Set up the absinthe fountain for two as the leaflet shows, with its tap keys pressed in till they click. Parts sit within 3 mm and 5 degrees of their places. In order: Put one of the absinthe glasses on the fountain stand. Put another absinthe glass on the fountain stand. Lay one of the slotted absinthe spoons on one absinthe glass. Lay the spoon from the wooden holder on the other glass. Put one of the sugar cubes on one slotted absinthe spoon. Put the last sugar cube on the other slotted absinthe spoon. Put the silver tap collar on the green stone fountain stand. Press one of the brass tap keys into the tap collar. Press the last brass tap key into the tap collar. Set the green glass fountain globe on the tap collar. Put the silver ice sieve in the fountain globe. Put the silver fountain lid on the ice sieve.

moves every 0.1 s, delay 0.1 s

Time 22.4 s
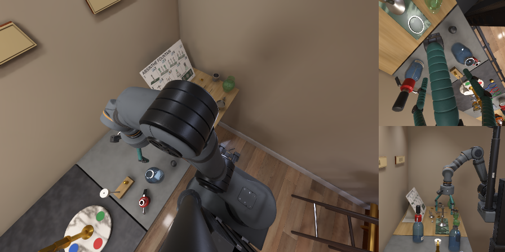C565 R453647296500600500582500443128e497540275

hold
B502500503
B506500509
B511500518
B518500528
B524499537
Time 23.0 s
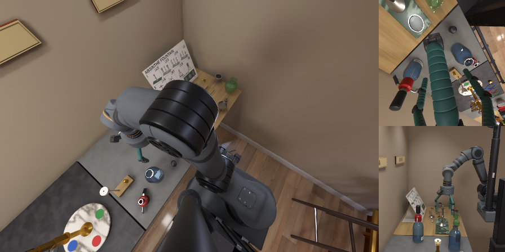C565 R454647296500600500582500443128e498540275

B530498546
B535497553
B540496560
B544493565
B548489571
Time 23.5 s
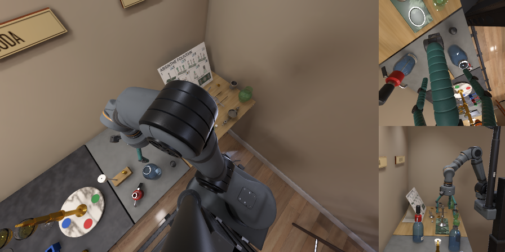C565 R454647296500600500582500443128e498540275

B550487574
B552483578
B552479579
B552476580
B550473580
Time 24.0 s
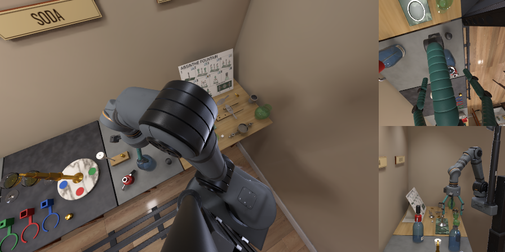C565 R453647296500600500582500443128e497540275

B547470578
B543469575
B539468572
B535468568
B530470562
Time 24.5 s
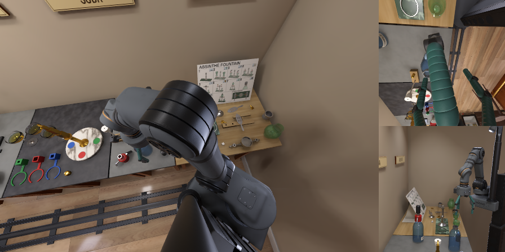C565 R453647296500600500582500443128e497540275

B524473555
B519476548
B515479540
B512484531
B508488522
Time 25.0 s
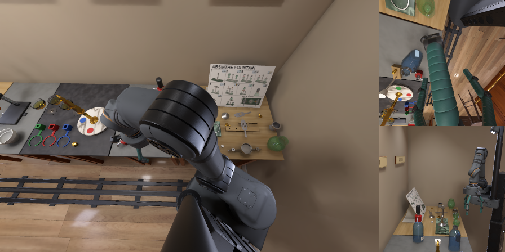C565 R453647296500600500582500443128e497540275

B504493513
hold
hold
hold
hold
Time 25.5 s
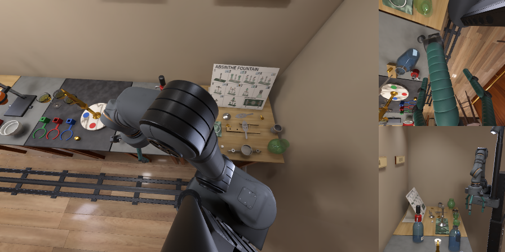C565 R454647296500600500582500443128e498540275

hold
R508504505500498500460
R517510511500495500460
R526515517500491500460
R531520522500487500461
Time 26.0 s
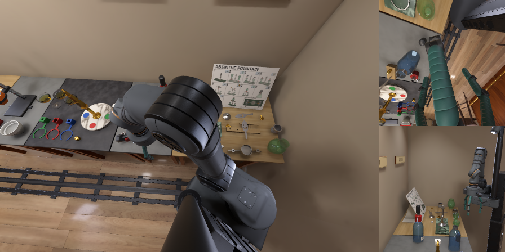C565 R460651300500600500587500450113e500540278

R531524525500485500500
R531526526500484500500
R534526524500484500500
R537524521500484500500
R536521517500485500500
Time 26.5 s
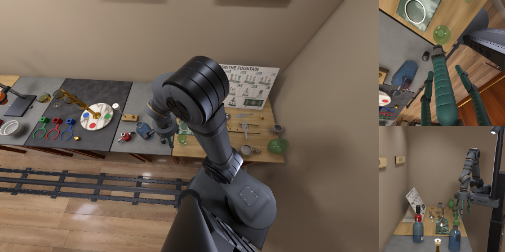C565 R478665314500600499598500478082e505543292

R532519514500487500500
R523517509500491500500
R512514505500495500500
R505508501
hold
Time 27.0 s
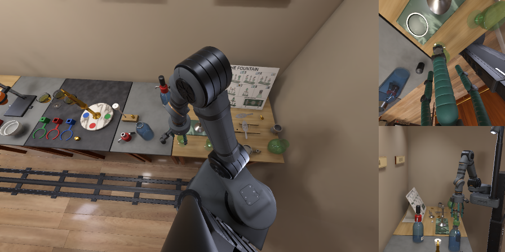C565 R489674318500600499600500493082e507546301

R500500500
hold
R499501501
R499507502
R498514503
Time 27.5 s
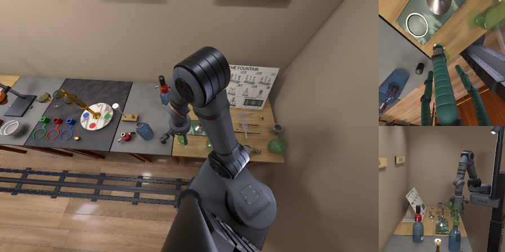C565 R489675319500600499600500493082e506547303

R499518502
R500518501
R500515500
R500512500
R500507500
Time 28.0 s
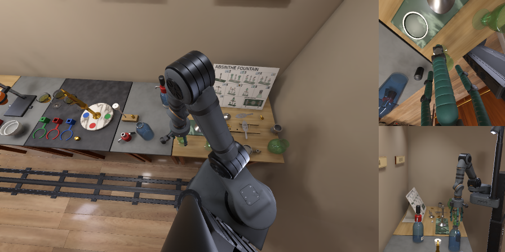C565 R488684319500600499600500493082e500553309

hold
hold
R500500500501500501469
R500500500
R500500500500500500500
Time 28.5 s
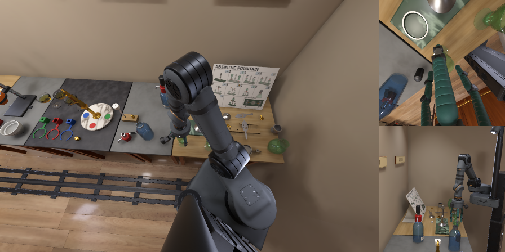C565 R489684319499600500600501493076e500553309

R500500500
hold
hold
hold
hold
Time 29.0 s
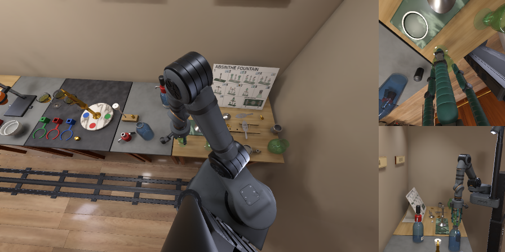C565 R489684319499600500600501493059e500554309

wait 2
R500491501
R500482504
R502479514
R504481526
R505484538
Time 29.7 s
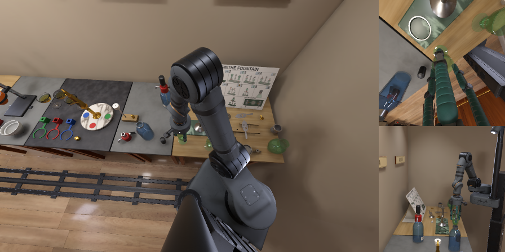C565 R489676325499600500600501493060e507549307

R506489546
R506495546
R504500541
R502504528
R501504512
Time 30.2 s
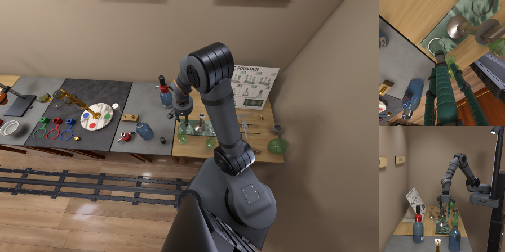C565 R492673347499600499600501493051e512554317

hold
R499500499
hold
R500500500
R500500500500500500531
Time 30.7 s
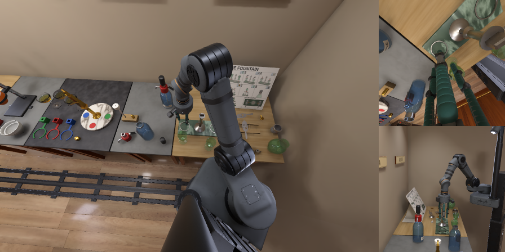C565 R492674347499600500600501493051e512554317

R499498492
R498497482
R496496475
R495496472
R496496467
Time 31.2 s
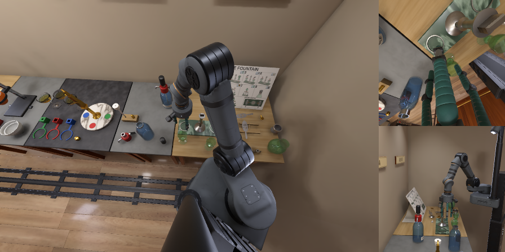C565 R490672338499600500600501493082e511550311

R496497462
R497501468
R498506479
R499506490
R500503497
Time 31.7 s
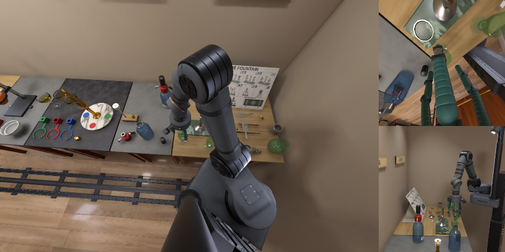C565 R489674324499600500600501493082e508547304

hold
hold
R500507500
R500515500
R500518500
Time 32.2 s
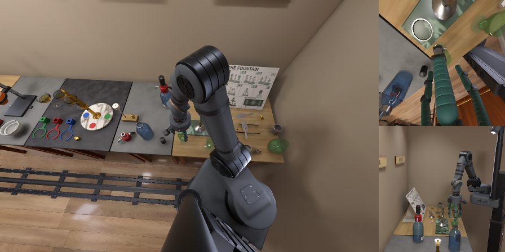C565 R489677324499600500600501493082e506549306

R500517500
R500515500
R500512500
R500507500
hold
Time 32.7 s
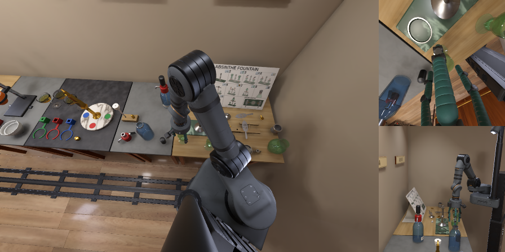C565 R489684323499600499600501493082e502554311

hold
R500499500500499500467
hold
R500500501500500500500
hold
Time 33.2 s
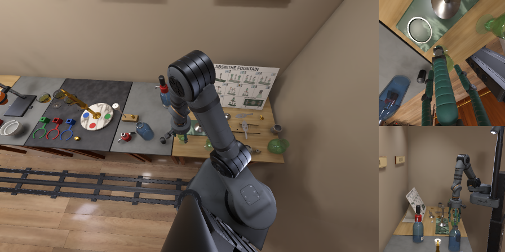C565 R489684324499600500600501493068e502554311

hold
hold
hold
hold
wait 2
R500490500
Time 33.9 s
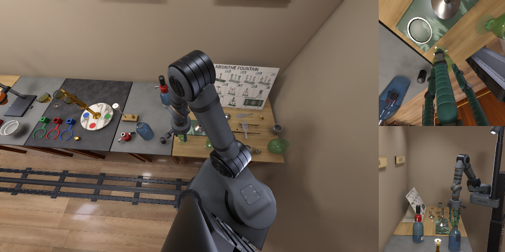C565 R489684324499600499600501493058e502554311

R500480502
R501477509
R502480519
R506486528
R509491535
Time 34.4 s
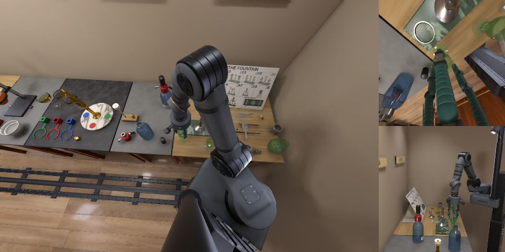C565 R489675328499600500600501493058e508549308

R507496539
R503500539
R500505530
R499508518
R499505508
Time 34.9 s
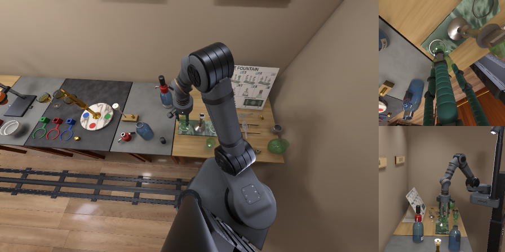C565 R492674347499600499600501493058e512555318

hold
hold
hold
R500505499
R500511499
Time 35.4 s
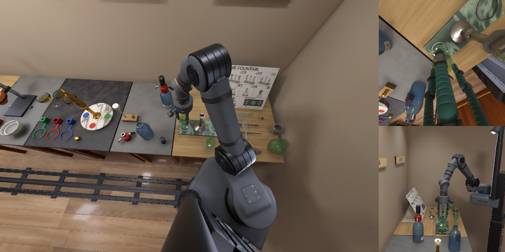C565 R492675349499600500600501493058e512555319

R500513499
R499510499
R500506499
R500502500501500500518
hold
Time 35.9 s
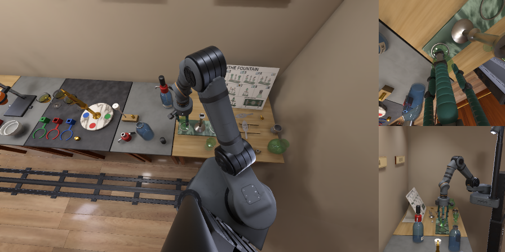C565 R492680348499600500600501493058e510558321

hold
hold
hold
hold
hold
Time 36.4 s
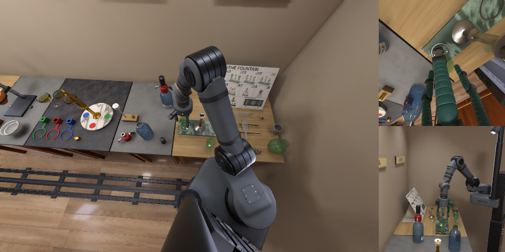C565 R492681348499600500600501493076e510558321

hold
R500490500
R500480499500500500506
R502478492
R504481482
R507484469
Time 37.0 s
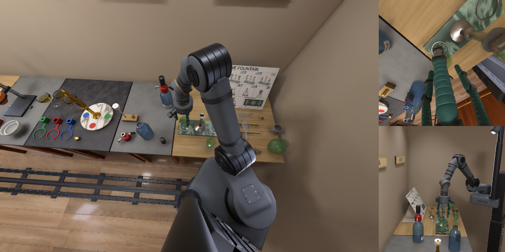C565 R492673346499600500600501493082e513551315

R511488458
R518493454
R523498458
R522501473
R518503487
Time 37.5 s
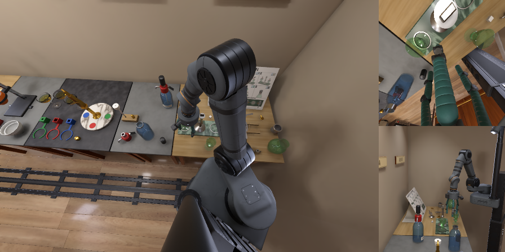C565 R501669325499600501600501493082e519543302

R515504493
R515504494
R516504494
R518504494
R528503492499500500500
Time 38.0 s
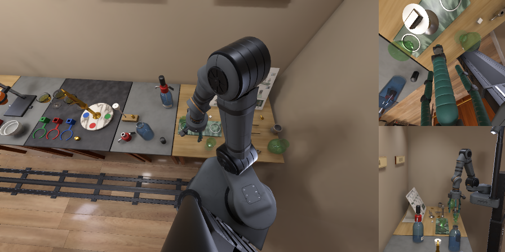C565 R510671321499600501600501493082e526543303

R536502490
R539501487
R538500484
R531501485
R519505490
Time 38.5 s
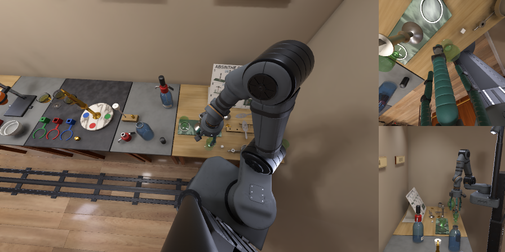C565 R529672314499600500600501493082e546543298

R509506495
hold
R500501500
hold
hold
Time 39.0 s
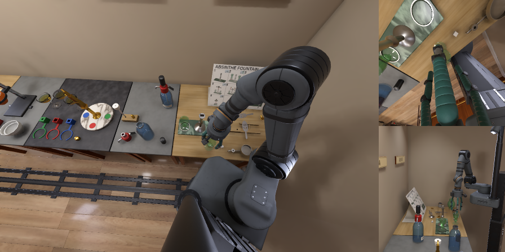C565 R533673312499600500600501493082e548544299

R501508501e498506504
R501515501e496513507
R501518501e496515507
R501517500e495515507
R500516500e494514507
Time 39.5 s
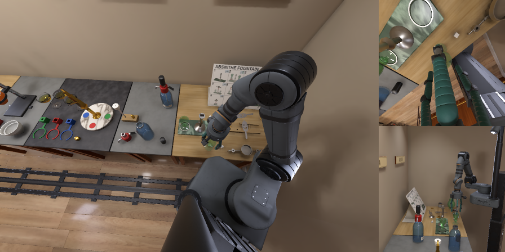C565 R533680313500600500600500493082e545550302

R499512500e497512504
R500507500
hold
hold
R500500500500500500467
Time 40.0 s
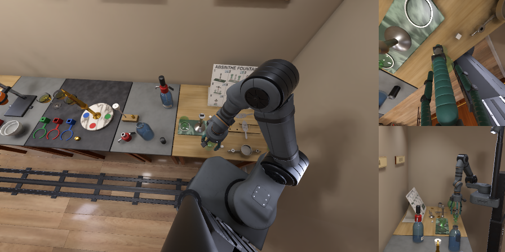C565 R533685313499600500600501493082e544554303

R500500500
hold
hold
hold
hold
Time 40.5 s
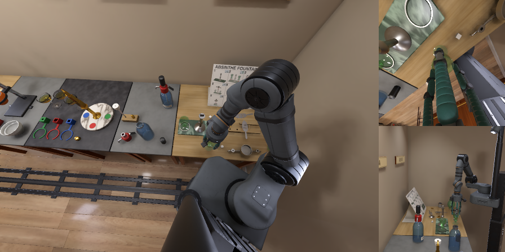C565 R533685313499600500600501493059e544554303

hold
hold
hold
hold
R500493501
R501485503e515491489
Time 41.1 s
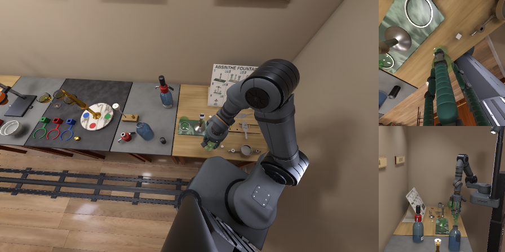C565 R533684313499600500600501493058e545553302

R504482512e523492489
R508482522e523493496
R511484532e520495505
R512487537
R513493537
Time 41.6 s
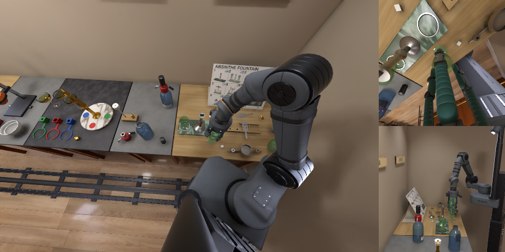C565 R538673326499600499600501493058e556549302

R515497537
R515500535
R514501533
R510504524
R506506515
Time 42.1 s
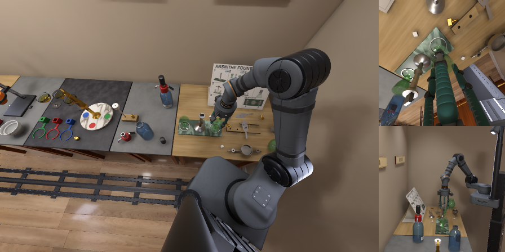C565 R545674343499600499600501493058e561553311

hold
R500501501
hold
hold
R500505500
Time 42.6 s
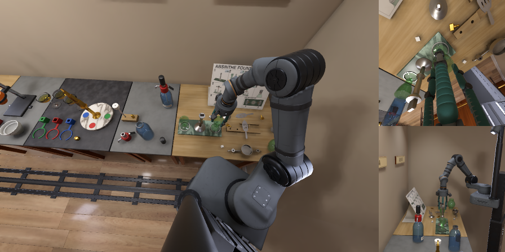C565 R546675345499600500600501493058e561554313

R500510500
R500511500
R500510499
R500506499
R500502500500500500518
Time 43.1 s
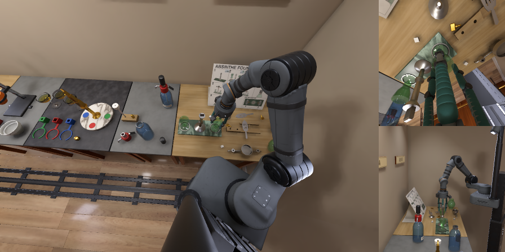C565 R546680345499600500600501493058e559557315

R500500500
hold
hold
hold
hold
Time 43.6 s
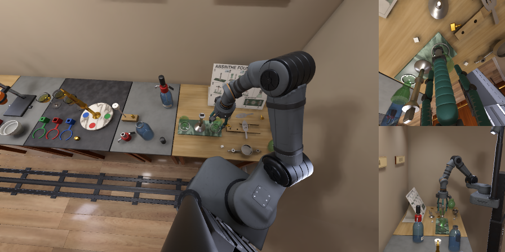C565 R546680345499600500600501493076e559557315

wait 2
R500490500
R501481501500500500460
R506479504500500500460
R513482508500500500460
R525487516500501500460
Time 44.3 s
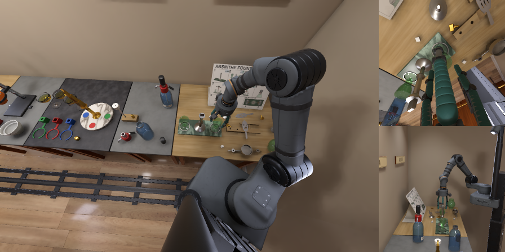C565 R547672346499600500600501493069e563553312

R536493523500503500461
R542500525500504500500
R543505526500504500500
R542512525500504499500
R542518523500505499500
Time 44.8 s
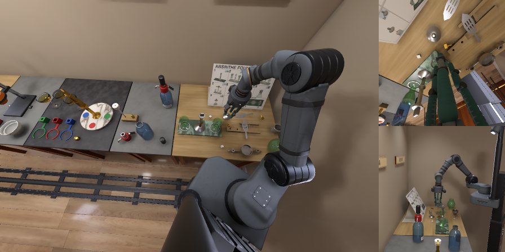C565 R568671359498600499599501487026e576557319

R542521520500505500500
R543522517501505500500
R543521516501505499500
R544520516501505499500
R544520515501505499500
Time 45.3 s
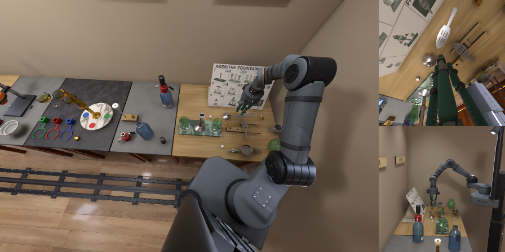C565 R591683369499600499598501478026e590570328

R544520515501504499500
R541520514501503500500
R535519512501503500500
R524517508501502499500
R513514505
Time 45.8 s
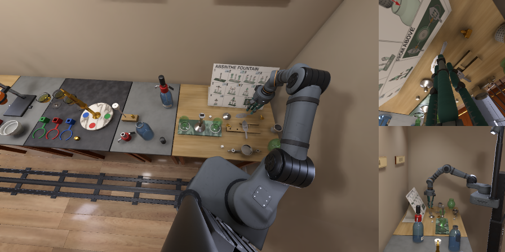C565 R613693376498600499596502471026e601584332

R505507503
R502502501
hold
hold
R499507501
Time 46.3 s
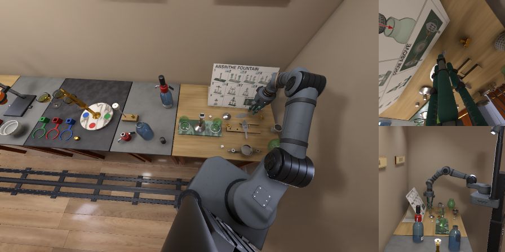C565 R616696377499600500596501471026e602586333

R499515502
R500516502501500500500
R500514502
R500511500
R500508500
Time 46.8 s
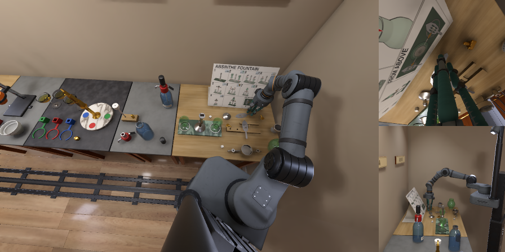C565 R615703378499600500596501471026e603592334

R500504500
hold
R499501500500500500484
hold
hold
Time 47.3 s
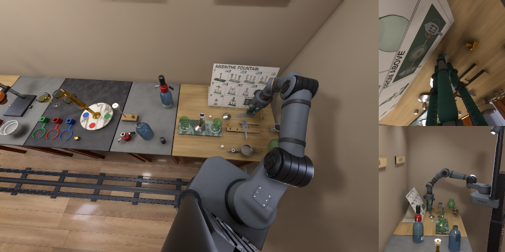C565 R615705378499600500596501471025e603593335

hold
hold
hold
hold
hold
R499491499500502501500
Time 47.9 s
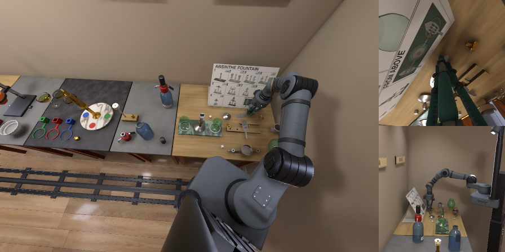C565 R615705378499600500596501471018e602593335

R496481497500504501500
R490475493500509500500
R483474488499514500500
R479475486499517500500
R478477485499518500500
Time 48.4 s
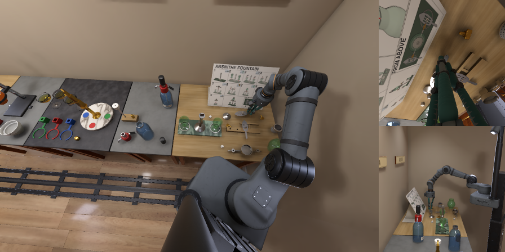C565 R610694374499600501590501456018e599579330

R478479485499518501500
R478480485499518501500e490479485
R478481485499518501500e490481486
R479483484499518501500e488479489
R478484485499518501500e487480490
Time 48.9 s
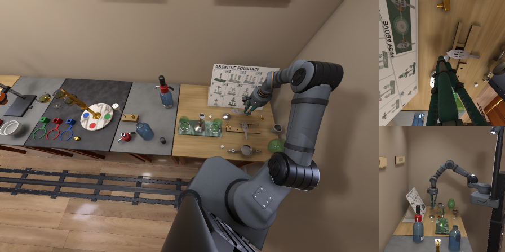C565 R598683366499600501569502428018e592566324

R477485487499517500500e486483489
R477486486499518500500
R478488484499518500500
R477490485500518501500
R477491486500518501500
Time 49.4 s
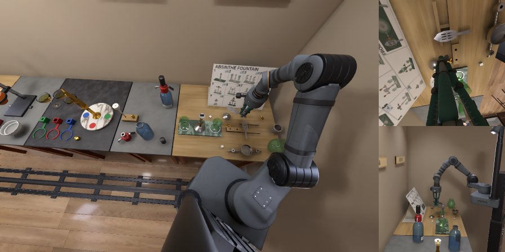C565 R585676357499600501541501409018e584557317

R477492485499518501500
R476493484499518500500
R475494484499518500500
R475494483499518500500
R476494483499518501500
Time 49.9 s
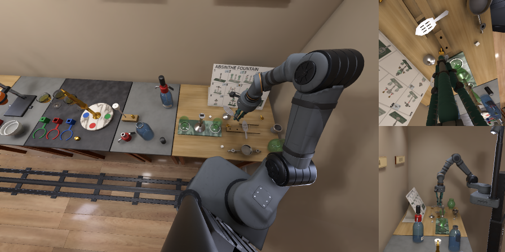C565 R572672349499600501508501400018e576551311

R475494483500518501500
R475494482499518501500
R474494481499518500500
R473495480499518500500
R472496480500517500500
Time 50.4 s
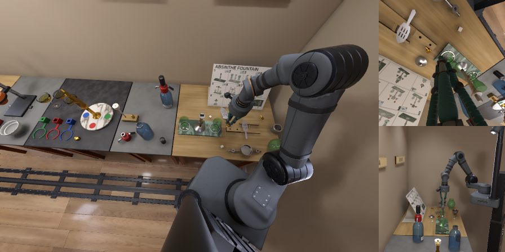C565 R558668339499600500473500404018e568546305

R473499481500516501500
R477502482499514501500
R484506487499511500500
R491509493499508500500
hold
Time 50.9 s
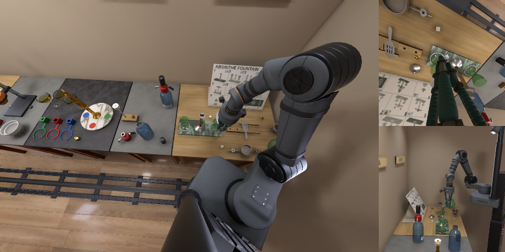C565 R546670330499600500450500414018e560545304

R499502500500501501500
R500500500
hold
R500501500
R500505499
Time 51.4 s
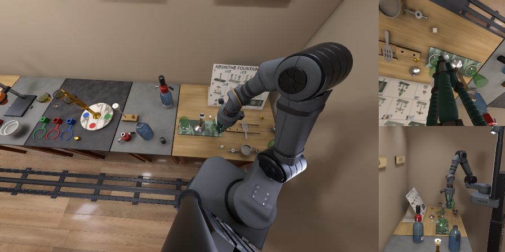C565 R546671330498600500448499415018e560545304

R500509498
R500511498
R500511498500500499500
hold
R500502500501500500510
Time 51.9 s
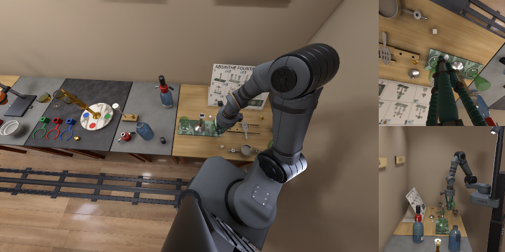C565 R546676329499600500448499415018e557548307

hold
hold
hold
hold
hold
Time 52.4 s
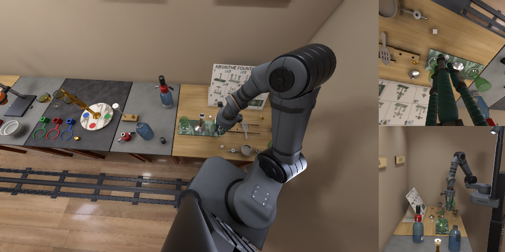C565 R546676329499600501448500415028e558548307

R501491499
R503484496
R510485485e515491478
R519490473e521492472
R527496465e525495470
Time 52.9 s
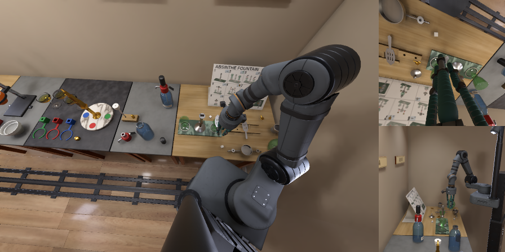C565 R550670322499600501448500415028e564544298

R532502463499500500500e527499471
R533507469e524502479
R532510481e522505488
R532512501e522511499
R534514517
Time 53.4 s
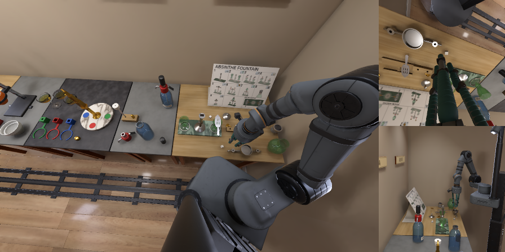C565 R568674311499600500448500415028e577545289

R536517527
R537519532500500499500e523521521
R539520531
R541521525
R540524521
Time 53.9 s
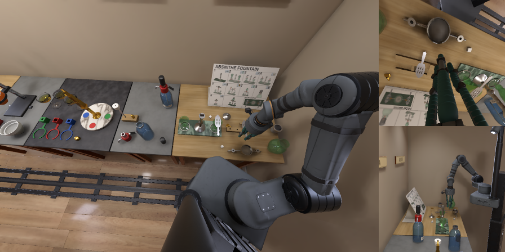C565 R589684326499600499448499415028e590557301

R536526516
R524523510
R513518505
R504510502
R501503501
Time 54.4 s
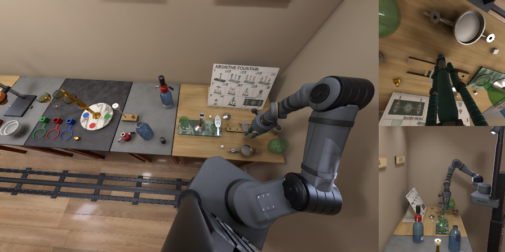C565 R600695330499600500448499415028e598567307

hold
hold
R500510502
R501519503501500499500
R501521502
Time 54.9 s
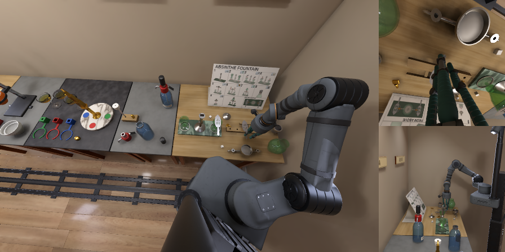C565 R601699331500600500448501415028e598570310

R500516501
R500509500
hold
hold
R500500500500500500482
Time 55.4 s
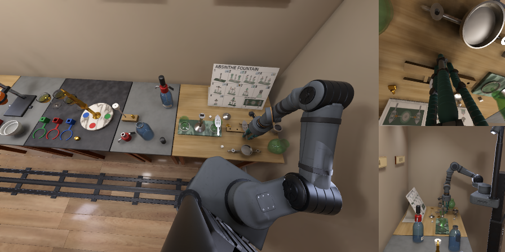C565 R601704331501600501448501415028e598574312

hold
hold
hold
hold
hold
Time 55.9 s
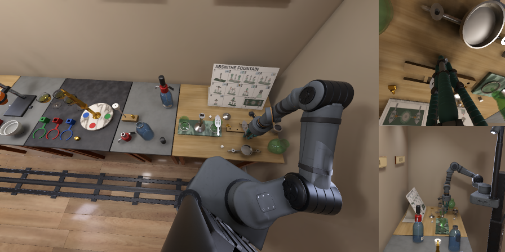C565 R601704331501600501448501415019e598574312

hold
hold
R499489500
R496478501
R486469501
R475464501
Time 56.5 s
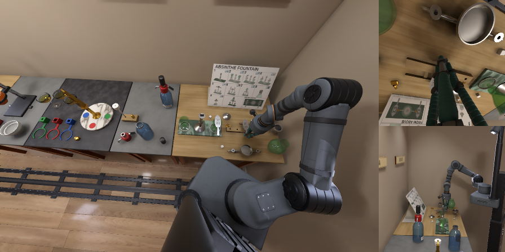C565 R598695331501600501448501415019e596567308

R467464503
R462466504
R459468504
R458469504
R457470505
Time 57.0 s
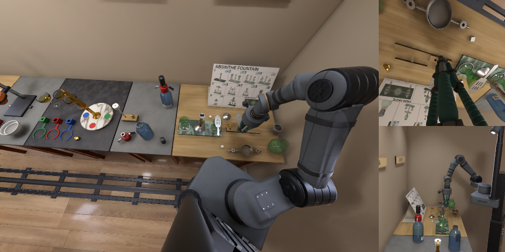C565 R577676333501600501448502415019e582553301

R457470506
R458471507
R458471509
R458471511
R457471511
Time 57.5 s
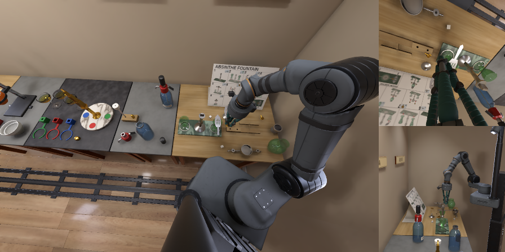C565 R554660337501600501448501415019e570546297

R456474511
R455477510
R453482507
R450487502
R449494497
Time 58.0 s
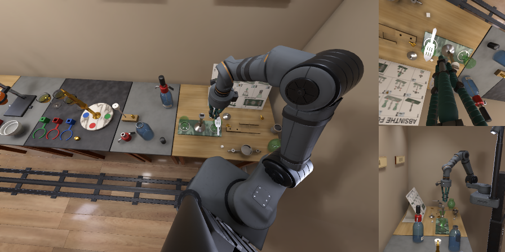C565 R528648340501600500448501415019e557545299

R449500493
R450508489
R452514488
R456523488e469516505
R461531488e470520505
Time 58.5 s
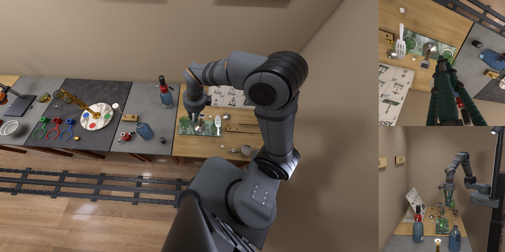C565 R501654335501600500448501415019e540550302

R473537491
R483539494
R491533497500500502500
R497522499
R501511500
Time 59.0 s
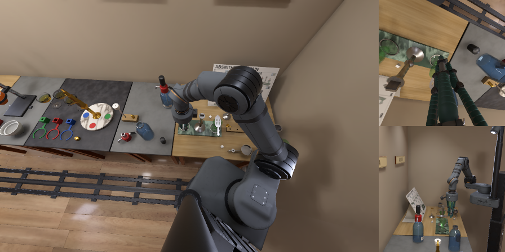C565 R492672332500600500448500415019e529560305

hold
hold
hold
R499504498
R498508497499500500500
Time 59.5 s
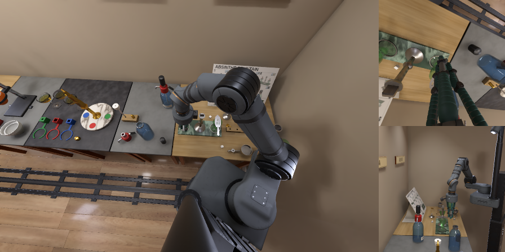C565 R492673331500600500448500415019e529561305

R498509497
R499508499499500500500
R499505499
R500502500500500500510
hold
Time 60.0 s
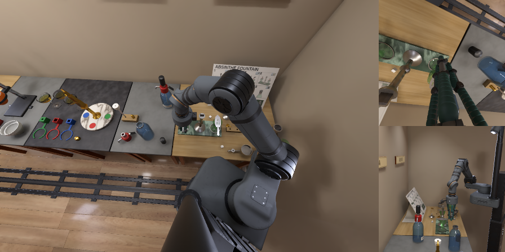C565 R491677331500600499448499415020e527563306

R500500500
hold
hold
hold
R500500500499500500481
hold
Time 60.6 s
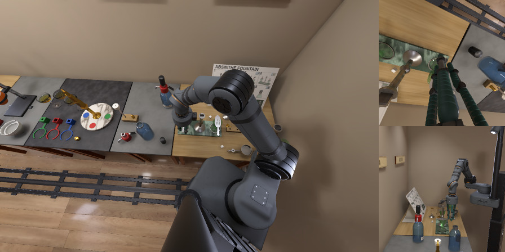C565 R491677331500600498448499415028e527563307

hold
hold
hold
hold
R500500499
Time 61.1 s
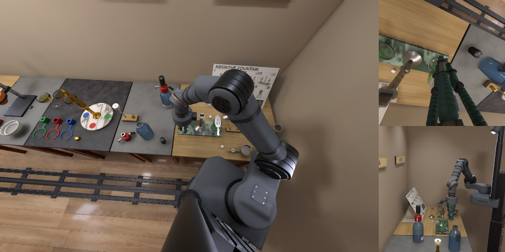C565 R491677331500600498448498415019e527563307

R500501498501500500500
R501501498
hold
R500500499500500500510
hold
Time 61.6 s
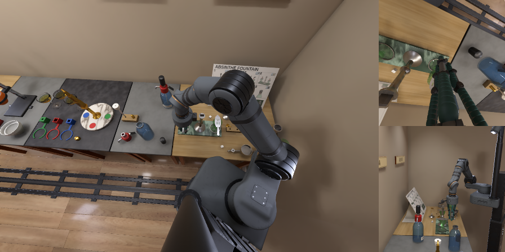C565 R492677330500600499448499415020e527563306

hold
hold
hold
hold
R500489502500499500504
R501479506500498500500
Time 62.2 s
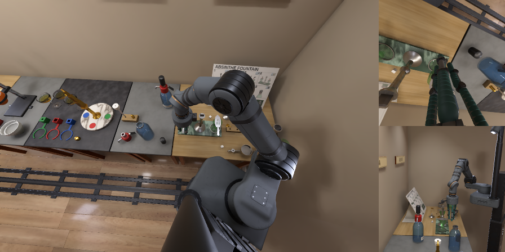C565 R492675330500600499448499414029e528562305

R505476516500494500500
R509480528500490500500
R513488541500487500500
R516497548500485500500
R519504549500483500500
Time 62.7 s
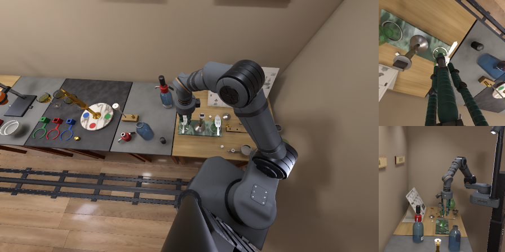C565 R497667347500600499466499406033e532561313

R522508547501482500500
R527513542501482500500
R532518536501482500500
R537523526501483500500
R541526516501484500500
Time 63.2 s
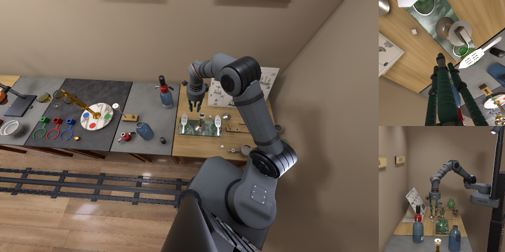C565 R513675368500600499499499400033e539569327

R544528507501487500500
R544528501501490500500
R541528497501494500500
R536528496
R524524497
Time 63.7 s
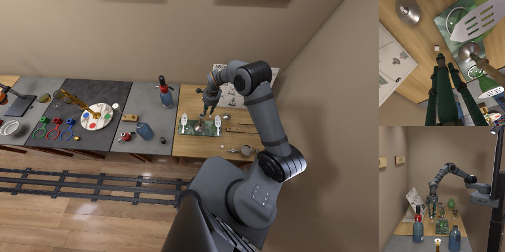C565 R535691370500600500515500401033e552576331

R513518498
R505509498
R501503499
hold
hold
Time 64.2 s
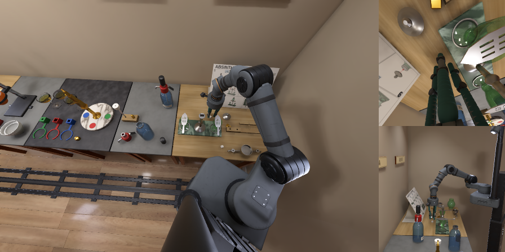C565 R539696369500600500515500401033e554579332

R499509502500501501500
R499518504501502501500
R500521503
R500517501
R500509500
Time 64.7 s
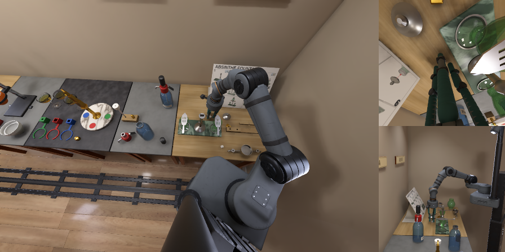C565 R539704370500600501513501401033e553585334

hold
hold
R500500499500500500482
hold
R500500500
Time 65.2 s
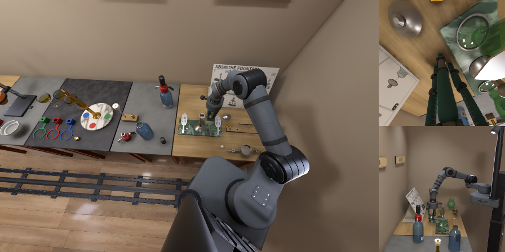C565 R539704370499600501513501401026e553585334

hold
hold
hold
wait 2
R499490500
R495479500
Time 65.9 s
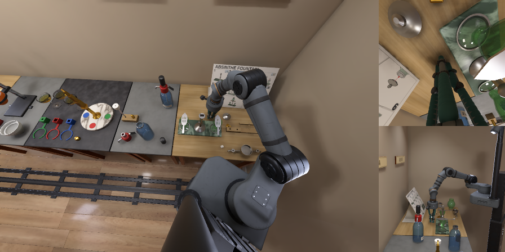C565 R539703370499600501513501401019e553584333

R483473501500496500500
R470472502499491500500
R461473502499488499500
R459474500500487499500e476489492
R465472493500487500500e483486487
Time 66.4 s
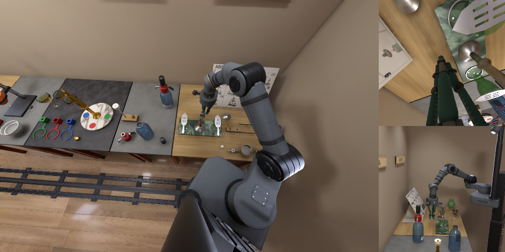C565 R523688370500600501529501404019e544576330

R471469486500486501500
R472469479500485500500
R469471475500485500500
R464475473499485500500
R463479474499486500500
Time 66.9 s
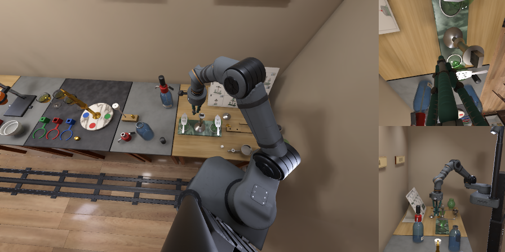C565 R505671359499600501554502416019e537564320

R465486477499488499500
R470493481499491500500
R479501488500495500500
R488506494
R495506497
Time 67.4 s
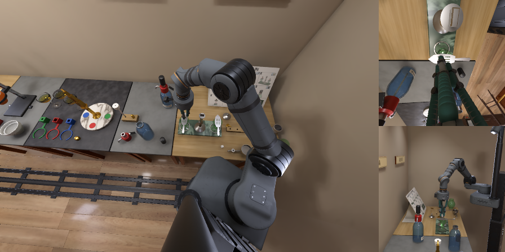C565 R492669350500600501566501424019e528563315

hold
hold
hold
R500504500
R501509499
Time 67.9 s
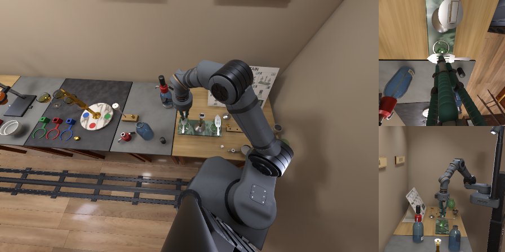C565 R491670349499600501565501424019e528564315

R501511498500500501500
R501509498
R500505499
R500502500500500500510
hold
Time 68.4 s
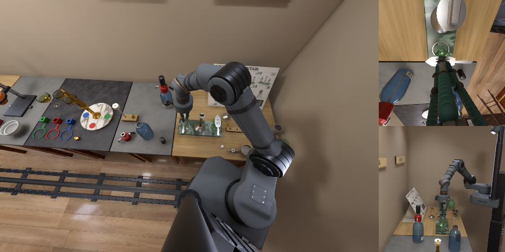C565 R492674349499600501565501424019e527565316

hold
hold
hold
hold
R500490499
R502481497500500500504
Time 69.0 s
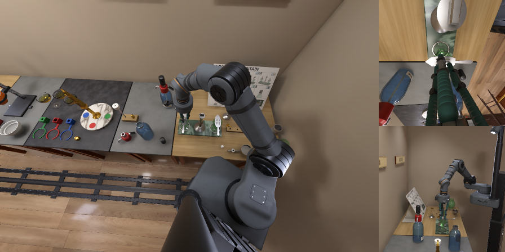C565 R492672349499600501565501424029e528564315

R509480487
R517485477499501500500
R527491469499503500500
R535495465500504500500
R542498466500504500500
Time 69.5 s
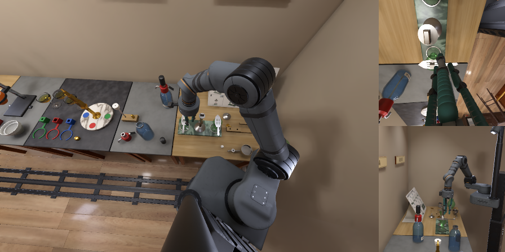C565 R503665336498600501563502422033e539554305

R545500469499504499500
R548501474498505499500
R549502479498505500500
R551502481499505500500
R552503483499505499500
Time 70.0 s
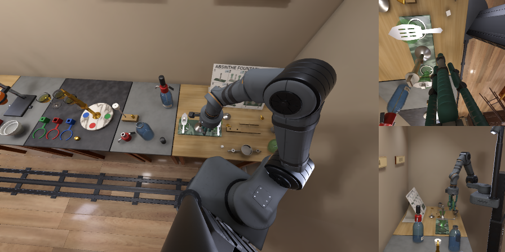C565 R529666322498600501555502417033e556547294

R551505485499504499500
R550508486499504499500
R547513487499505499500
R541519488499504500500
R527527489500503500500e507515507
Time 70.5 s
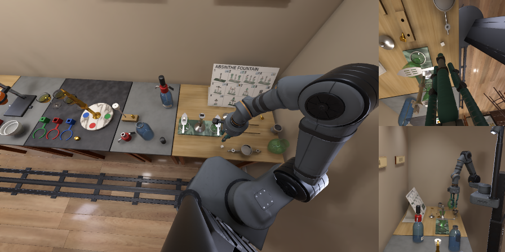C565 R555672315498600500548501413033e570546291

R512535489500503499500
R497540491500503499500
R489541494500503500500
R490533497500502500500
R494522498
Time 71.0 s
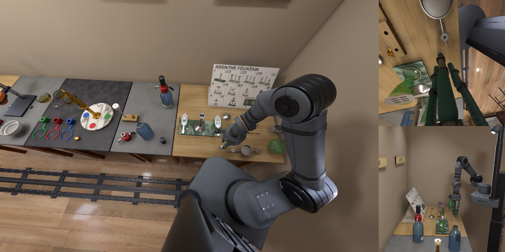C565 R556693311499600499544500410033e563562300

R496511499
hold
hold
hold
hold
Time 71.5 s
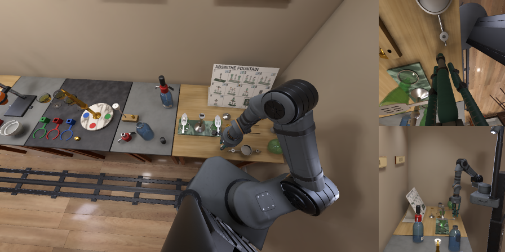C565 R554696311499600500544500410033e562564300

hold
R501510502501498500500
R502520504501497500500
R502521503
R501517501500499500500
R500510500
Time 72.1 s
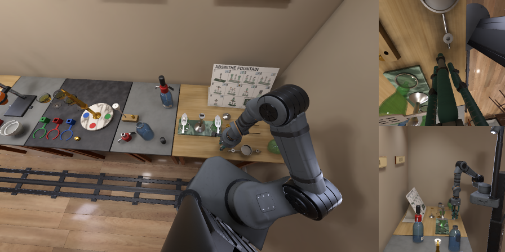C565 R555703312499600500546501411033e561573302

hold
hold
R500500500500500500482
R500500500
hold
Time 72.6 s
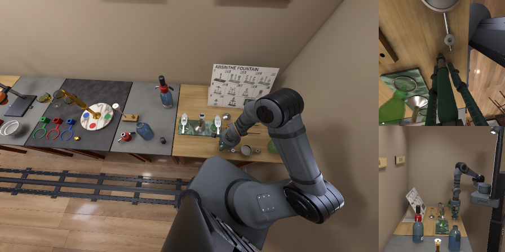C565 R555705312499600500547501412028e561573302

hold
hold
hold
hold
hold
R501492501
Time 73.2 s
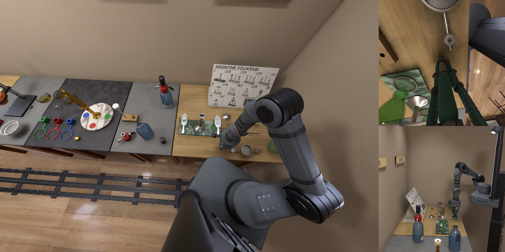C565 R555705312499600500547501412019e561573302

R504484504
R511483512
R519484521
R524483530500501500500
R526481534500502500500e527487508
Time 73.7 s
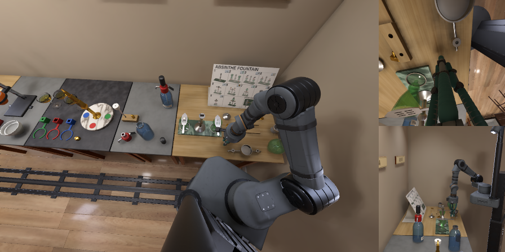C565 R562695321498600500546501411019e569565306

R521475535500504499500
R513468534500507499500
R499464530501509499500
R486463526501510499500
R473466521500510499500
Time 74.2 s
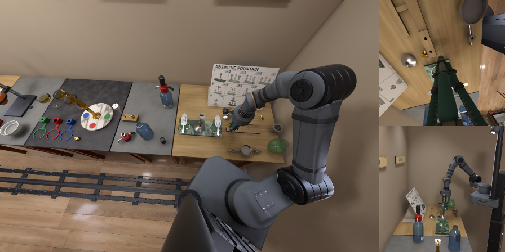C565 R566678338499600501534501406019e575555305

R464472518500510500500
R461482515500509500500
R463490511500507500500
R472498507500505500500
R483504504500503500500
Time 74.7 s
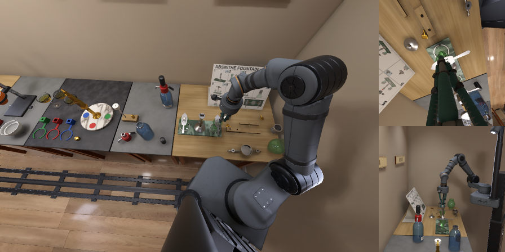C565 R548669345500600500520500402019e565553307

R492504501
R498502500
hold
hold
R500504500
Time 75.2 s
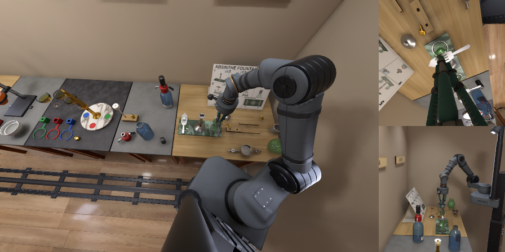C565 R546670345499600500519501402019e564554308

R500509499
R499510498500499501500
R499508499
R500505499
R500502500500500500510
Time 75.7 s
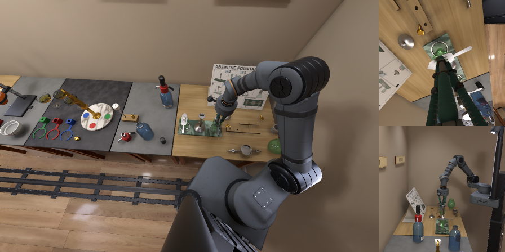C565 R545674345498600500520501402019e563556309

hold
hold
hold
hold
hold
R501490500
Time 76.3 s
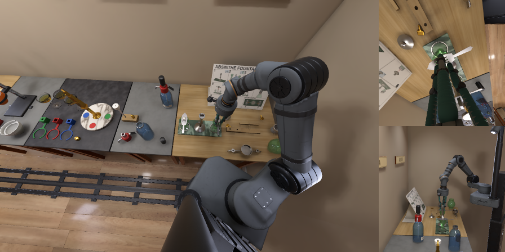C565 R545674345499600500520501402029e563556309

R504482498500498500540
R513482492500494500540
R524488485500490500540
R534497478500486500540
R540504473500483500540
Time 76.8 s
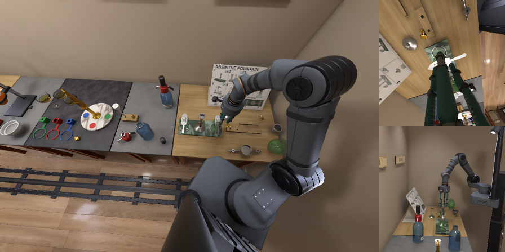C565 R555667339498600501534501406051e571550301

R539510470500482500537
R536513469500481499500
R534515469499481499500
R532516469499481499500
R532517467500481500500e519504489
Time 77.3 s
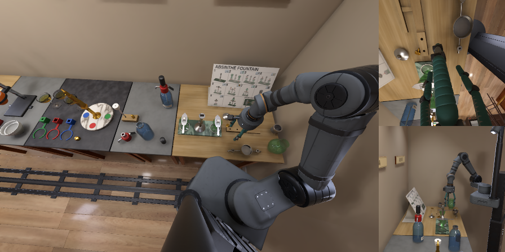C565 R575675322499600501565501424088e582549294

R531517465500482500500e520507487
R529518464500483499500e519510486
R526520466500484499500
R518519476500489500500
R510515487499494500500
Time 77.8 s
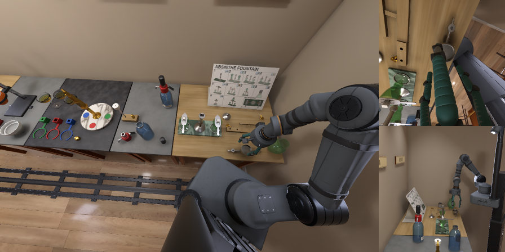C565 R590685305499600501584502446088e591554289

R505509495499497500500
Re500505494
hold
R500500499
hold
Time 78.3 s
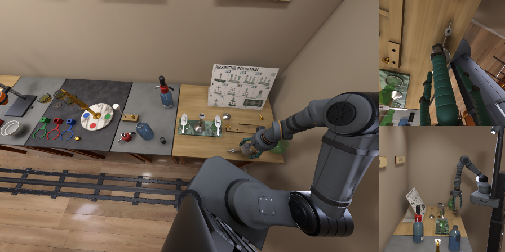C565 R591688304499600500586501448088e592557288

hold
R500507501
R501514503
R502518503
R501517501
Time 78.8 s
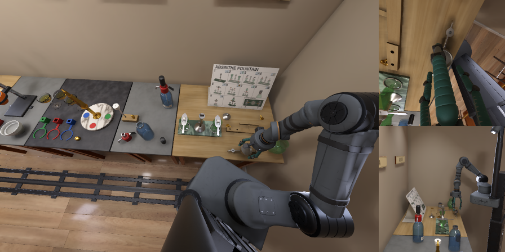C565 R591693304499600500586501448088e592562291

R500515500
R500512500
R500507500
hold
hold
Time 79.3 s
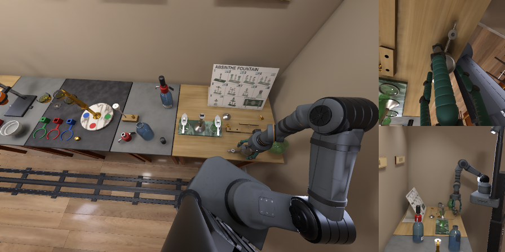C565 R591699305499600500586501448088e592567292

R500499500500500500470
hold
hold
hold
hold
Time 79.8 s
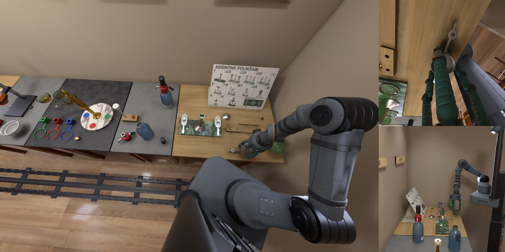C565 R591698305499600500586501448069e592567292

hold
hold
hold
R500490503
R500479508
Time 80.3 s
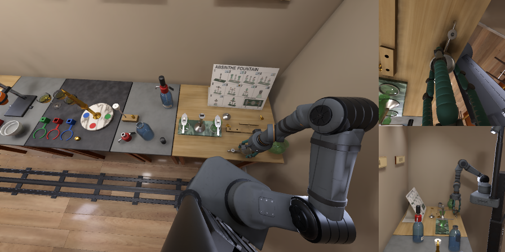C565 R591697305499600500586501448069e592565292

R500471520
R499467531
R497466539
R494466541
R489465540
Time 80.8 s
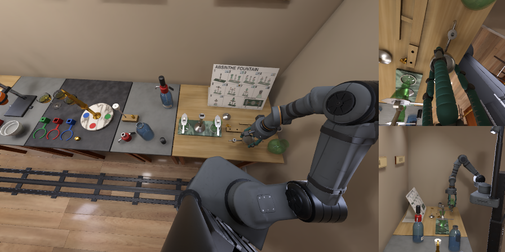C565 R590679321499600499586501448069e591554293

R484464538501501499500
R478463533501502500500
R471464528500502500500
R466465522
R462466517501501500500
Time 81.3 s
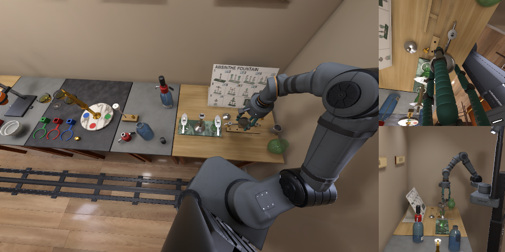C565 R576659338499600499584500446069e583547294

R458468513501502500500
R455470509
R453473508500501500500
R452475508
R451478508
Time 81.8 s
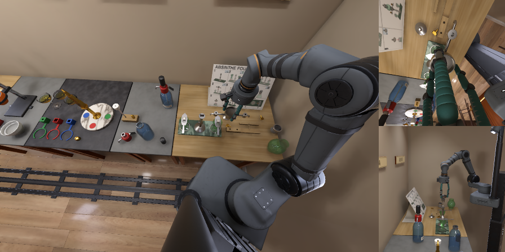C565 R552643343500600500583500444069e572544294

R450480508
R449485508
R450490508e473509513
R456500506
R467509505
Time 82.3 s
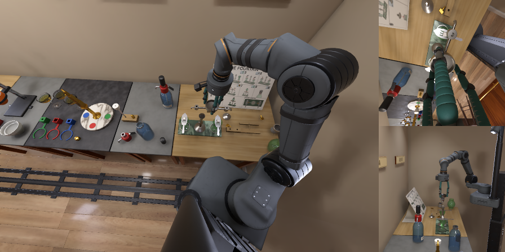C565 R525636347500600499583500444069e557546301

R480515503
R491516501
R498510500
hold
hold
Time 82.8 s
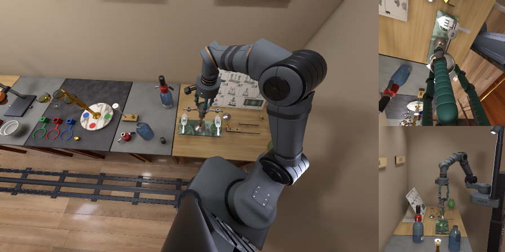C565 R519643348499600500583501444069e553549304

hold
R499505496
R498511494500500501500
R499513495
R500512498
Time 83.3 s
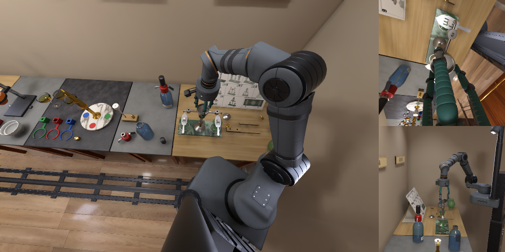C565 R519646347498600501583502444069e553549303

R500516498
R500520499
R500512500
hold
hold
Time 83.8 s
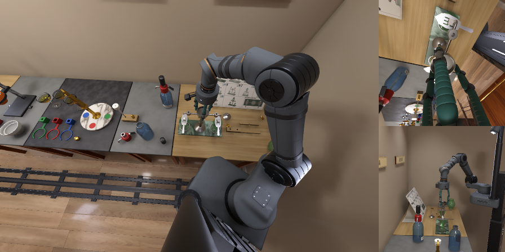C565 R519651346498600500583501444068e552551305

hold
R500500501500500500515
hold
hold
hold
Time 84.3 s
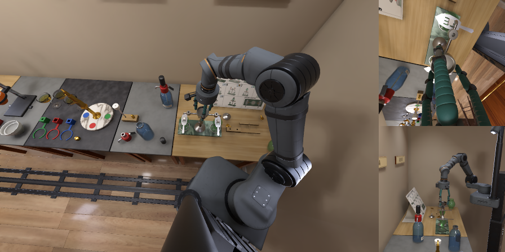C565 R519651347498600500583502444083e552551305

hold
hold
R500490499
R501480500500500500460
R505477504
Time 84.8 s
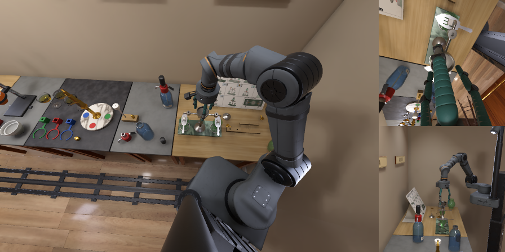C565 R519647346498600500583502444083e553549303

R512480508500498499500
R523487514500494498500
R534496518500490497500
R542503519501487496500
R546508518501485495500
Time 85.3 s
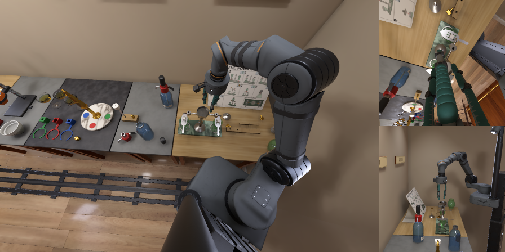C565 R533642354502600501590499456045e559548305

R547512515501485495500
R546515513501484495500
R543520510500483494500
R540525507500483494500
R534530504500484495500
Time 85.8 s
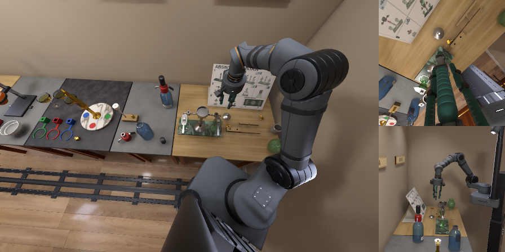C565 R558651361511599504598490486044e567551309

R530535499500484495500
R523541496500483494500
R517544493500483494500
R512546491499484494500
R509547490499485495500
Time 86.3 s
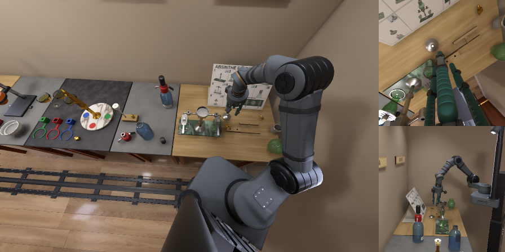C565 R570674359520598507596479517044e568560314

R507545490499487496500
R505541491499489496500
R503531494499493497500e496524504
R502521497e499518503
R502510498500499500500
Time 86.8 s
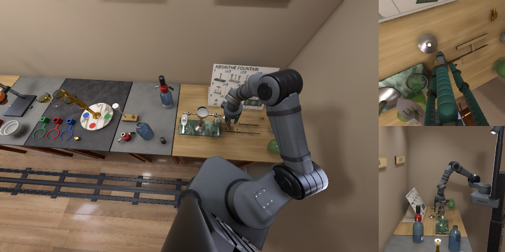C565 R573694355525596509591473533044e566574319

hold
hold
hold
R503508503
R506515505500501500500
R505516504
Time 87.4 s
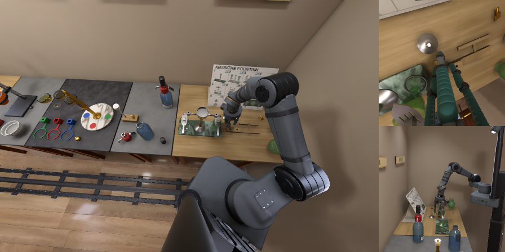C565 R574698356525596509590473533044e566578321

R503511502501500499500
R502505501
R501501501
R506501506
R511501511
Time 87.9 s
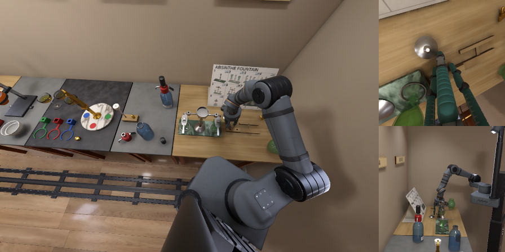C565 R576702357526596510590472533044e567581322

R513501512
R512501510
R507501506
R502500502
R500496501
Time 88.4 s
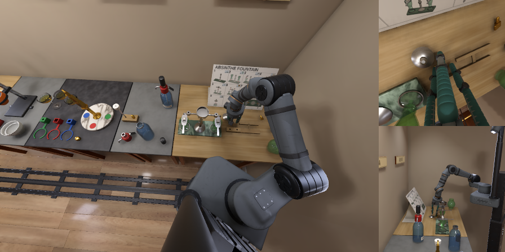C565 R581702362525596509590473533044e570581324

R501493501
R501491500
R500492500
R499495500
hold
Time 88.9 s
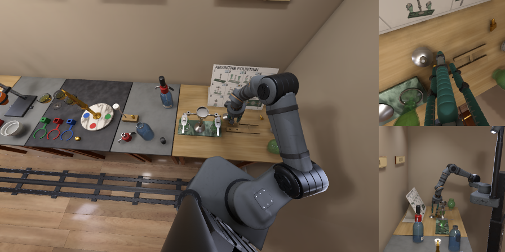C565 R581698362526596510590472533044e570578323

hold
hold
R500495499498499502496
R499490498496498504500
R498492494494496506500
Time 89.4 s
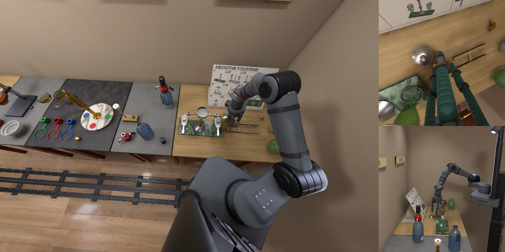C565 R580696361523597507591476535040e571576324

R497497490493495507500
R495501489493494508500
R493503491493494508500
R495505494494496506500
R498507498496498504500
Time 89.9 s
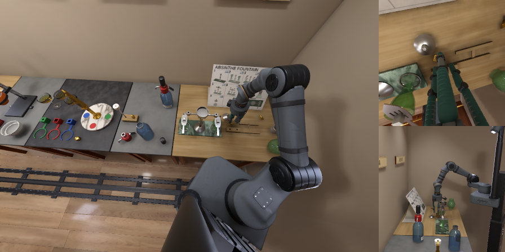C565 R578696357509600496589493546040e575574327

R500505499
R500501500500499501500
hold
R500500500
R500502500
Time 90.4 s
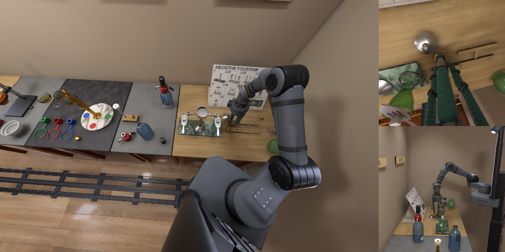C565 R577698356507600495588496547040e576575328

R500508499
R500513498
R500514498
R501513499500500501500
R501511500
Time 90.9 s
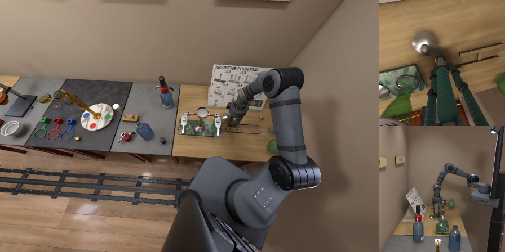C565 R578704356507600495588496547040e576579330

R501508499
R500504500
hold
R500500500500500500475
hold
hold
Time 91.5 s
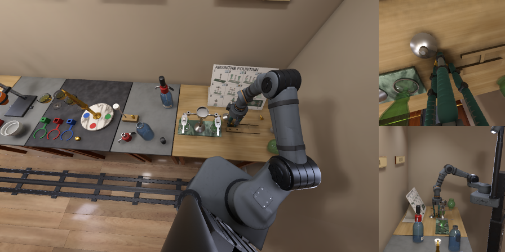C565 R578706356506600495588497547039e577581330

hold
hold
hold
hold
hold
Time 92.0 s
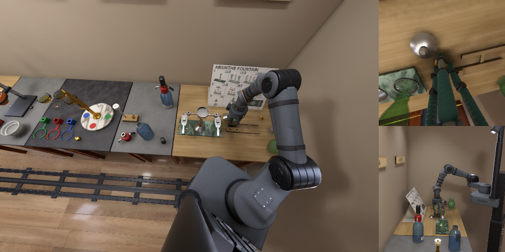C565 R578706356506600495588497547031e577581330

R502494501
R506487503500499500500
R517486507500495500500
R528488510499490500500
R536491514500487500500
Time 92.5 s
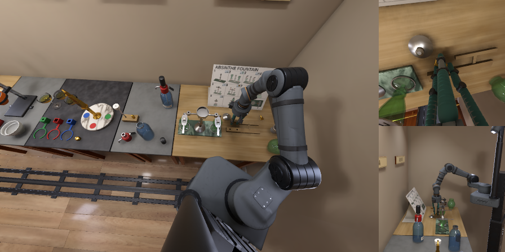C565 R585700359506600495584497554031e582578330

R540492516500485500500
R540493516501483500500
R539495515501483500500
R537501515500484499500
R533507515500486499500
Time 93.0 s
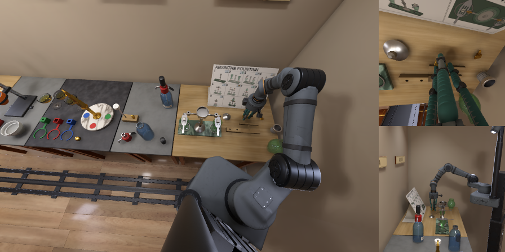C565 R606698367506600497565498576031e595580330

R522512511501490499500
R512513506501494499500
R505507502
R501502501
hold
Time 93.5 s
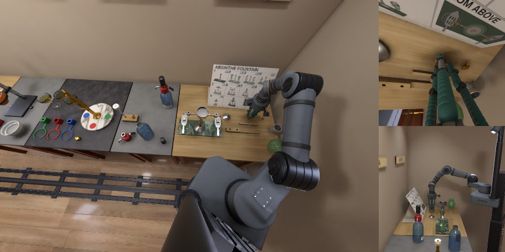C565 R613702370508600499556497583031e599586331

hold
R500503500
R500507500
R500508500
R499506501500500500511
R499504501
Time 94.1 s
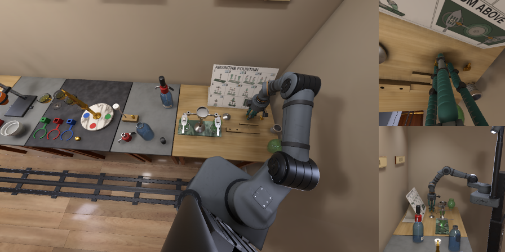C565 R613705370508600499556497583031e599588332

hold
R500500500
hold
hold
R499499500500499496500
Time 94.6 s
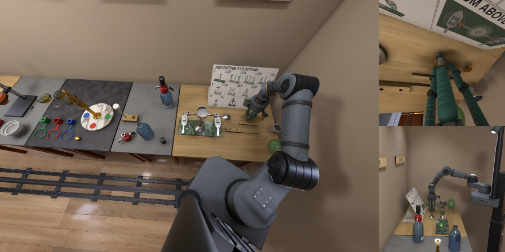C565 R613706370508600498556497583042e599589332

R499498500500499491500
R497498500499500486500
R497497500498500483500
R497497501498499482500
R498498500498499481500
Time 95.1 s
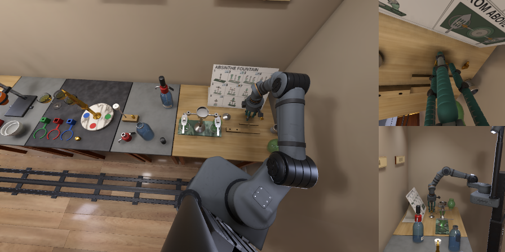C565 R612704370529596497554486583042e586589335

R497498500499500480500
R497498500499500480500
R498499501498500480500
R498499501498500480500
R498500500498500481500
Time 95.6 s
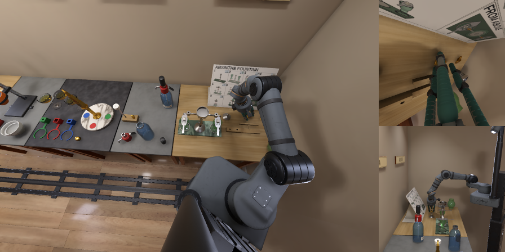C565 R610703371562579495545469584042e568599340

R498500499498500483500
R499500499499500487500
R500500499499500492500
R500500499499500496500
hold
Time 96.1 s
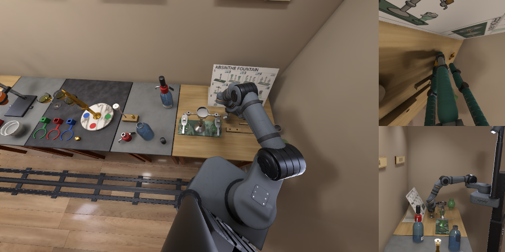C565 R609703371579561494537461584042e559610342

hold
R501503500500501500500
R502504499501502499473
R502504498
hold
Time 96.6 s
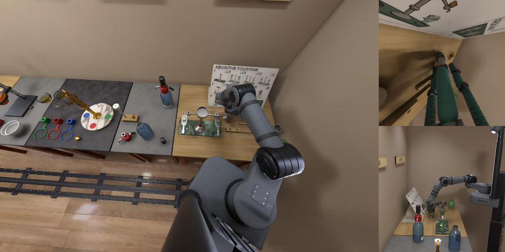C565 R609703371580560494537459583037e558611343

R503503497
hold
hold
hold
hold
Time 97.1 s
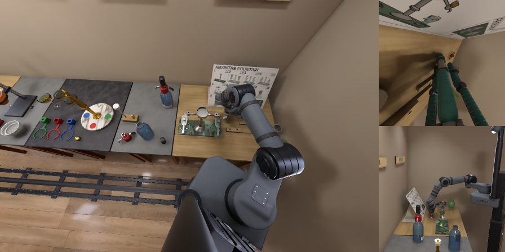C565 R609703371580560494537459583031e558611343

R500491498501502502500
R495480498503503503500
R483470500507505506500
R472466499510507509500e498458485
R466466499512508510500e497457480
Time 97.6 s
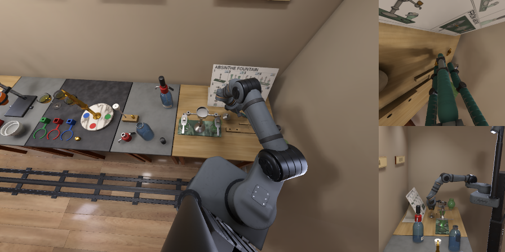C565 R602691370574567496546455576031e558596338

R465469499513509510500e496463480
R465472499512510511500
R465474499512510511500
R465474499513510511500
R466474499513510510500
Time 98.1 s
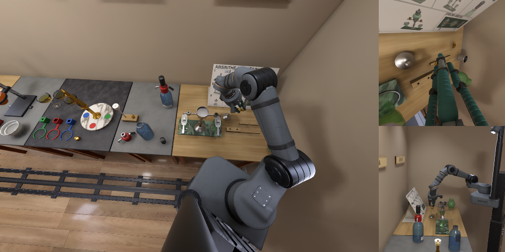C565 R583676370558581503567450555031e557576327

R468475499512510510500
R469476499512510510500
R469476498512510510500
R469476498513510510500
R469476498513510511500
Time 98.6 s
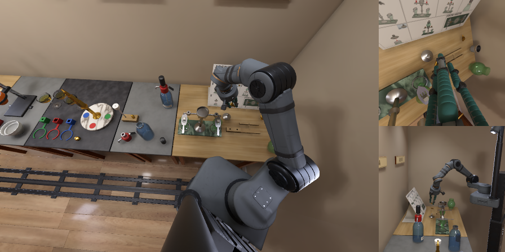C565 R566662369544589515584454529031e556564315

R470477498512510511500
R470477497512510510500
R470478496512510510500
R470478495512510510500
R469479494512510510500
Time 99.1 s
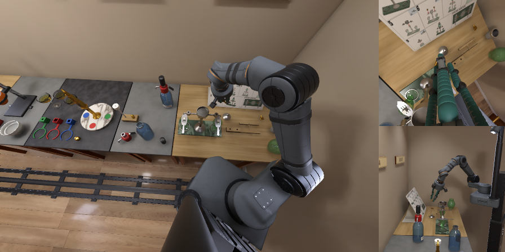C565 R549649367530591529595468502031e557556302

R469481492513510510500
R468482490513509510500
R467484488512509511500
R466486488512509511500
R466489486512509511500
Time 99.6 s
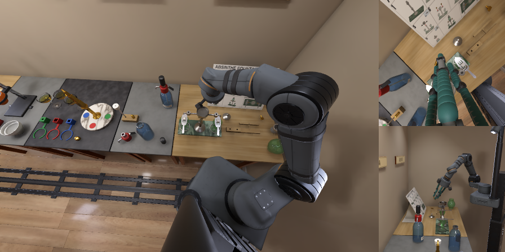C565 R531640361520586547597489479031e555551289

R465490484513509511500
R465492482513508511500
R464495481513508511500e485500484
R464499481512508511500e481500489
R463504481512508510500e475503492
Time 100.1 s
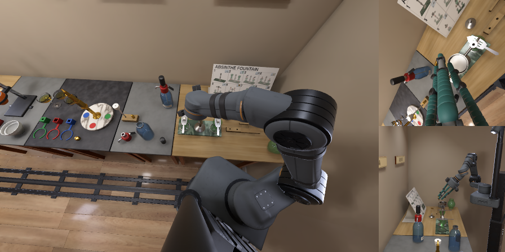C565 R512636351511575565592517465031e548551279

R467512481512507510500e471508494
R472518484512506510500e469512495
R483520490509505508500e474513497
R493518495505503505500e482511499
R499512498502502503500e491506500
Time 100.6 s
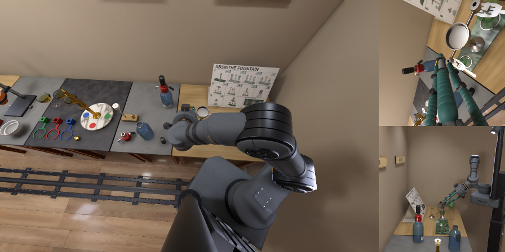C565 R499645345508563577584537461031e534557277

Re498502500
hold
R501499500500500500500
hold
R500500500
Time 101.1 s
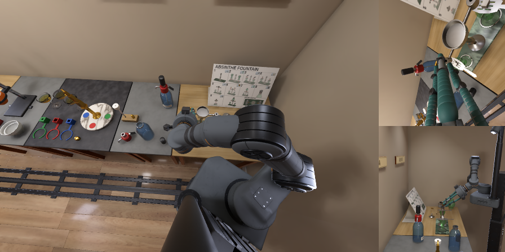C565 R499645344508563577584538460031e534557277

R499503499501500498500
R498505499501501496500e488504503
R498506500e487503505
R500508500e491502504
R501509500500500499500
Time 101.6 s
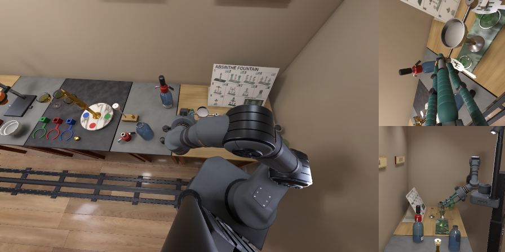C565 R499648344511562578584535460031e529558278

R501509499
R501510499499500500500
R501510500
R501511500498500500500
R501512500497500500500
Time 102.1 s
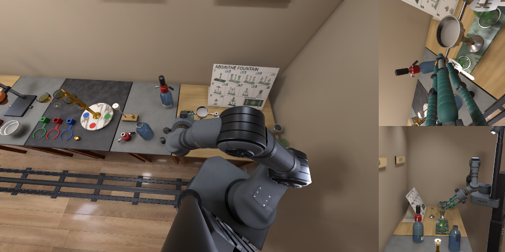C565 R498652344510562578585536461031e527561279

R502509500
hold
R502507500497501500500
hold
hold
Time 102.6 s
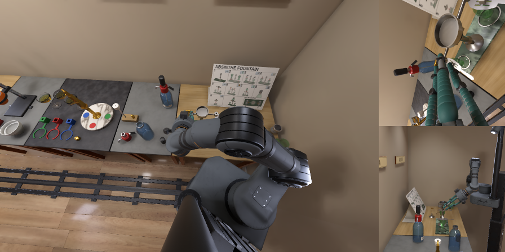C565 R498653344510562578585536460031e527561279

R503503501
R502499501499500499500
R502496501
R502494500501501499510
R502496500
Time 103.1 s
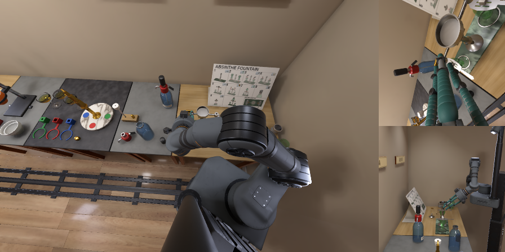C565 R499651344511562577585535460033e528560279

hold
hold
hold
hold
R499490494
R500481488499500501500
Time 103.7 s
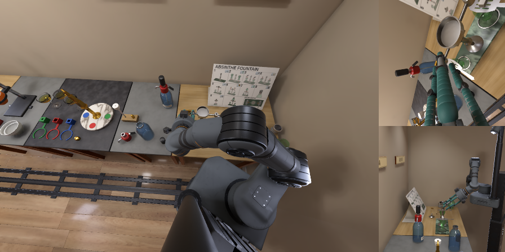C565 R499651344511562578585535460041e528559278

R506477485496501503500e518476495
R517477485492502504500e529470498
R531483489488503506500
R544490494486504507500
R551497497486505508500
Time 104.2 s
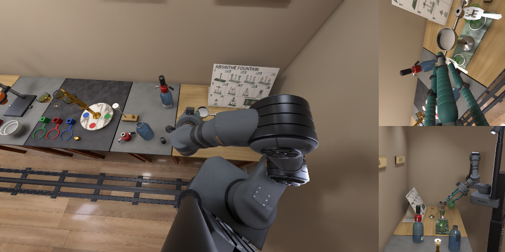C565 R509640336508573568581536453041e548544276

R552503500486506508500
R551507502486506508500
R550509504486507508500
R550511506488507507500
R549513507489507507500
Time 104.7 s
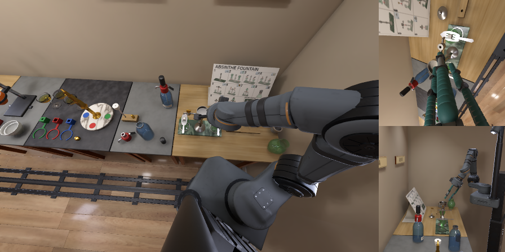C565 R537643338501588547569533436041e571539275

R549516508491508507500
R548518509492508506500
R548520510493508505500
R547521512495508505500
R547522512497508505500
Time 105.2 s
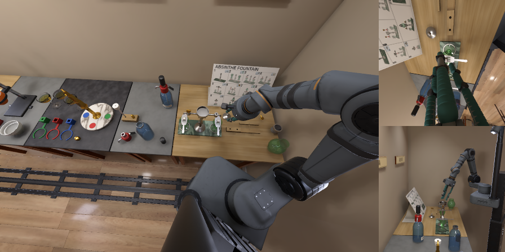C565 R563653342495595532555529422041e580540283

R547522511498508504500
R547523511499508504500
R545525512500507504500
R544525512502507504500
R544525511503507504500
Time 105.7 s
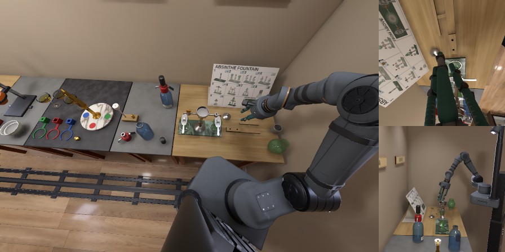C565 R588666349490595530541531414041e595552290

R544524511504507504500
R543524512505507503500
R543524513506506503500
R543524513506505503500
R542524512505503502500
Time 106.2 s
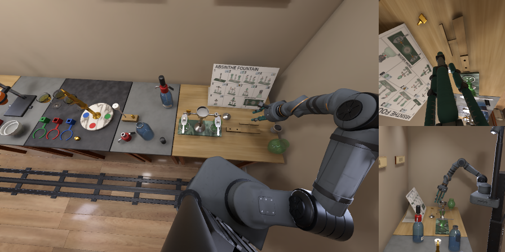C565 R613680356487591539527541413041e612570291

R542524513
R539524514501500500500
R534524514
R524520511
R514514507
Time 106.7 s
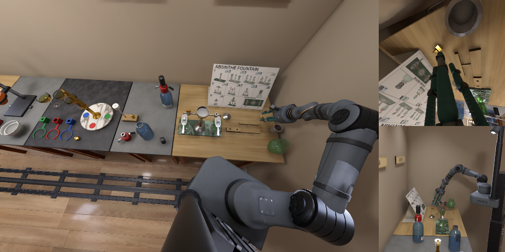C565 R634693363487590541524543413041e625586296

R505507504
hold
hold
hold
R499506506
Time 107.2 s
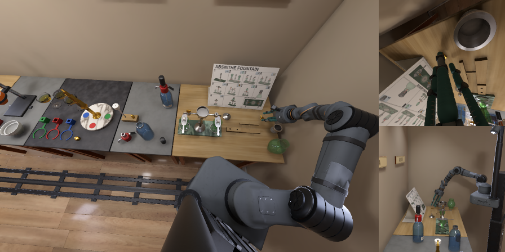C565 R637696364487590542525544414041e626588297

R498512511
R498514511
R499513508500501500500
R499510506
R499508504
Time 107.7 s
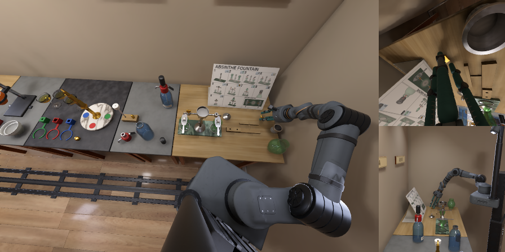C565 R636702369487590542524544413041e626594302

hold
R499503501500499500474
hold
hold
R498502501
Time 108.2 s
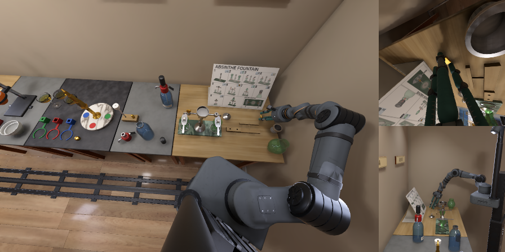C565 R636703370487590542524544413033e626595302

hold
hold
hold
hold
R496495499500498500500
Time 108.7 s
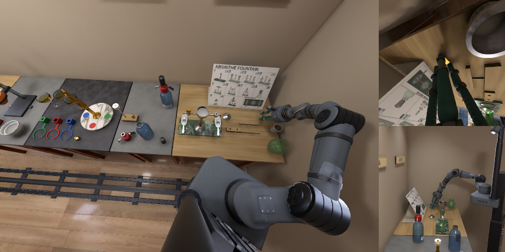C565 R636703370487590542524544413031e626595302

R492489496499495500500
R485486490499490501500
R477488484499486501500
R473492481499483501500
R472494481499482501500
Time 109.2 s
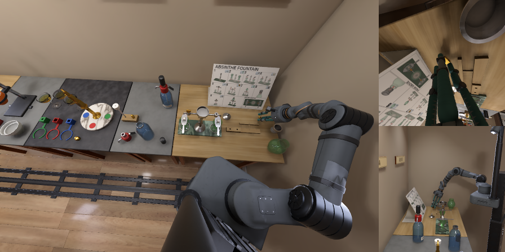C565 R626697363479590537541543420031e623589299

R472495482500482501500
R473496482500481500500
R475497482500481500500
R476497482499482500500
R475497483500482501500
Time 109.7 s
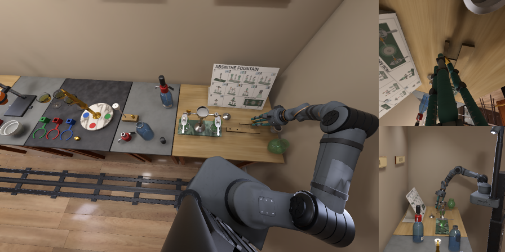C565 R612695353468590528567543439031e619585296

R475498482500482501500
R477498482500482500500
R477499482500481500500e491499497
R476500483500482500500
R476500483501482500500
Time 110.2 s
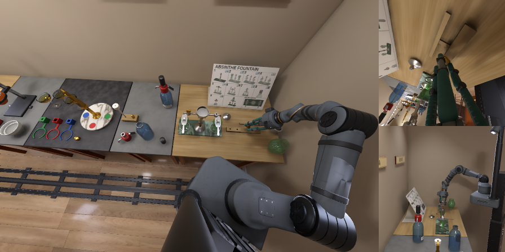C565 R599694344461590517584543466031e615584294

R476501482501482500500
R476502481500482500500
R475501482500482500500
R474502482500481501500
R474503481500482501500
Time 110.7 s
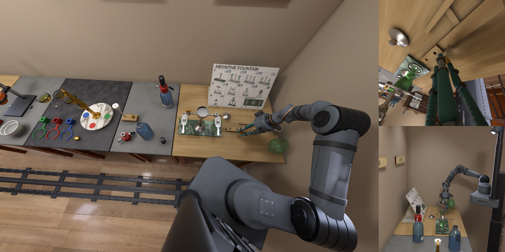C565 R585695333457590504590543497031e608582295

R474504481500482500500
R474504481500483500500
R475506482499484500500
R482507487499488501500
R489507492499492501500
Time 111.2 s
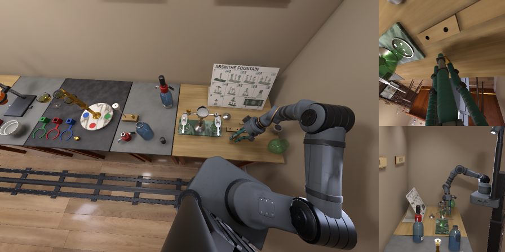C565 R572698324458590491587543524031e600583298

R495504496
hold
hold
R500500500
R500501500
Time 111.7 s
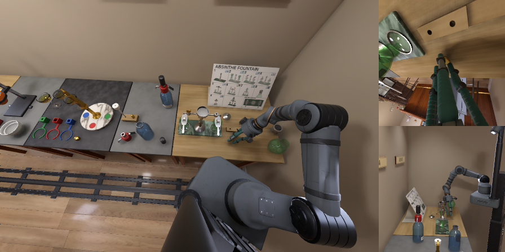C565 R571699323458590489586544526031e598584299

R500504499
R500506499
R500507499
R500507499499500500511
hold
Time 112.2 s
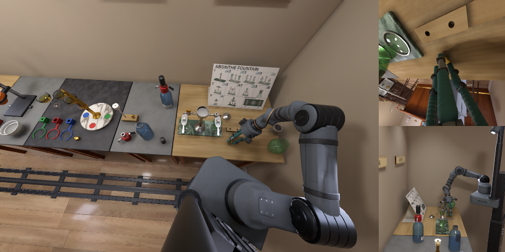C565 R571702322458590488586544526032e599586300

hold
R501500500
hold
hold
R500500500
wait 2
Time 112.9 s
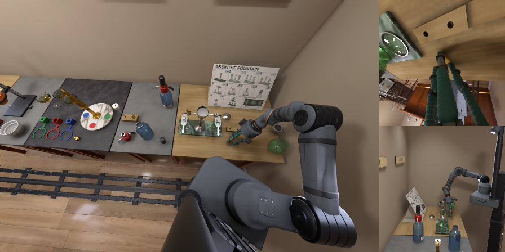C565 R571703322458590488586544526042e599586300

R500500499499500504500
R501499499498500508500
R502498500496500511500
R502498500495500514500
R502499501495500516500
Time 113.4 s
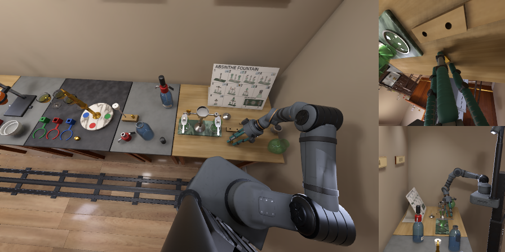C565 R571702322444581483578558523042e606592303

R503499501496501517500
R502499500496501516500
R502499500496500514500
R501500501497500511500
R501500501498500507500
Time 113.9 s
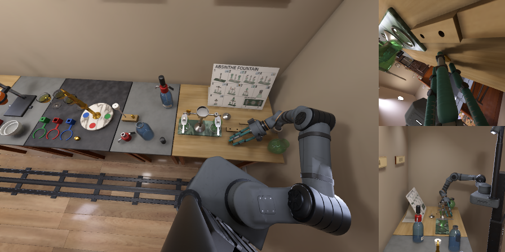C565 R573701322424561478559579518042e618607307

R500500500499500504500
hold
hold
hold
R501502501500499499500
R501503502500498499473
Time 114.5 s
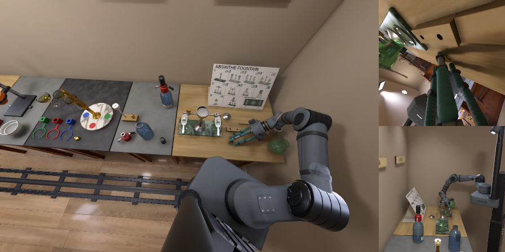C565 R573701323422559478556581517042e619610308

R500503502
hold
hold
hold
hold
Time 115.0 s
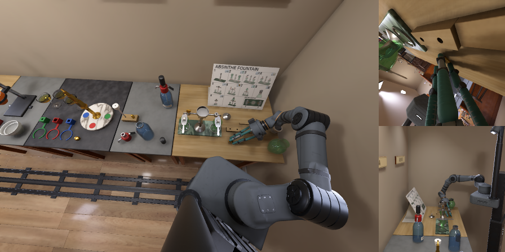C565 R573702323423559476556581518031e618610309

hold
hold
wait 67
R500491500501499498500
R500481500503497496500
R499475501506495492500
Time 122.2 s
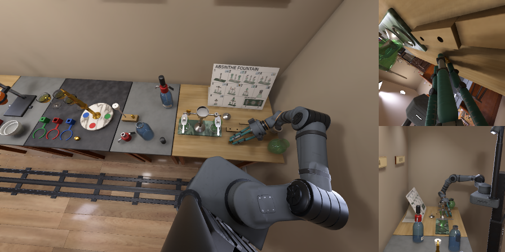C565 R573700323424561476558579520031e617604308

R496474501508493489500
R494474502510492488500e475456483
R493474502510491488500e473459482
R492475502510491488500e473462481
R491477503511491488500e473463481
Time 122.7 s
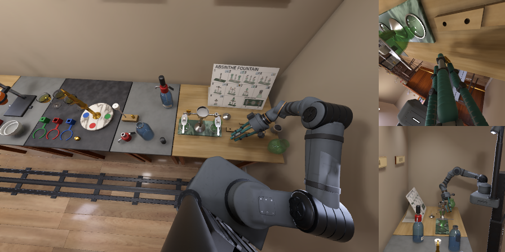C565 R570686324443579480569560541031e603581299

R491478504511490488500
R491478504511490489500
R490479504511490489500
R489479504512490489500
R489479504512490490500
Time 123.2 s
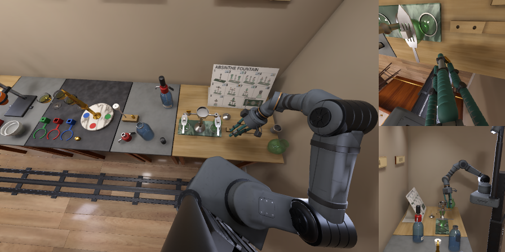C565 R565675325465593491570532564031e589564287

R489479504512490490500
R488479504513490490500
R487480505513490490500
R487480505513490491500
R488481505513490491500e488483480
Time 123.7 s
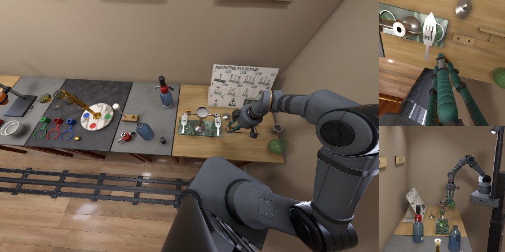C565 R558663328484598510559501581031e579553274

R487481505513490491500e490483483
R486481506513490491500e491485484
R485481507513491492500e491489484
R484482507514491492500e490493483
R484483508515491492500e489496483
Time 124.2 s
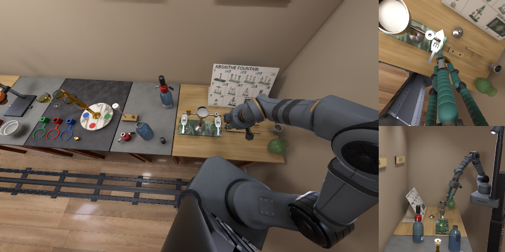C565 R551652331497594534541471586031e574545264

R484485509514491492500e490497488
R484486512514492492500e491496496
R486486514515492492500e492496503
R486485515515492492500e492497505
R488486515515493493500e490499506
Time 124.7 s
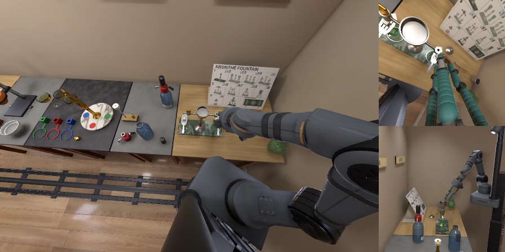C565 R543643337503581559521442579031e569543262

R491496513514494493500e485503510
R493507509513495494500e478508514
R496512506510496495500e478510514
R498511503507497497500e482509511
R500507500504499499500
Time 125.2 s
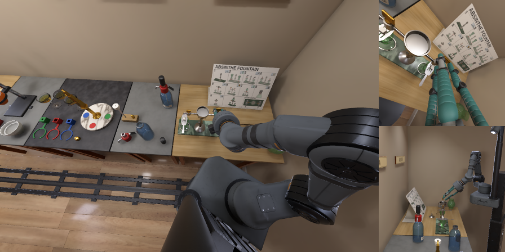C565 R539644343505565576506424565031e560547269

hold
R500500500500500500500
hold
hold
hold
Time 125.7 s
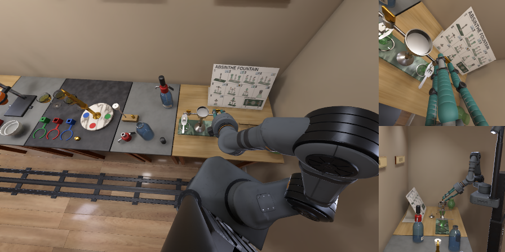C565 R539646343504563578506422563031e558547269

hold
hold
hold
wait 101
R500505498
R500509498
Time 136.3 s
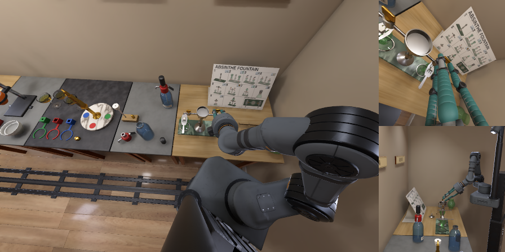C565 R539646343504563578506422563031e558548269

R500511499501500499500
R500511499
R500511499
R501512500499500500500
R501512500497500500500
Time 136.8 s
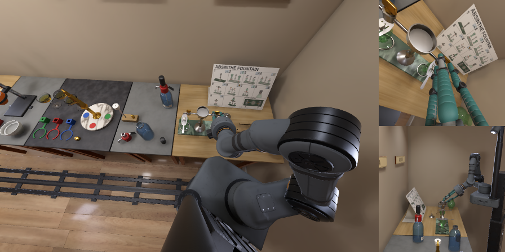C565 R538651342505562579506421561031e553552272

R501513500496500500500
R500511500
hold
hold
hold
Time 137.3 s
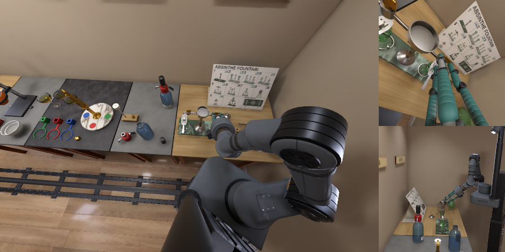C565 R538653343505562578507421562031e552553273

hold
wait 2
R500504500
R500500500498499499500
R499497500
R499495500500500500510
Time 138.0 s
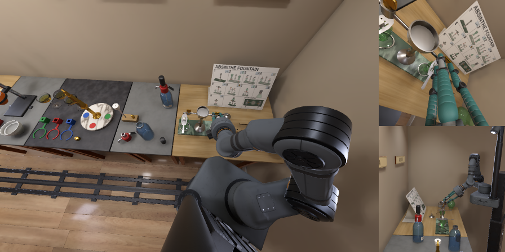C565 R539653342505563577505422563031e553552272

hold
hold
hold
hold
hold
R500491495
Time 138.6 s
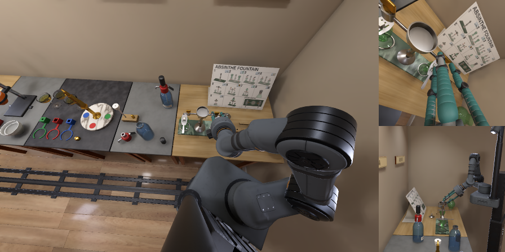C565 R538652342505563578506422563041e554551272

R502483492500501500537
R510481494497503502500
R519482500494507503500
R530484506492511504500
R537486509491513505500
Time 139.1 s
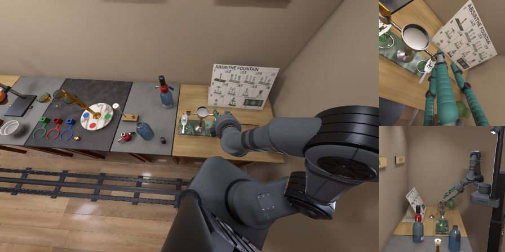C565 R545643340508568573513427567061e566543268

R540489509491514505500
R540492507491514505500
R540496505491514506500
R540499502492515506500
R539503499493516505500
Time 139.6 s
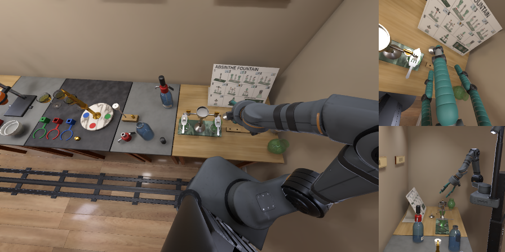C565 R567639344517581556539442572078e579538267

R538506496493516505500
R537509493493516505500
R537511491494516505500
R536512488494516505500
R534512486494516506500
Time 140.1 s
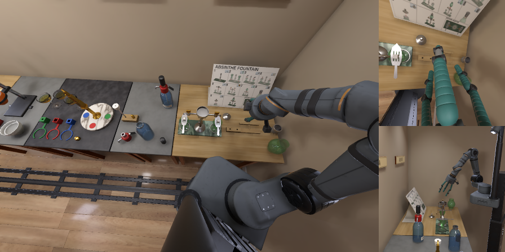C565 R588644340522590539565457563078e585538270

R534512485495516506500
R534512485495516505500
R533512483495516506500
R533512482495517506500
R533511481496516506500
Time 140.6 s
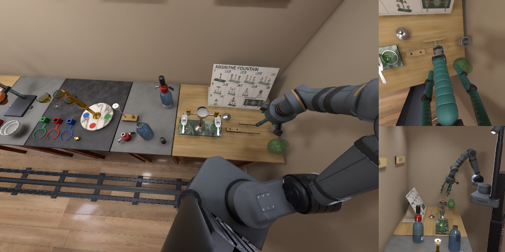C565 R606651331519596522586472544078e592540272

R533510479496516506500
R533509479496516507500
R534510478496516507500
R535511477496516507500
R534512476496515507500
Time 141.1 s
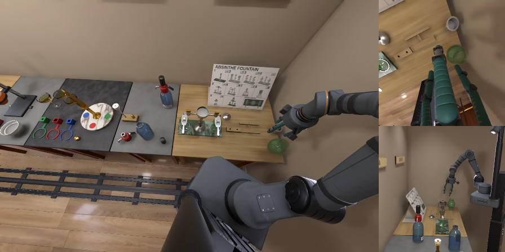C565 R624657320511599510598488517078e604543273

R532514477496514507500
R528516479496513506500
R519517486497510505500
R510516493498506503500
R503509497499503501500
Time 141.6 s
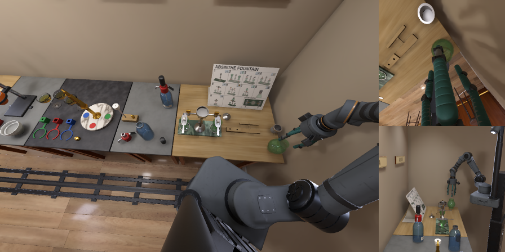C565 R638665310499600502600501494078e616549275

hold
R500500500
hold
R500502500
R500508500
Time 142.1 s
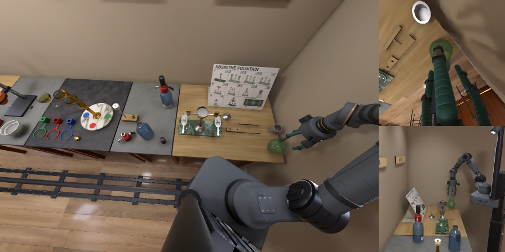C565 R639667309499600502600501493078e617550276

R501514500499500500500
R501518500
R501518500499500500500
R500516499
R500512500
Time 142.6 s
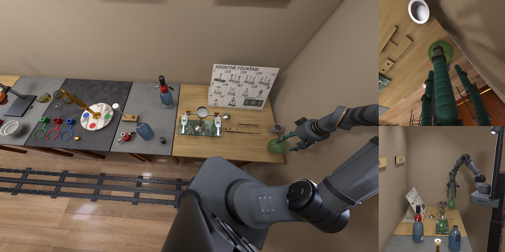C565 R639675309499600500600501493078e620555281

R500506500
R500502500
hold
R500500500500500500468
hold
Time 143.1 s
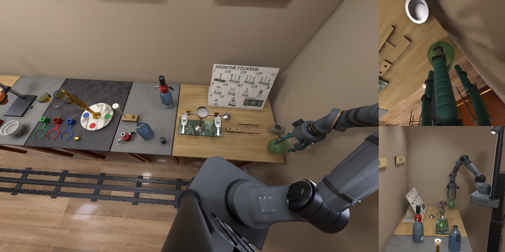C565 R639677309499600500600501493077e621556281

R500500500
hold
hold
hold
hold
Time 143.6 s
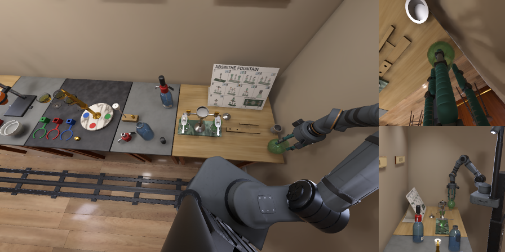C565 R639677309499600500600501493056e621556281

hold
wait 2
R496490501
R490481503
R477475506e479485490
R465473509
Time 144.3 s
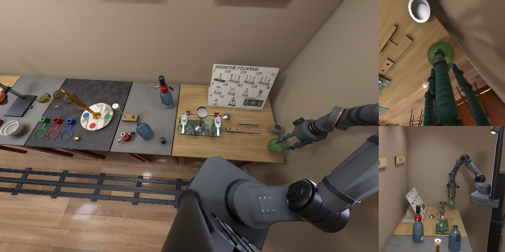C565 R636672310499600500600501493056e615551279

R458473511
R455474512500500500500
R454475512
R454474511
R454474511
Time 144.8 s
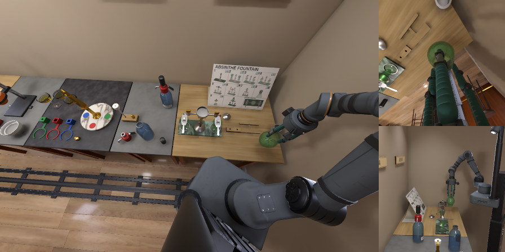C565 R612658316500600500600500493056e599542275

R454474511
R455472512
R456470511
R457469510
R457468510
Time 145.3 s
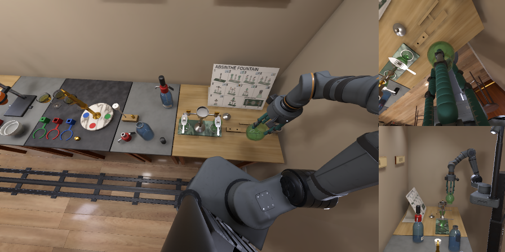C565 R588642321500600500600500493056e588537271

R458467510
R459467510
R459468511
R458469513
R456473516
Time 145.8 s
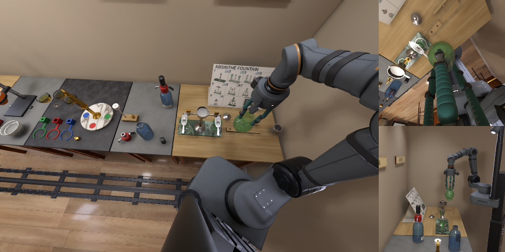C565 R564624327499600500600501493056e581536273

R455476518
R454481520
R453485522501500500500
R452490524
R453493525
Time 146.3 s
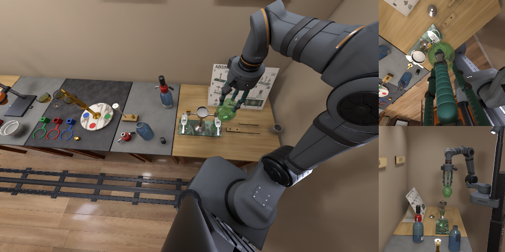C565 R539613337500600499600500493056e566538288

R457498523
R464501520
R475505514
R485508508
R494505503
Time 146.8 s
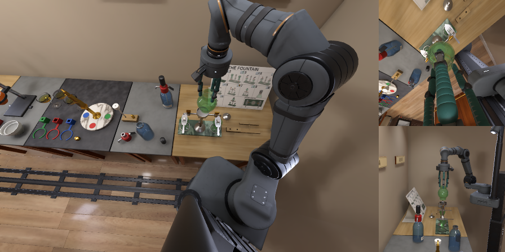C565 R520614347500600499600500493056e554542300

hold
hold
hold
hold
R499505497
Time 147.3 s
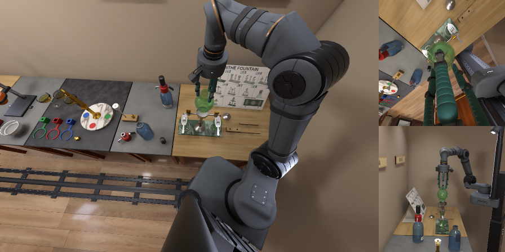C565 R519615348499600500600501493056e553542300

R499510494499500501500
R500511495
R500510498
R500509500
R499508500
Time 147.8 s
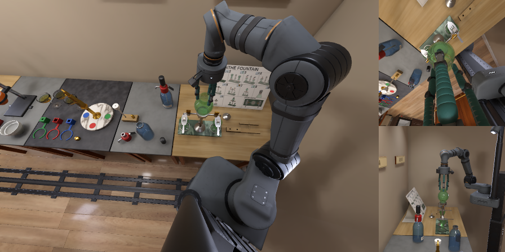C565 R518620346498600499600501493056e554543299

R500505500
hold
hold
hold
R500501500500500500516
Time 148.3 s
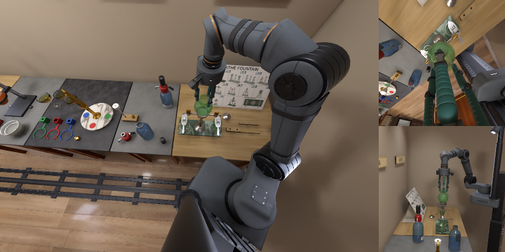C565 R518622347498600499600502493056e554543300

hold
hold
hold
hold
hold
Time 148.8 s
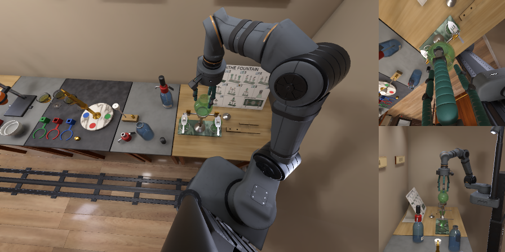C565 R518622346498600499600502493072e554543299

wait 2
R501489500
R503478500500500500506
R511476500
R523481500
R538490501
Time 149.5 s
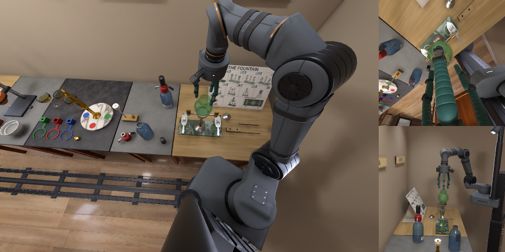C565 R522614346498600500600502493078e558541297

R550499500
R555506500500501499500
R554511500500503499500e529501490
R553515499500503499500
R553517499500503499500
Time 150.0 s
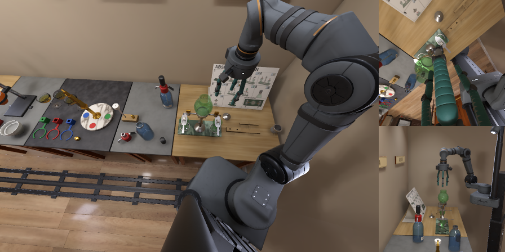C565 R549616347499600500600501490078e573540291

R552519500500504499500
R551521500500504499500
R550522500501504499500
R549524500501504499500
R548526500501504499500
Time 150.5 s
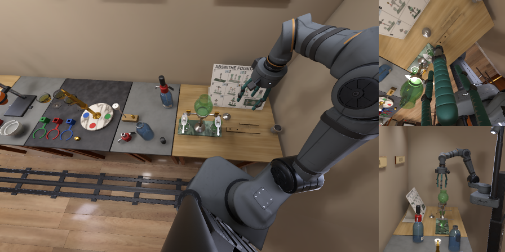C565 R577627347500600501599500483078e584541289

R547528499501504499500
R546530499501504499500
R545531498501504500500
R544532497501504499500
R544533496501504499500
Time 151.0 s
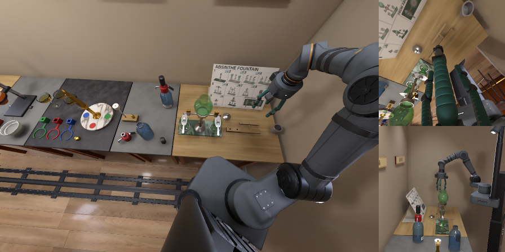C565 R603644346500600501597500476078e596547293

R543533495501504499500
R543533495501503499500
R543533495501503499500
R543533495501503499500
R542534494501502499500
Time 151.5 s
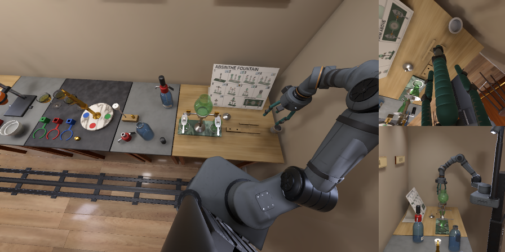C565 R627662344502600502595499470078e610556298

R542534494501502499500
R540534495
R536532495
R525526497
R515519499
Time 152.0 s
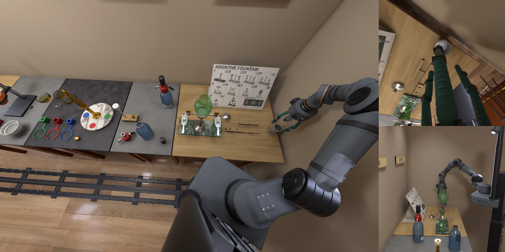C565 R648681341502600502594499467078e624570301

R506510500
hold
hold
hold
R501509504501500500500
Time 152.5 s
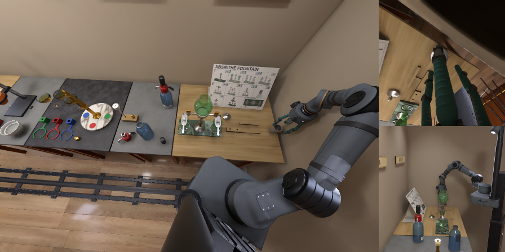C565 R651685341502600503595499467078e625572302

R501519507
R501521506
R500517503
R500510500
hold
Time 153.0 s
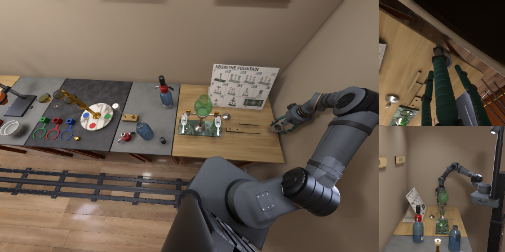C565 R651693343502600503595499467078e627578305

hold
R500500500501500500472
hold
hold
hold
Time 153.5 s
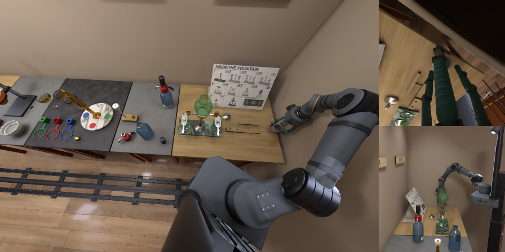C565 R652694343502600504595499467072e627578304

hold
hold
hold
hold
hold
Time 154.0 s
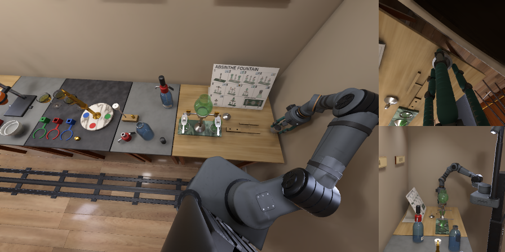C565 R652694343502600504595499467058e627578304

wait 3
R497490501
R492479501e492486493
R480471501
R468468500
R460467501
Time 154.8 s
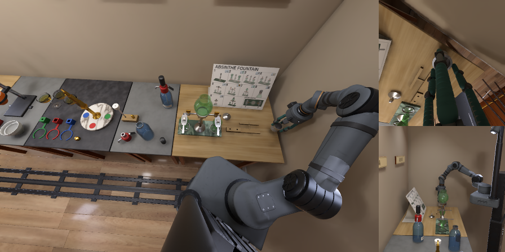C565 R645684343503600505595499467058e620569301

R458468502
R457468502
R457468501
R457468501
R457468501
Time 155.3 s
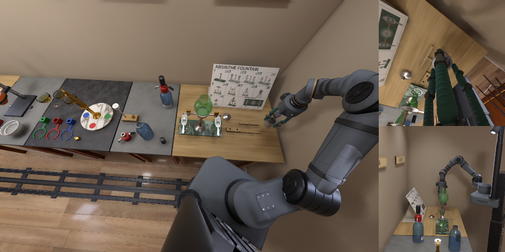C565 R622666343503600505594499467058e605554296

R458468502
R458468502
R458467502
R459466502
R459466502
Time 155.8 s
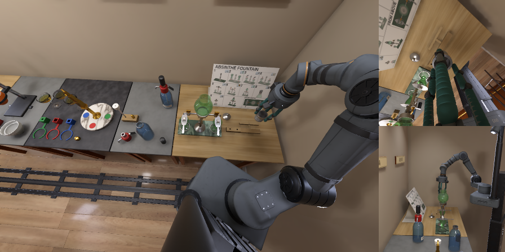C565 R599648344503600505595499467058e591544289

R460466502
R460466502
R460465503
R460465503
R460466503
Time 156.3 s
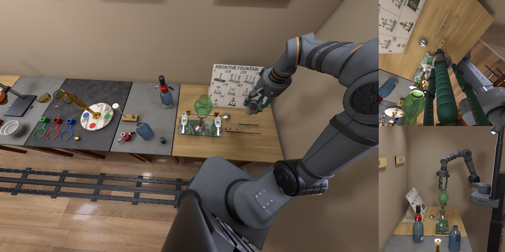C565 R577629345502600504594499467058e582539285

R459467502
R458469503
R457471503500500499500
R455472504
R453475504
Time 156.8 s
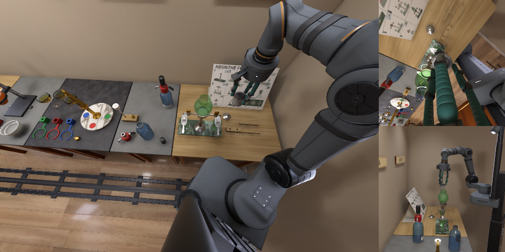C565 R554611346503600504594499467058e571538288

R452478504
R452481504
R452485504
R457492503
R465499502
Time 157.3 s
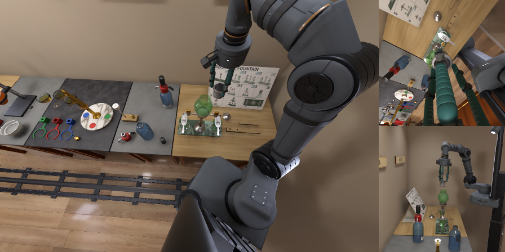C565 R528600347503600504594498467058e555540297

R478506502
R488510501
R495507500
R499502500
R500500500
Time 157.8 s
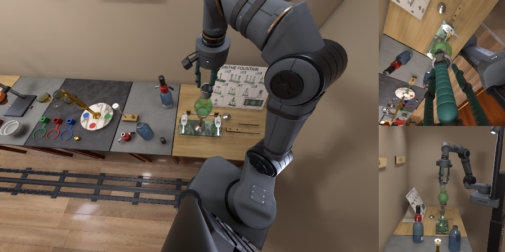C565 R519603348503600504594498467058e551541299

hold
R500501499e502503501
R499505496499500501500
R500510492
R500514494
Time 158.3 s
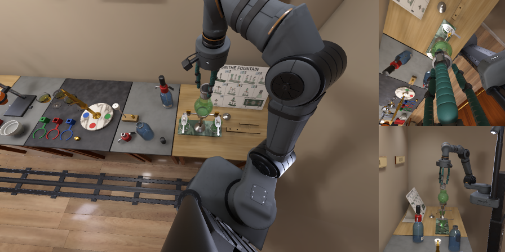C565 R518605347502600503594499467058e552542298

R499517497
R500518500
R500517501
R500516500
R500514499
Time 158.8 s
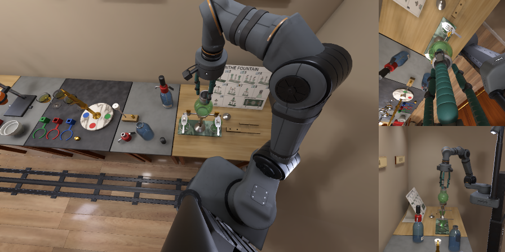C565 R518614346502600503594499467058e554543298

R500508499500500501500
hold
hold
hold
R500500501
R500499501
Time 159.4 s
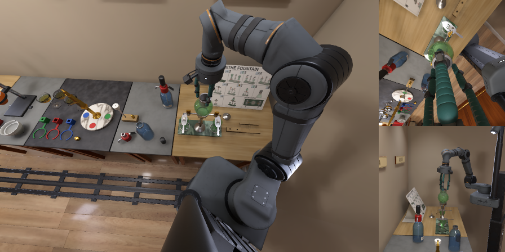C565 R519617346502600503594499467057e554543298

R500500501
hold
hold
R500501500500500500514
hold
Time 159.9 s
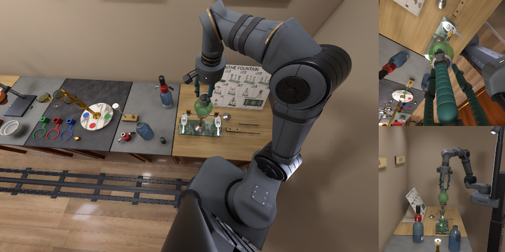C565 R519617346502600503594499467058e554543298

hold
hold
hold
hold
R501490501
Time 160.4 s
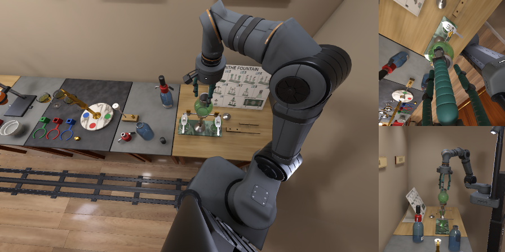C565 R519618346502600503594499467072e554543298

R503481503500500500464
R511481510
R521488519
R532499527
R538510531499500500500
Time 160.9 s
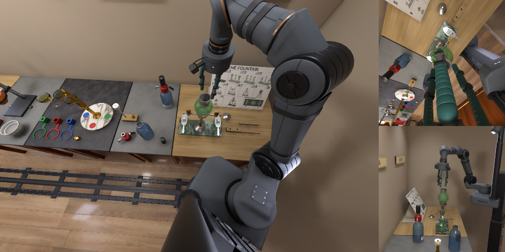C565 R527611354501600503595500467052e556543301

R539522528
R536532522
R531540514500500501500
R527545508
R525548504500500501500
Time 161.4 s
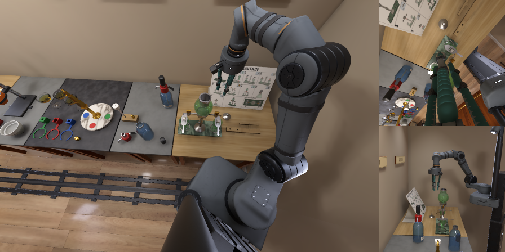C565 R546629365501600501595500468036e565548309

R522549503
R522549503500500501500e514518509
R522549503
R522549503500500501500
R521550504
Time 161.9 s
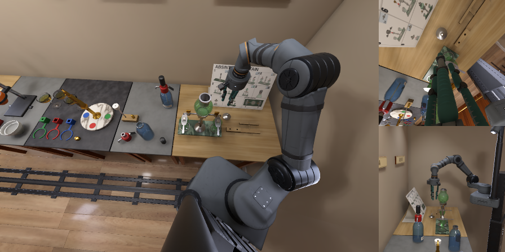C565 R558656367499600500595500468036e571558315

R521550504500500501500
R521549504
R519547504
R516544504
R510535503
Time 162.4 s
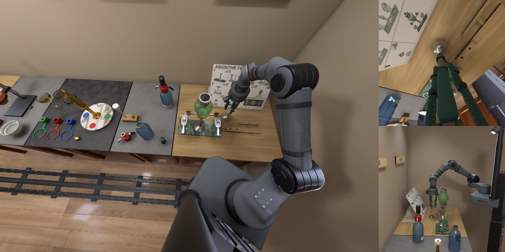C565 R569683369499600499595501468036e577573324

R505523501
R502511500
hold
hold
hold
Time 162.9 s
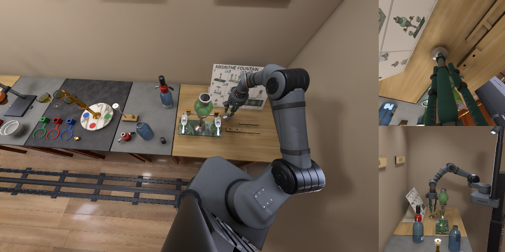C565 R571689370499600500595501468036e577577326

R500506502
R499513503
R499517503
R499516502
R500514500
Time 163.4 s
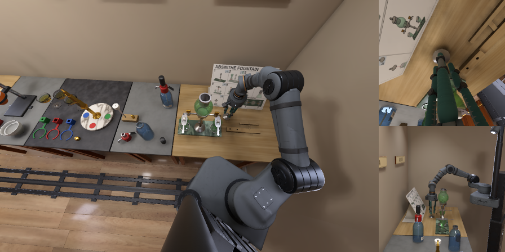C565 R570696371499600499595501468036e577581328

R500511500
R500506500
hold
hold
R500500500501500500474
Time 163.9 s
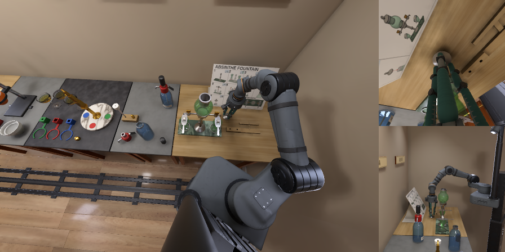C565 R570699371499600500595501468036e577583329

hold
hold
hold
hold
hold
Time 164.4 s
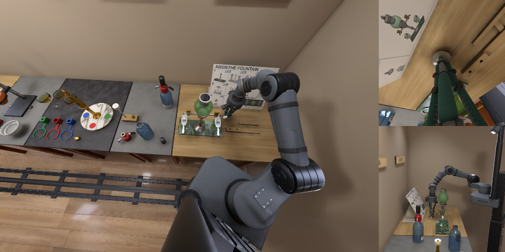C565 R570699371499600501595501468017e577583329

hold
hold
R499489500
R498476499
R495463497
R491454495
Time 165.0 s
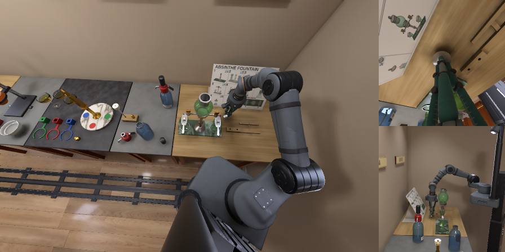C565 R570692370499600501595502468016e577576326

R487450493
R484450491e493470481
R481450490e492473480
R480450490e492474480
R479451490e491476483
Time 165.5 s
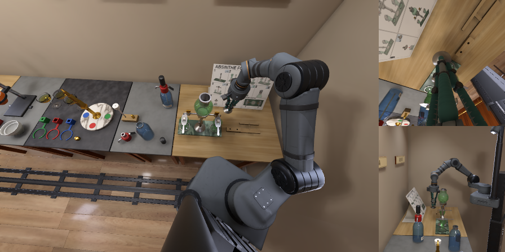C565 R562664366499600501595502468016e573559314

R479451491e492478482
R479451491
R479450492
R480450493499500499500
R480450495
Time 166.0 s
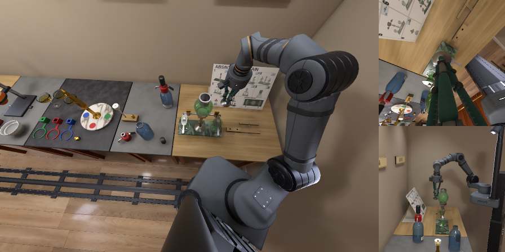C565 R550637361498600501595502468016e569548305

R479450496
R478451495
R474454493
R468457490
R462465486
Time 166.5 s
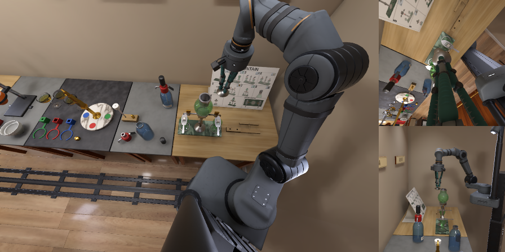C565 R538611357499600501595502468016e561543302

R460475483
R464488483
R471499486
R481509490
R491514495
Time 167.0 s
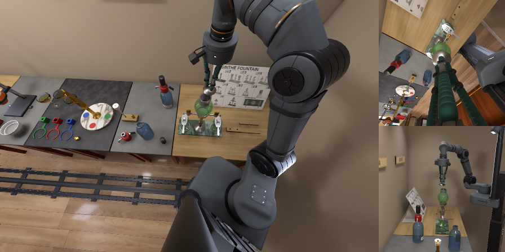C565 R520603348499600500595501468016e553542300

R497510498
hold
hold
R500505497
R500510495500500501500
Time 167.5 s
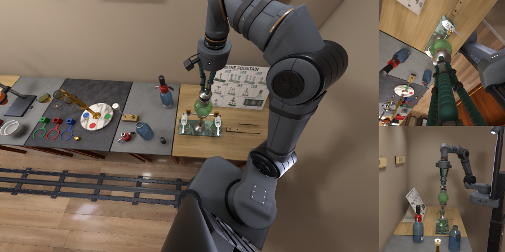C565 R518606347499600500595501468016e553542300

R500511497
R500509499
R500506500
R500502500
hold
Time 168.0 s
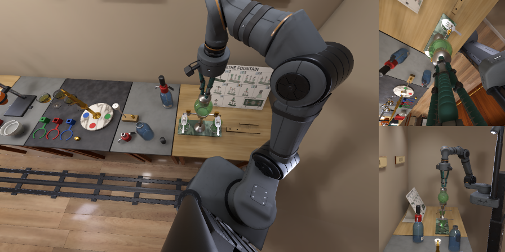C565 R518611346498600500595502468016e554542299

hold
R501499500
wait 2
R500501501
R500501501
R500500500500500500513
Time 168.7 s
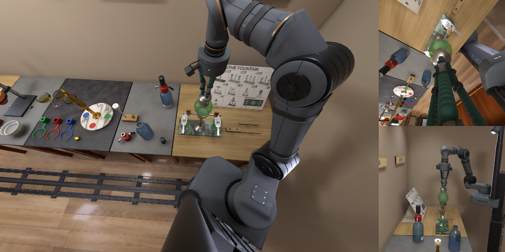C565 R519611346498600500595502468016e554542299

hold
hold
hold
hold
hold
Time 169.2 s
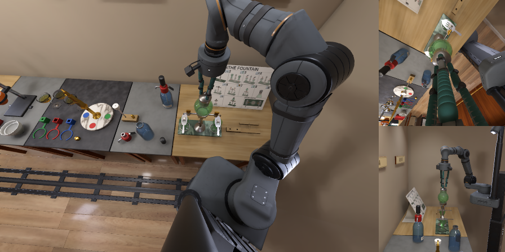C565 R519611346498600500595502468029e554542299

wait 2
R500490500
R501480498
R503476489
R504476479500500499540
R506480470
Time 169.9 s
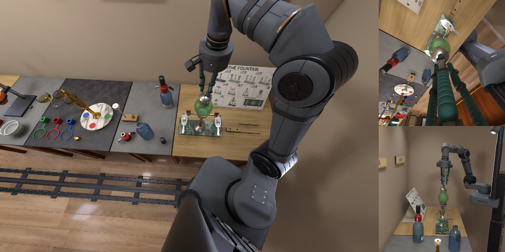C565 R520603343498600500595502468029e556540295

R507485467
R506490473
R504493481
R502497490
hold
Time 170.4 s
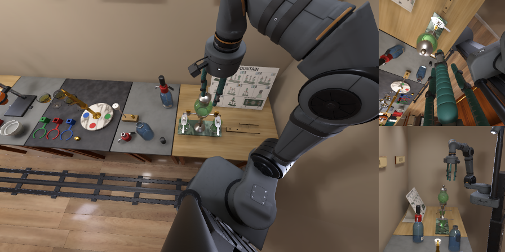C565 R522596329498600501595502468063e561537286

hold
hold
hold
hold
hold
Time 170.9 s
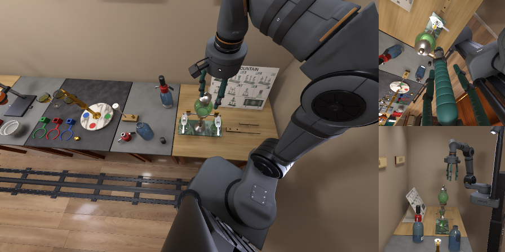C565 R522596329499600500595501468069e561537286

hold
hold
hold
hold
hold
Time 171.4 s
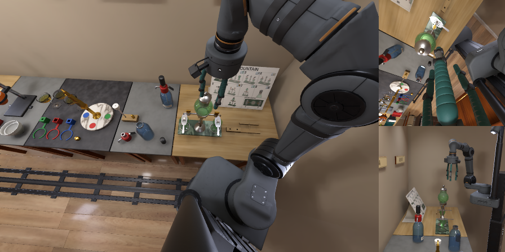C565 R522596329499600500595501468070e561537286

done
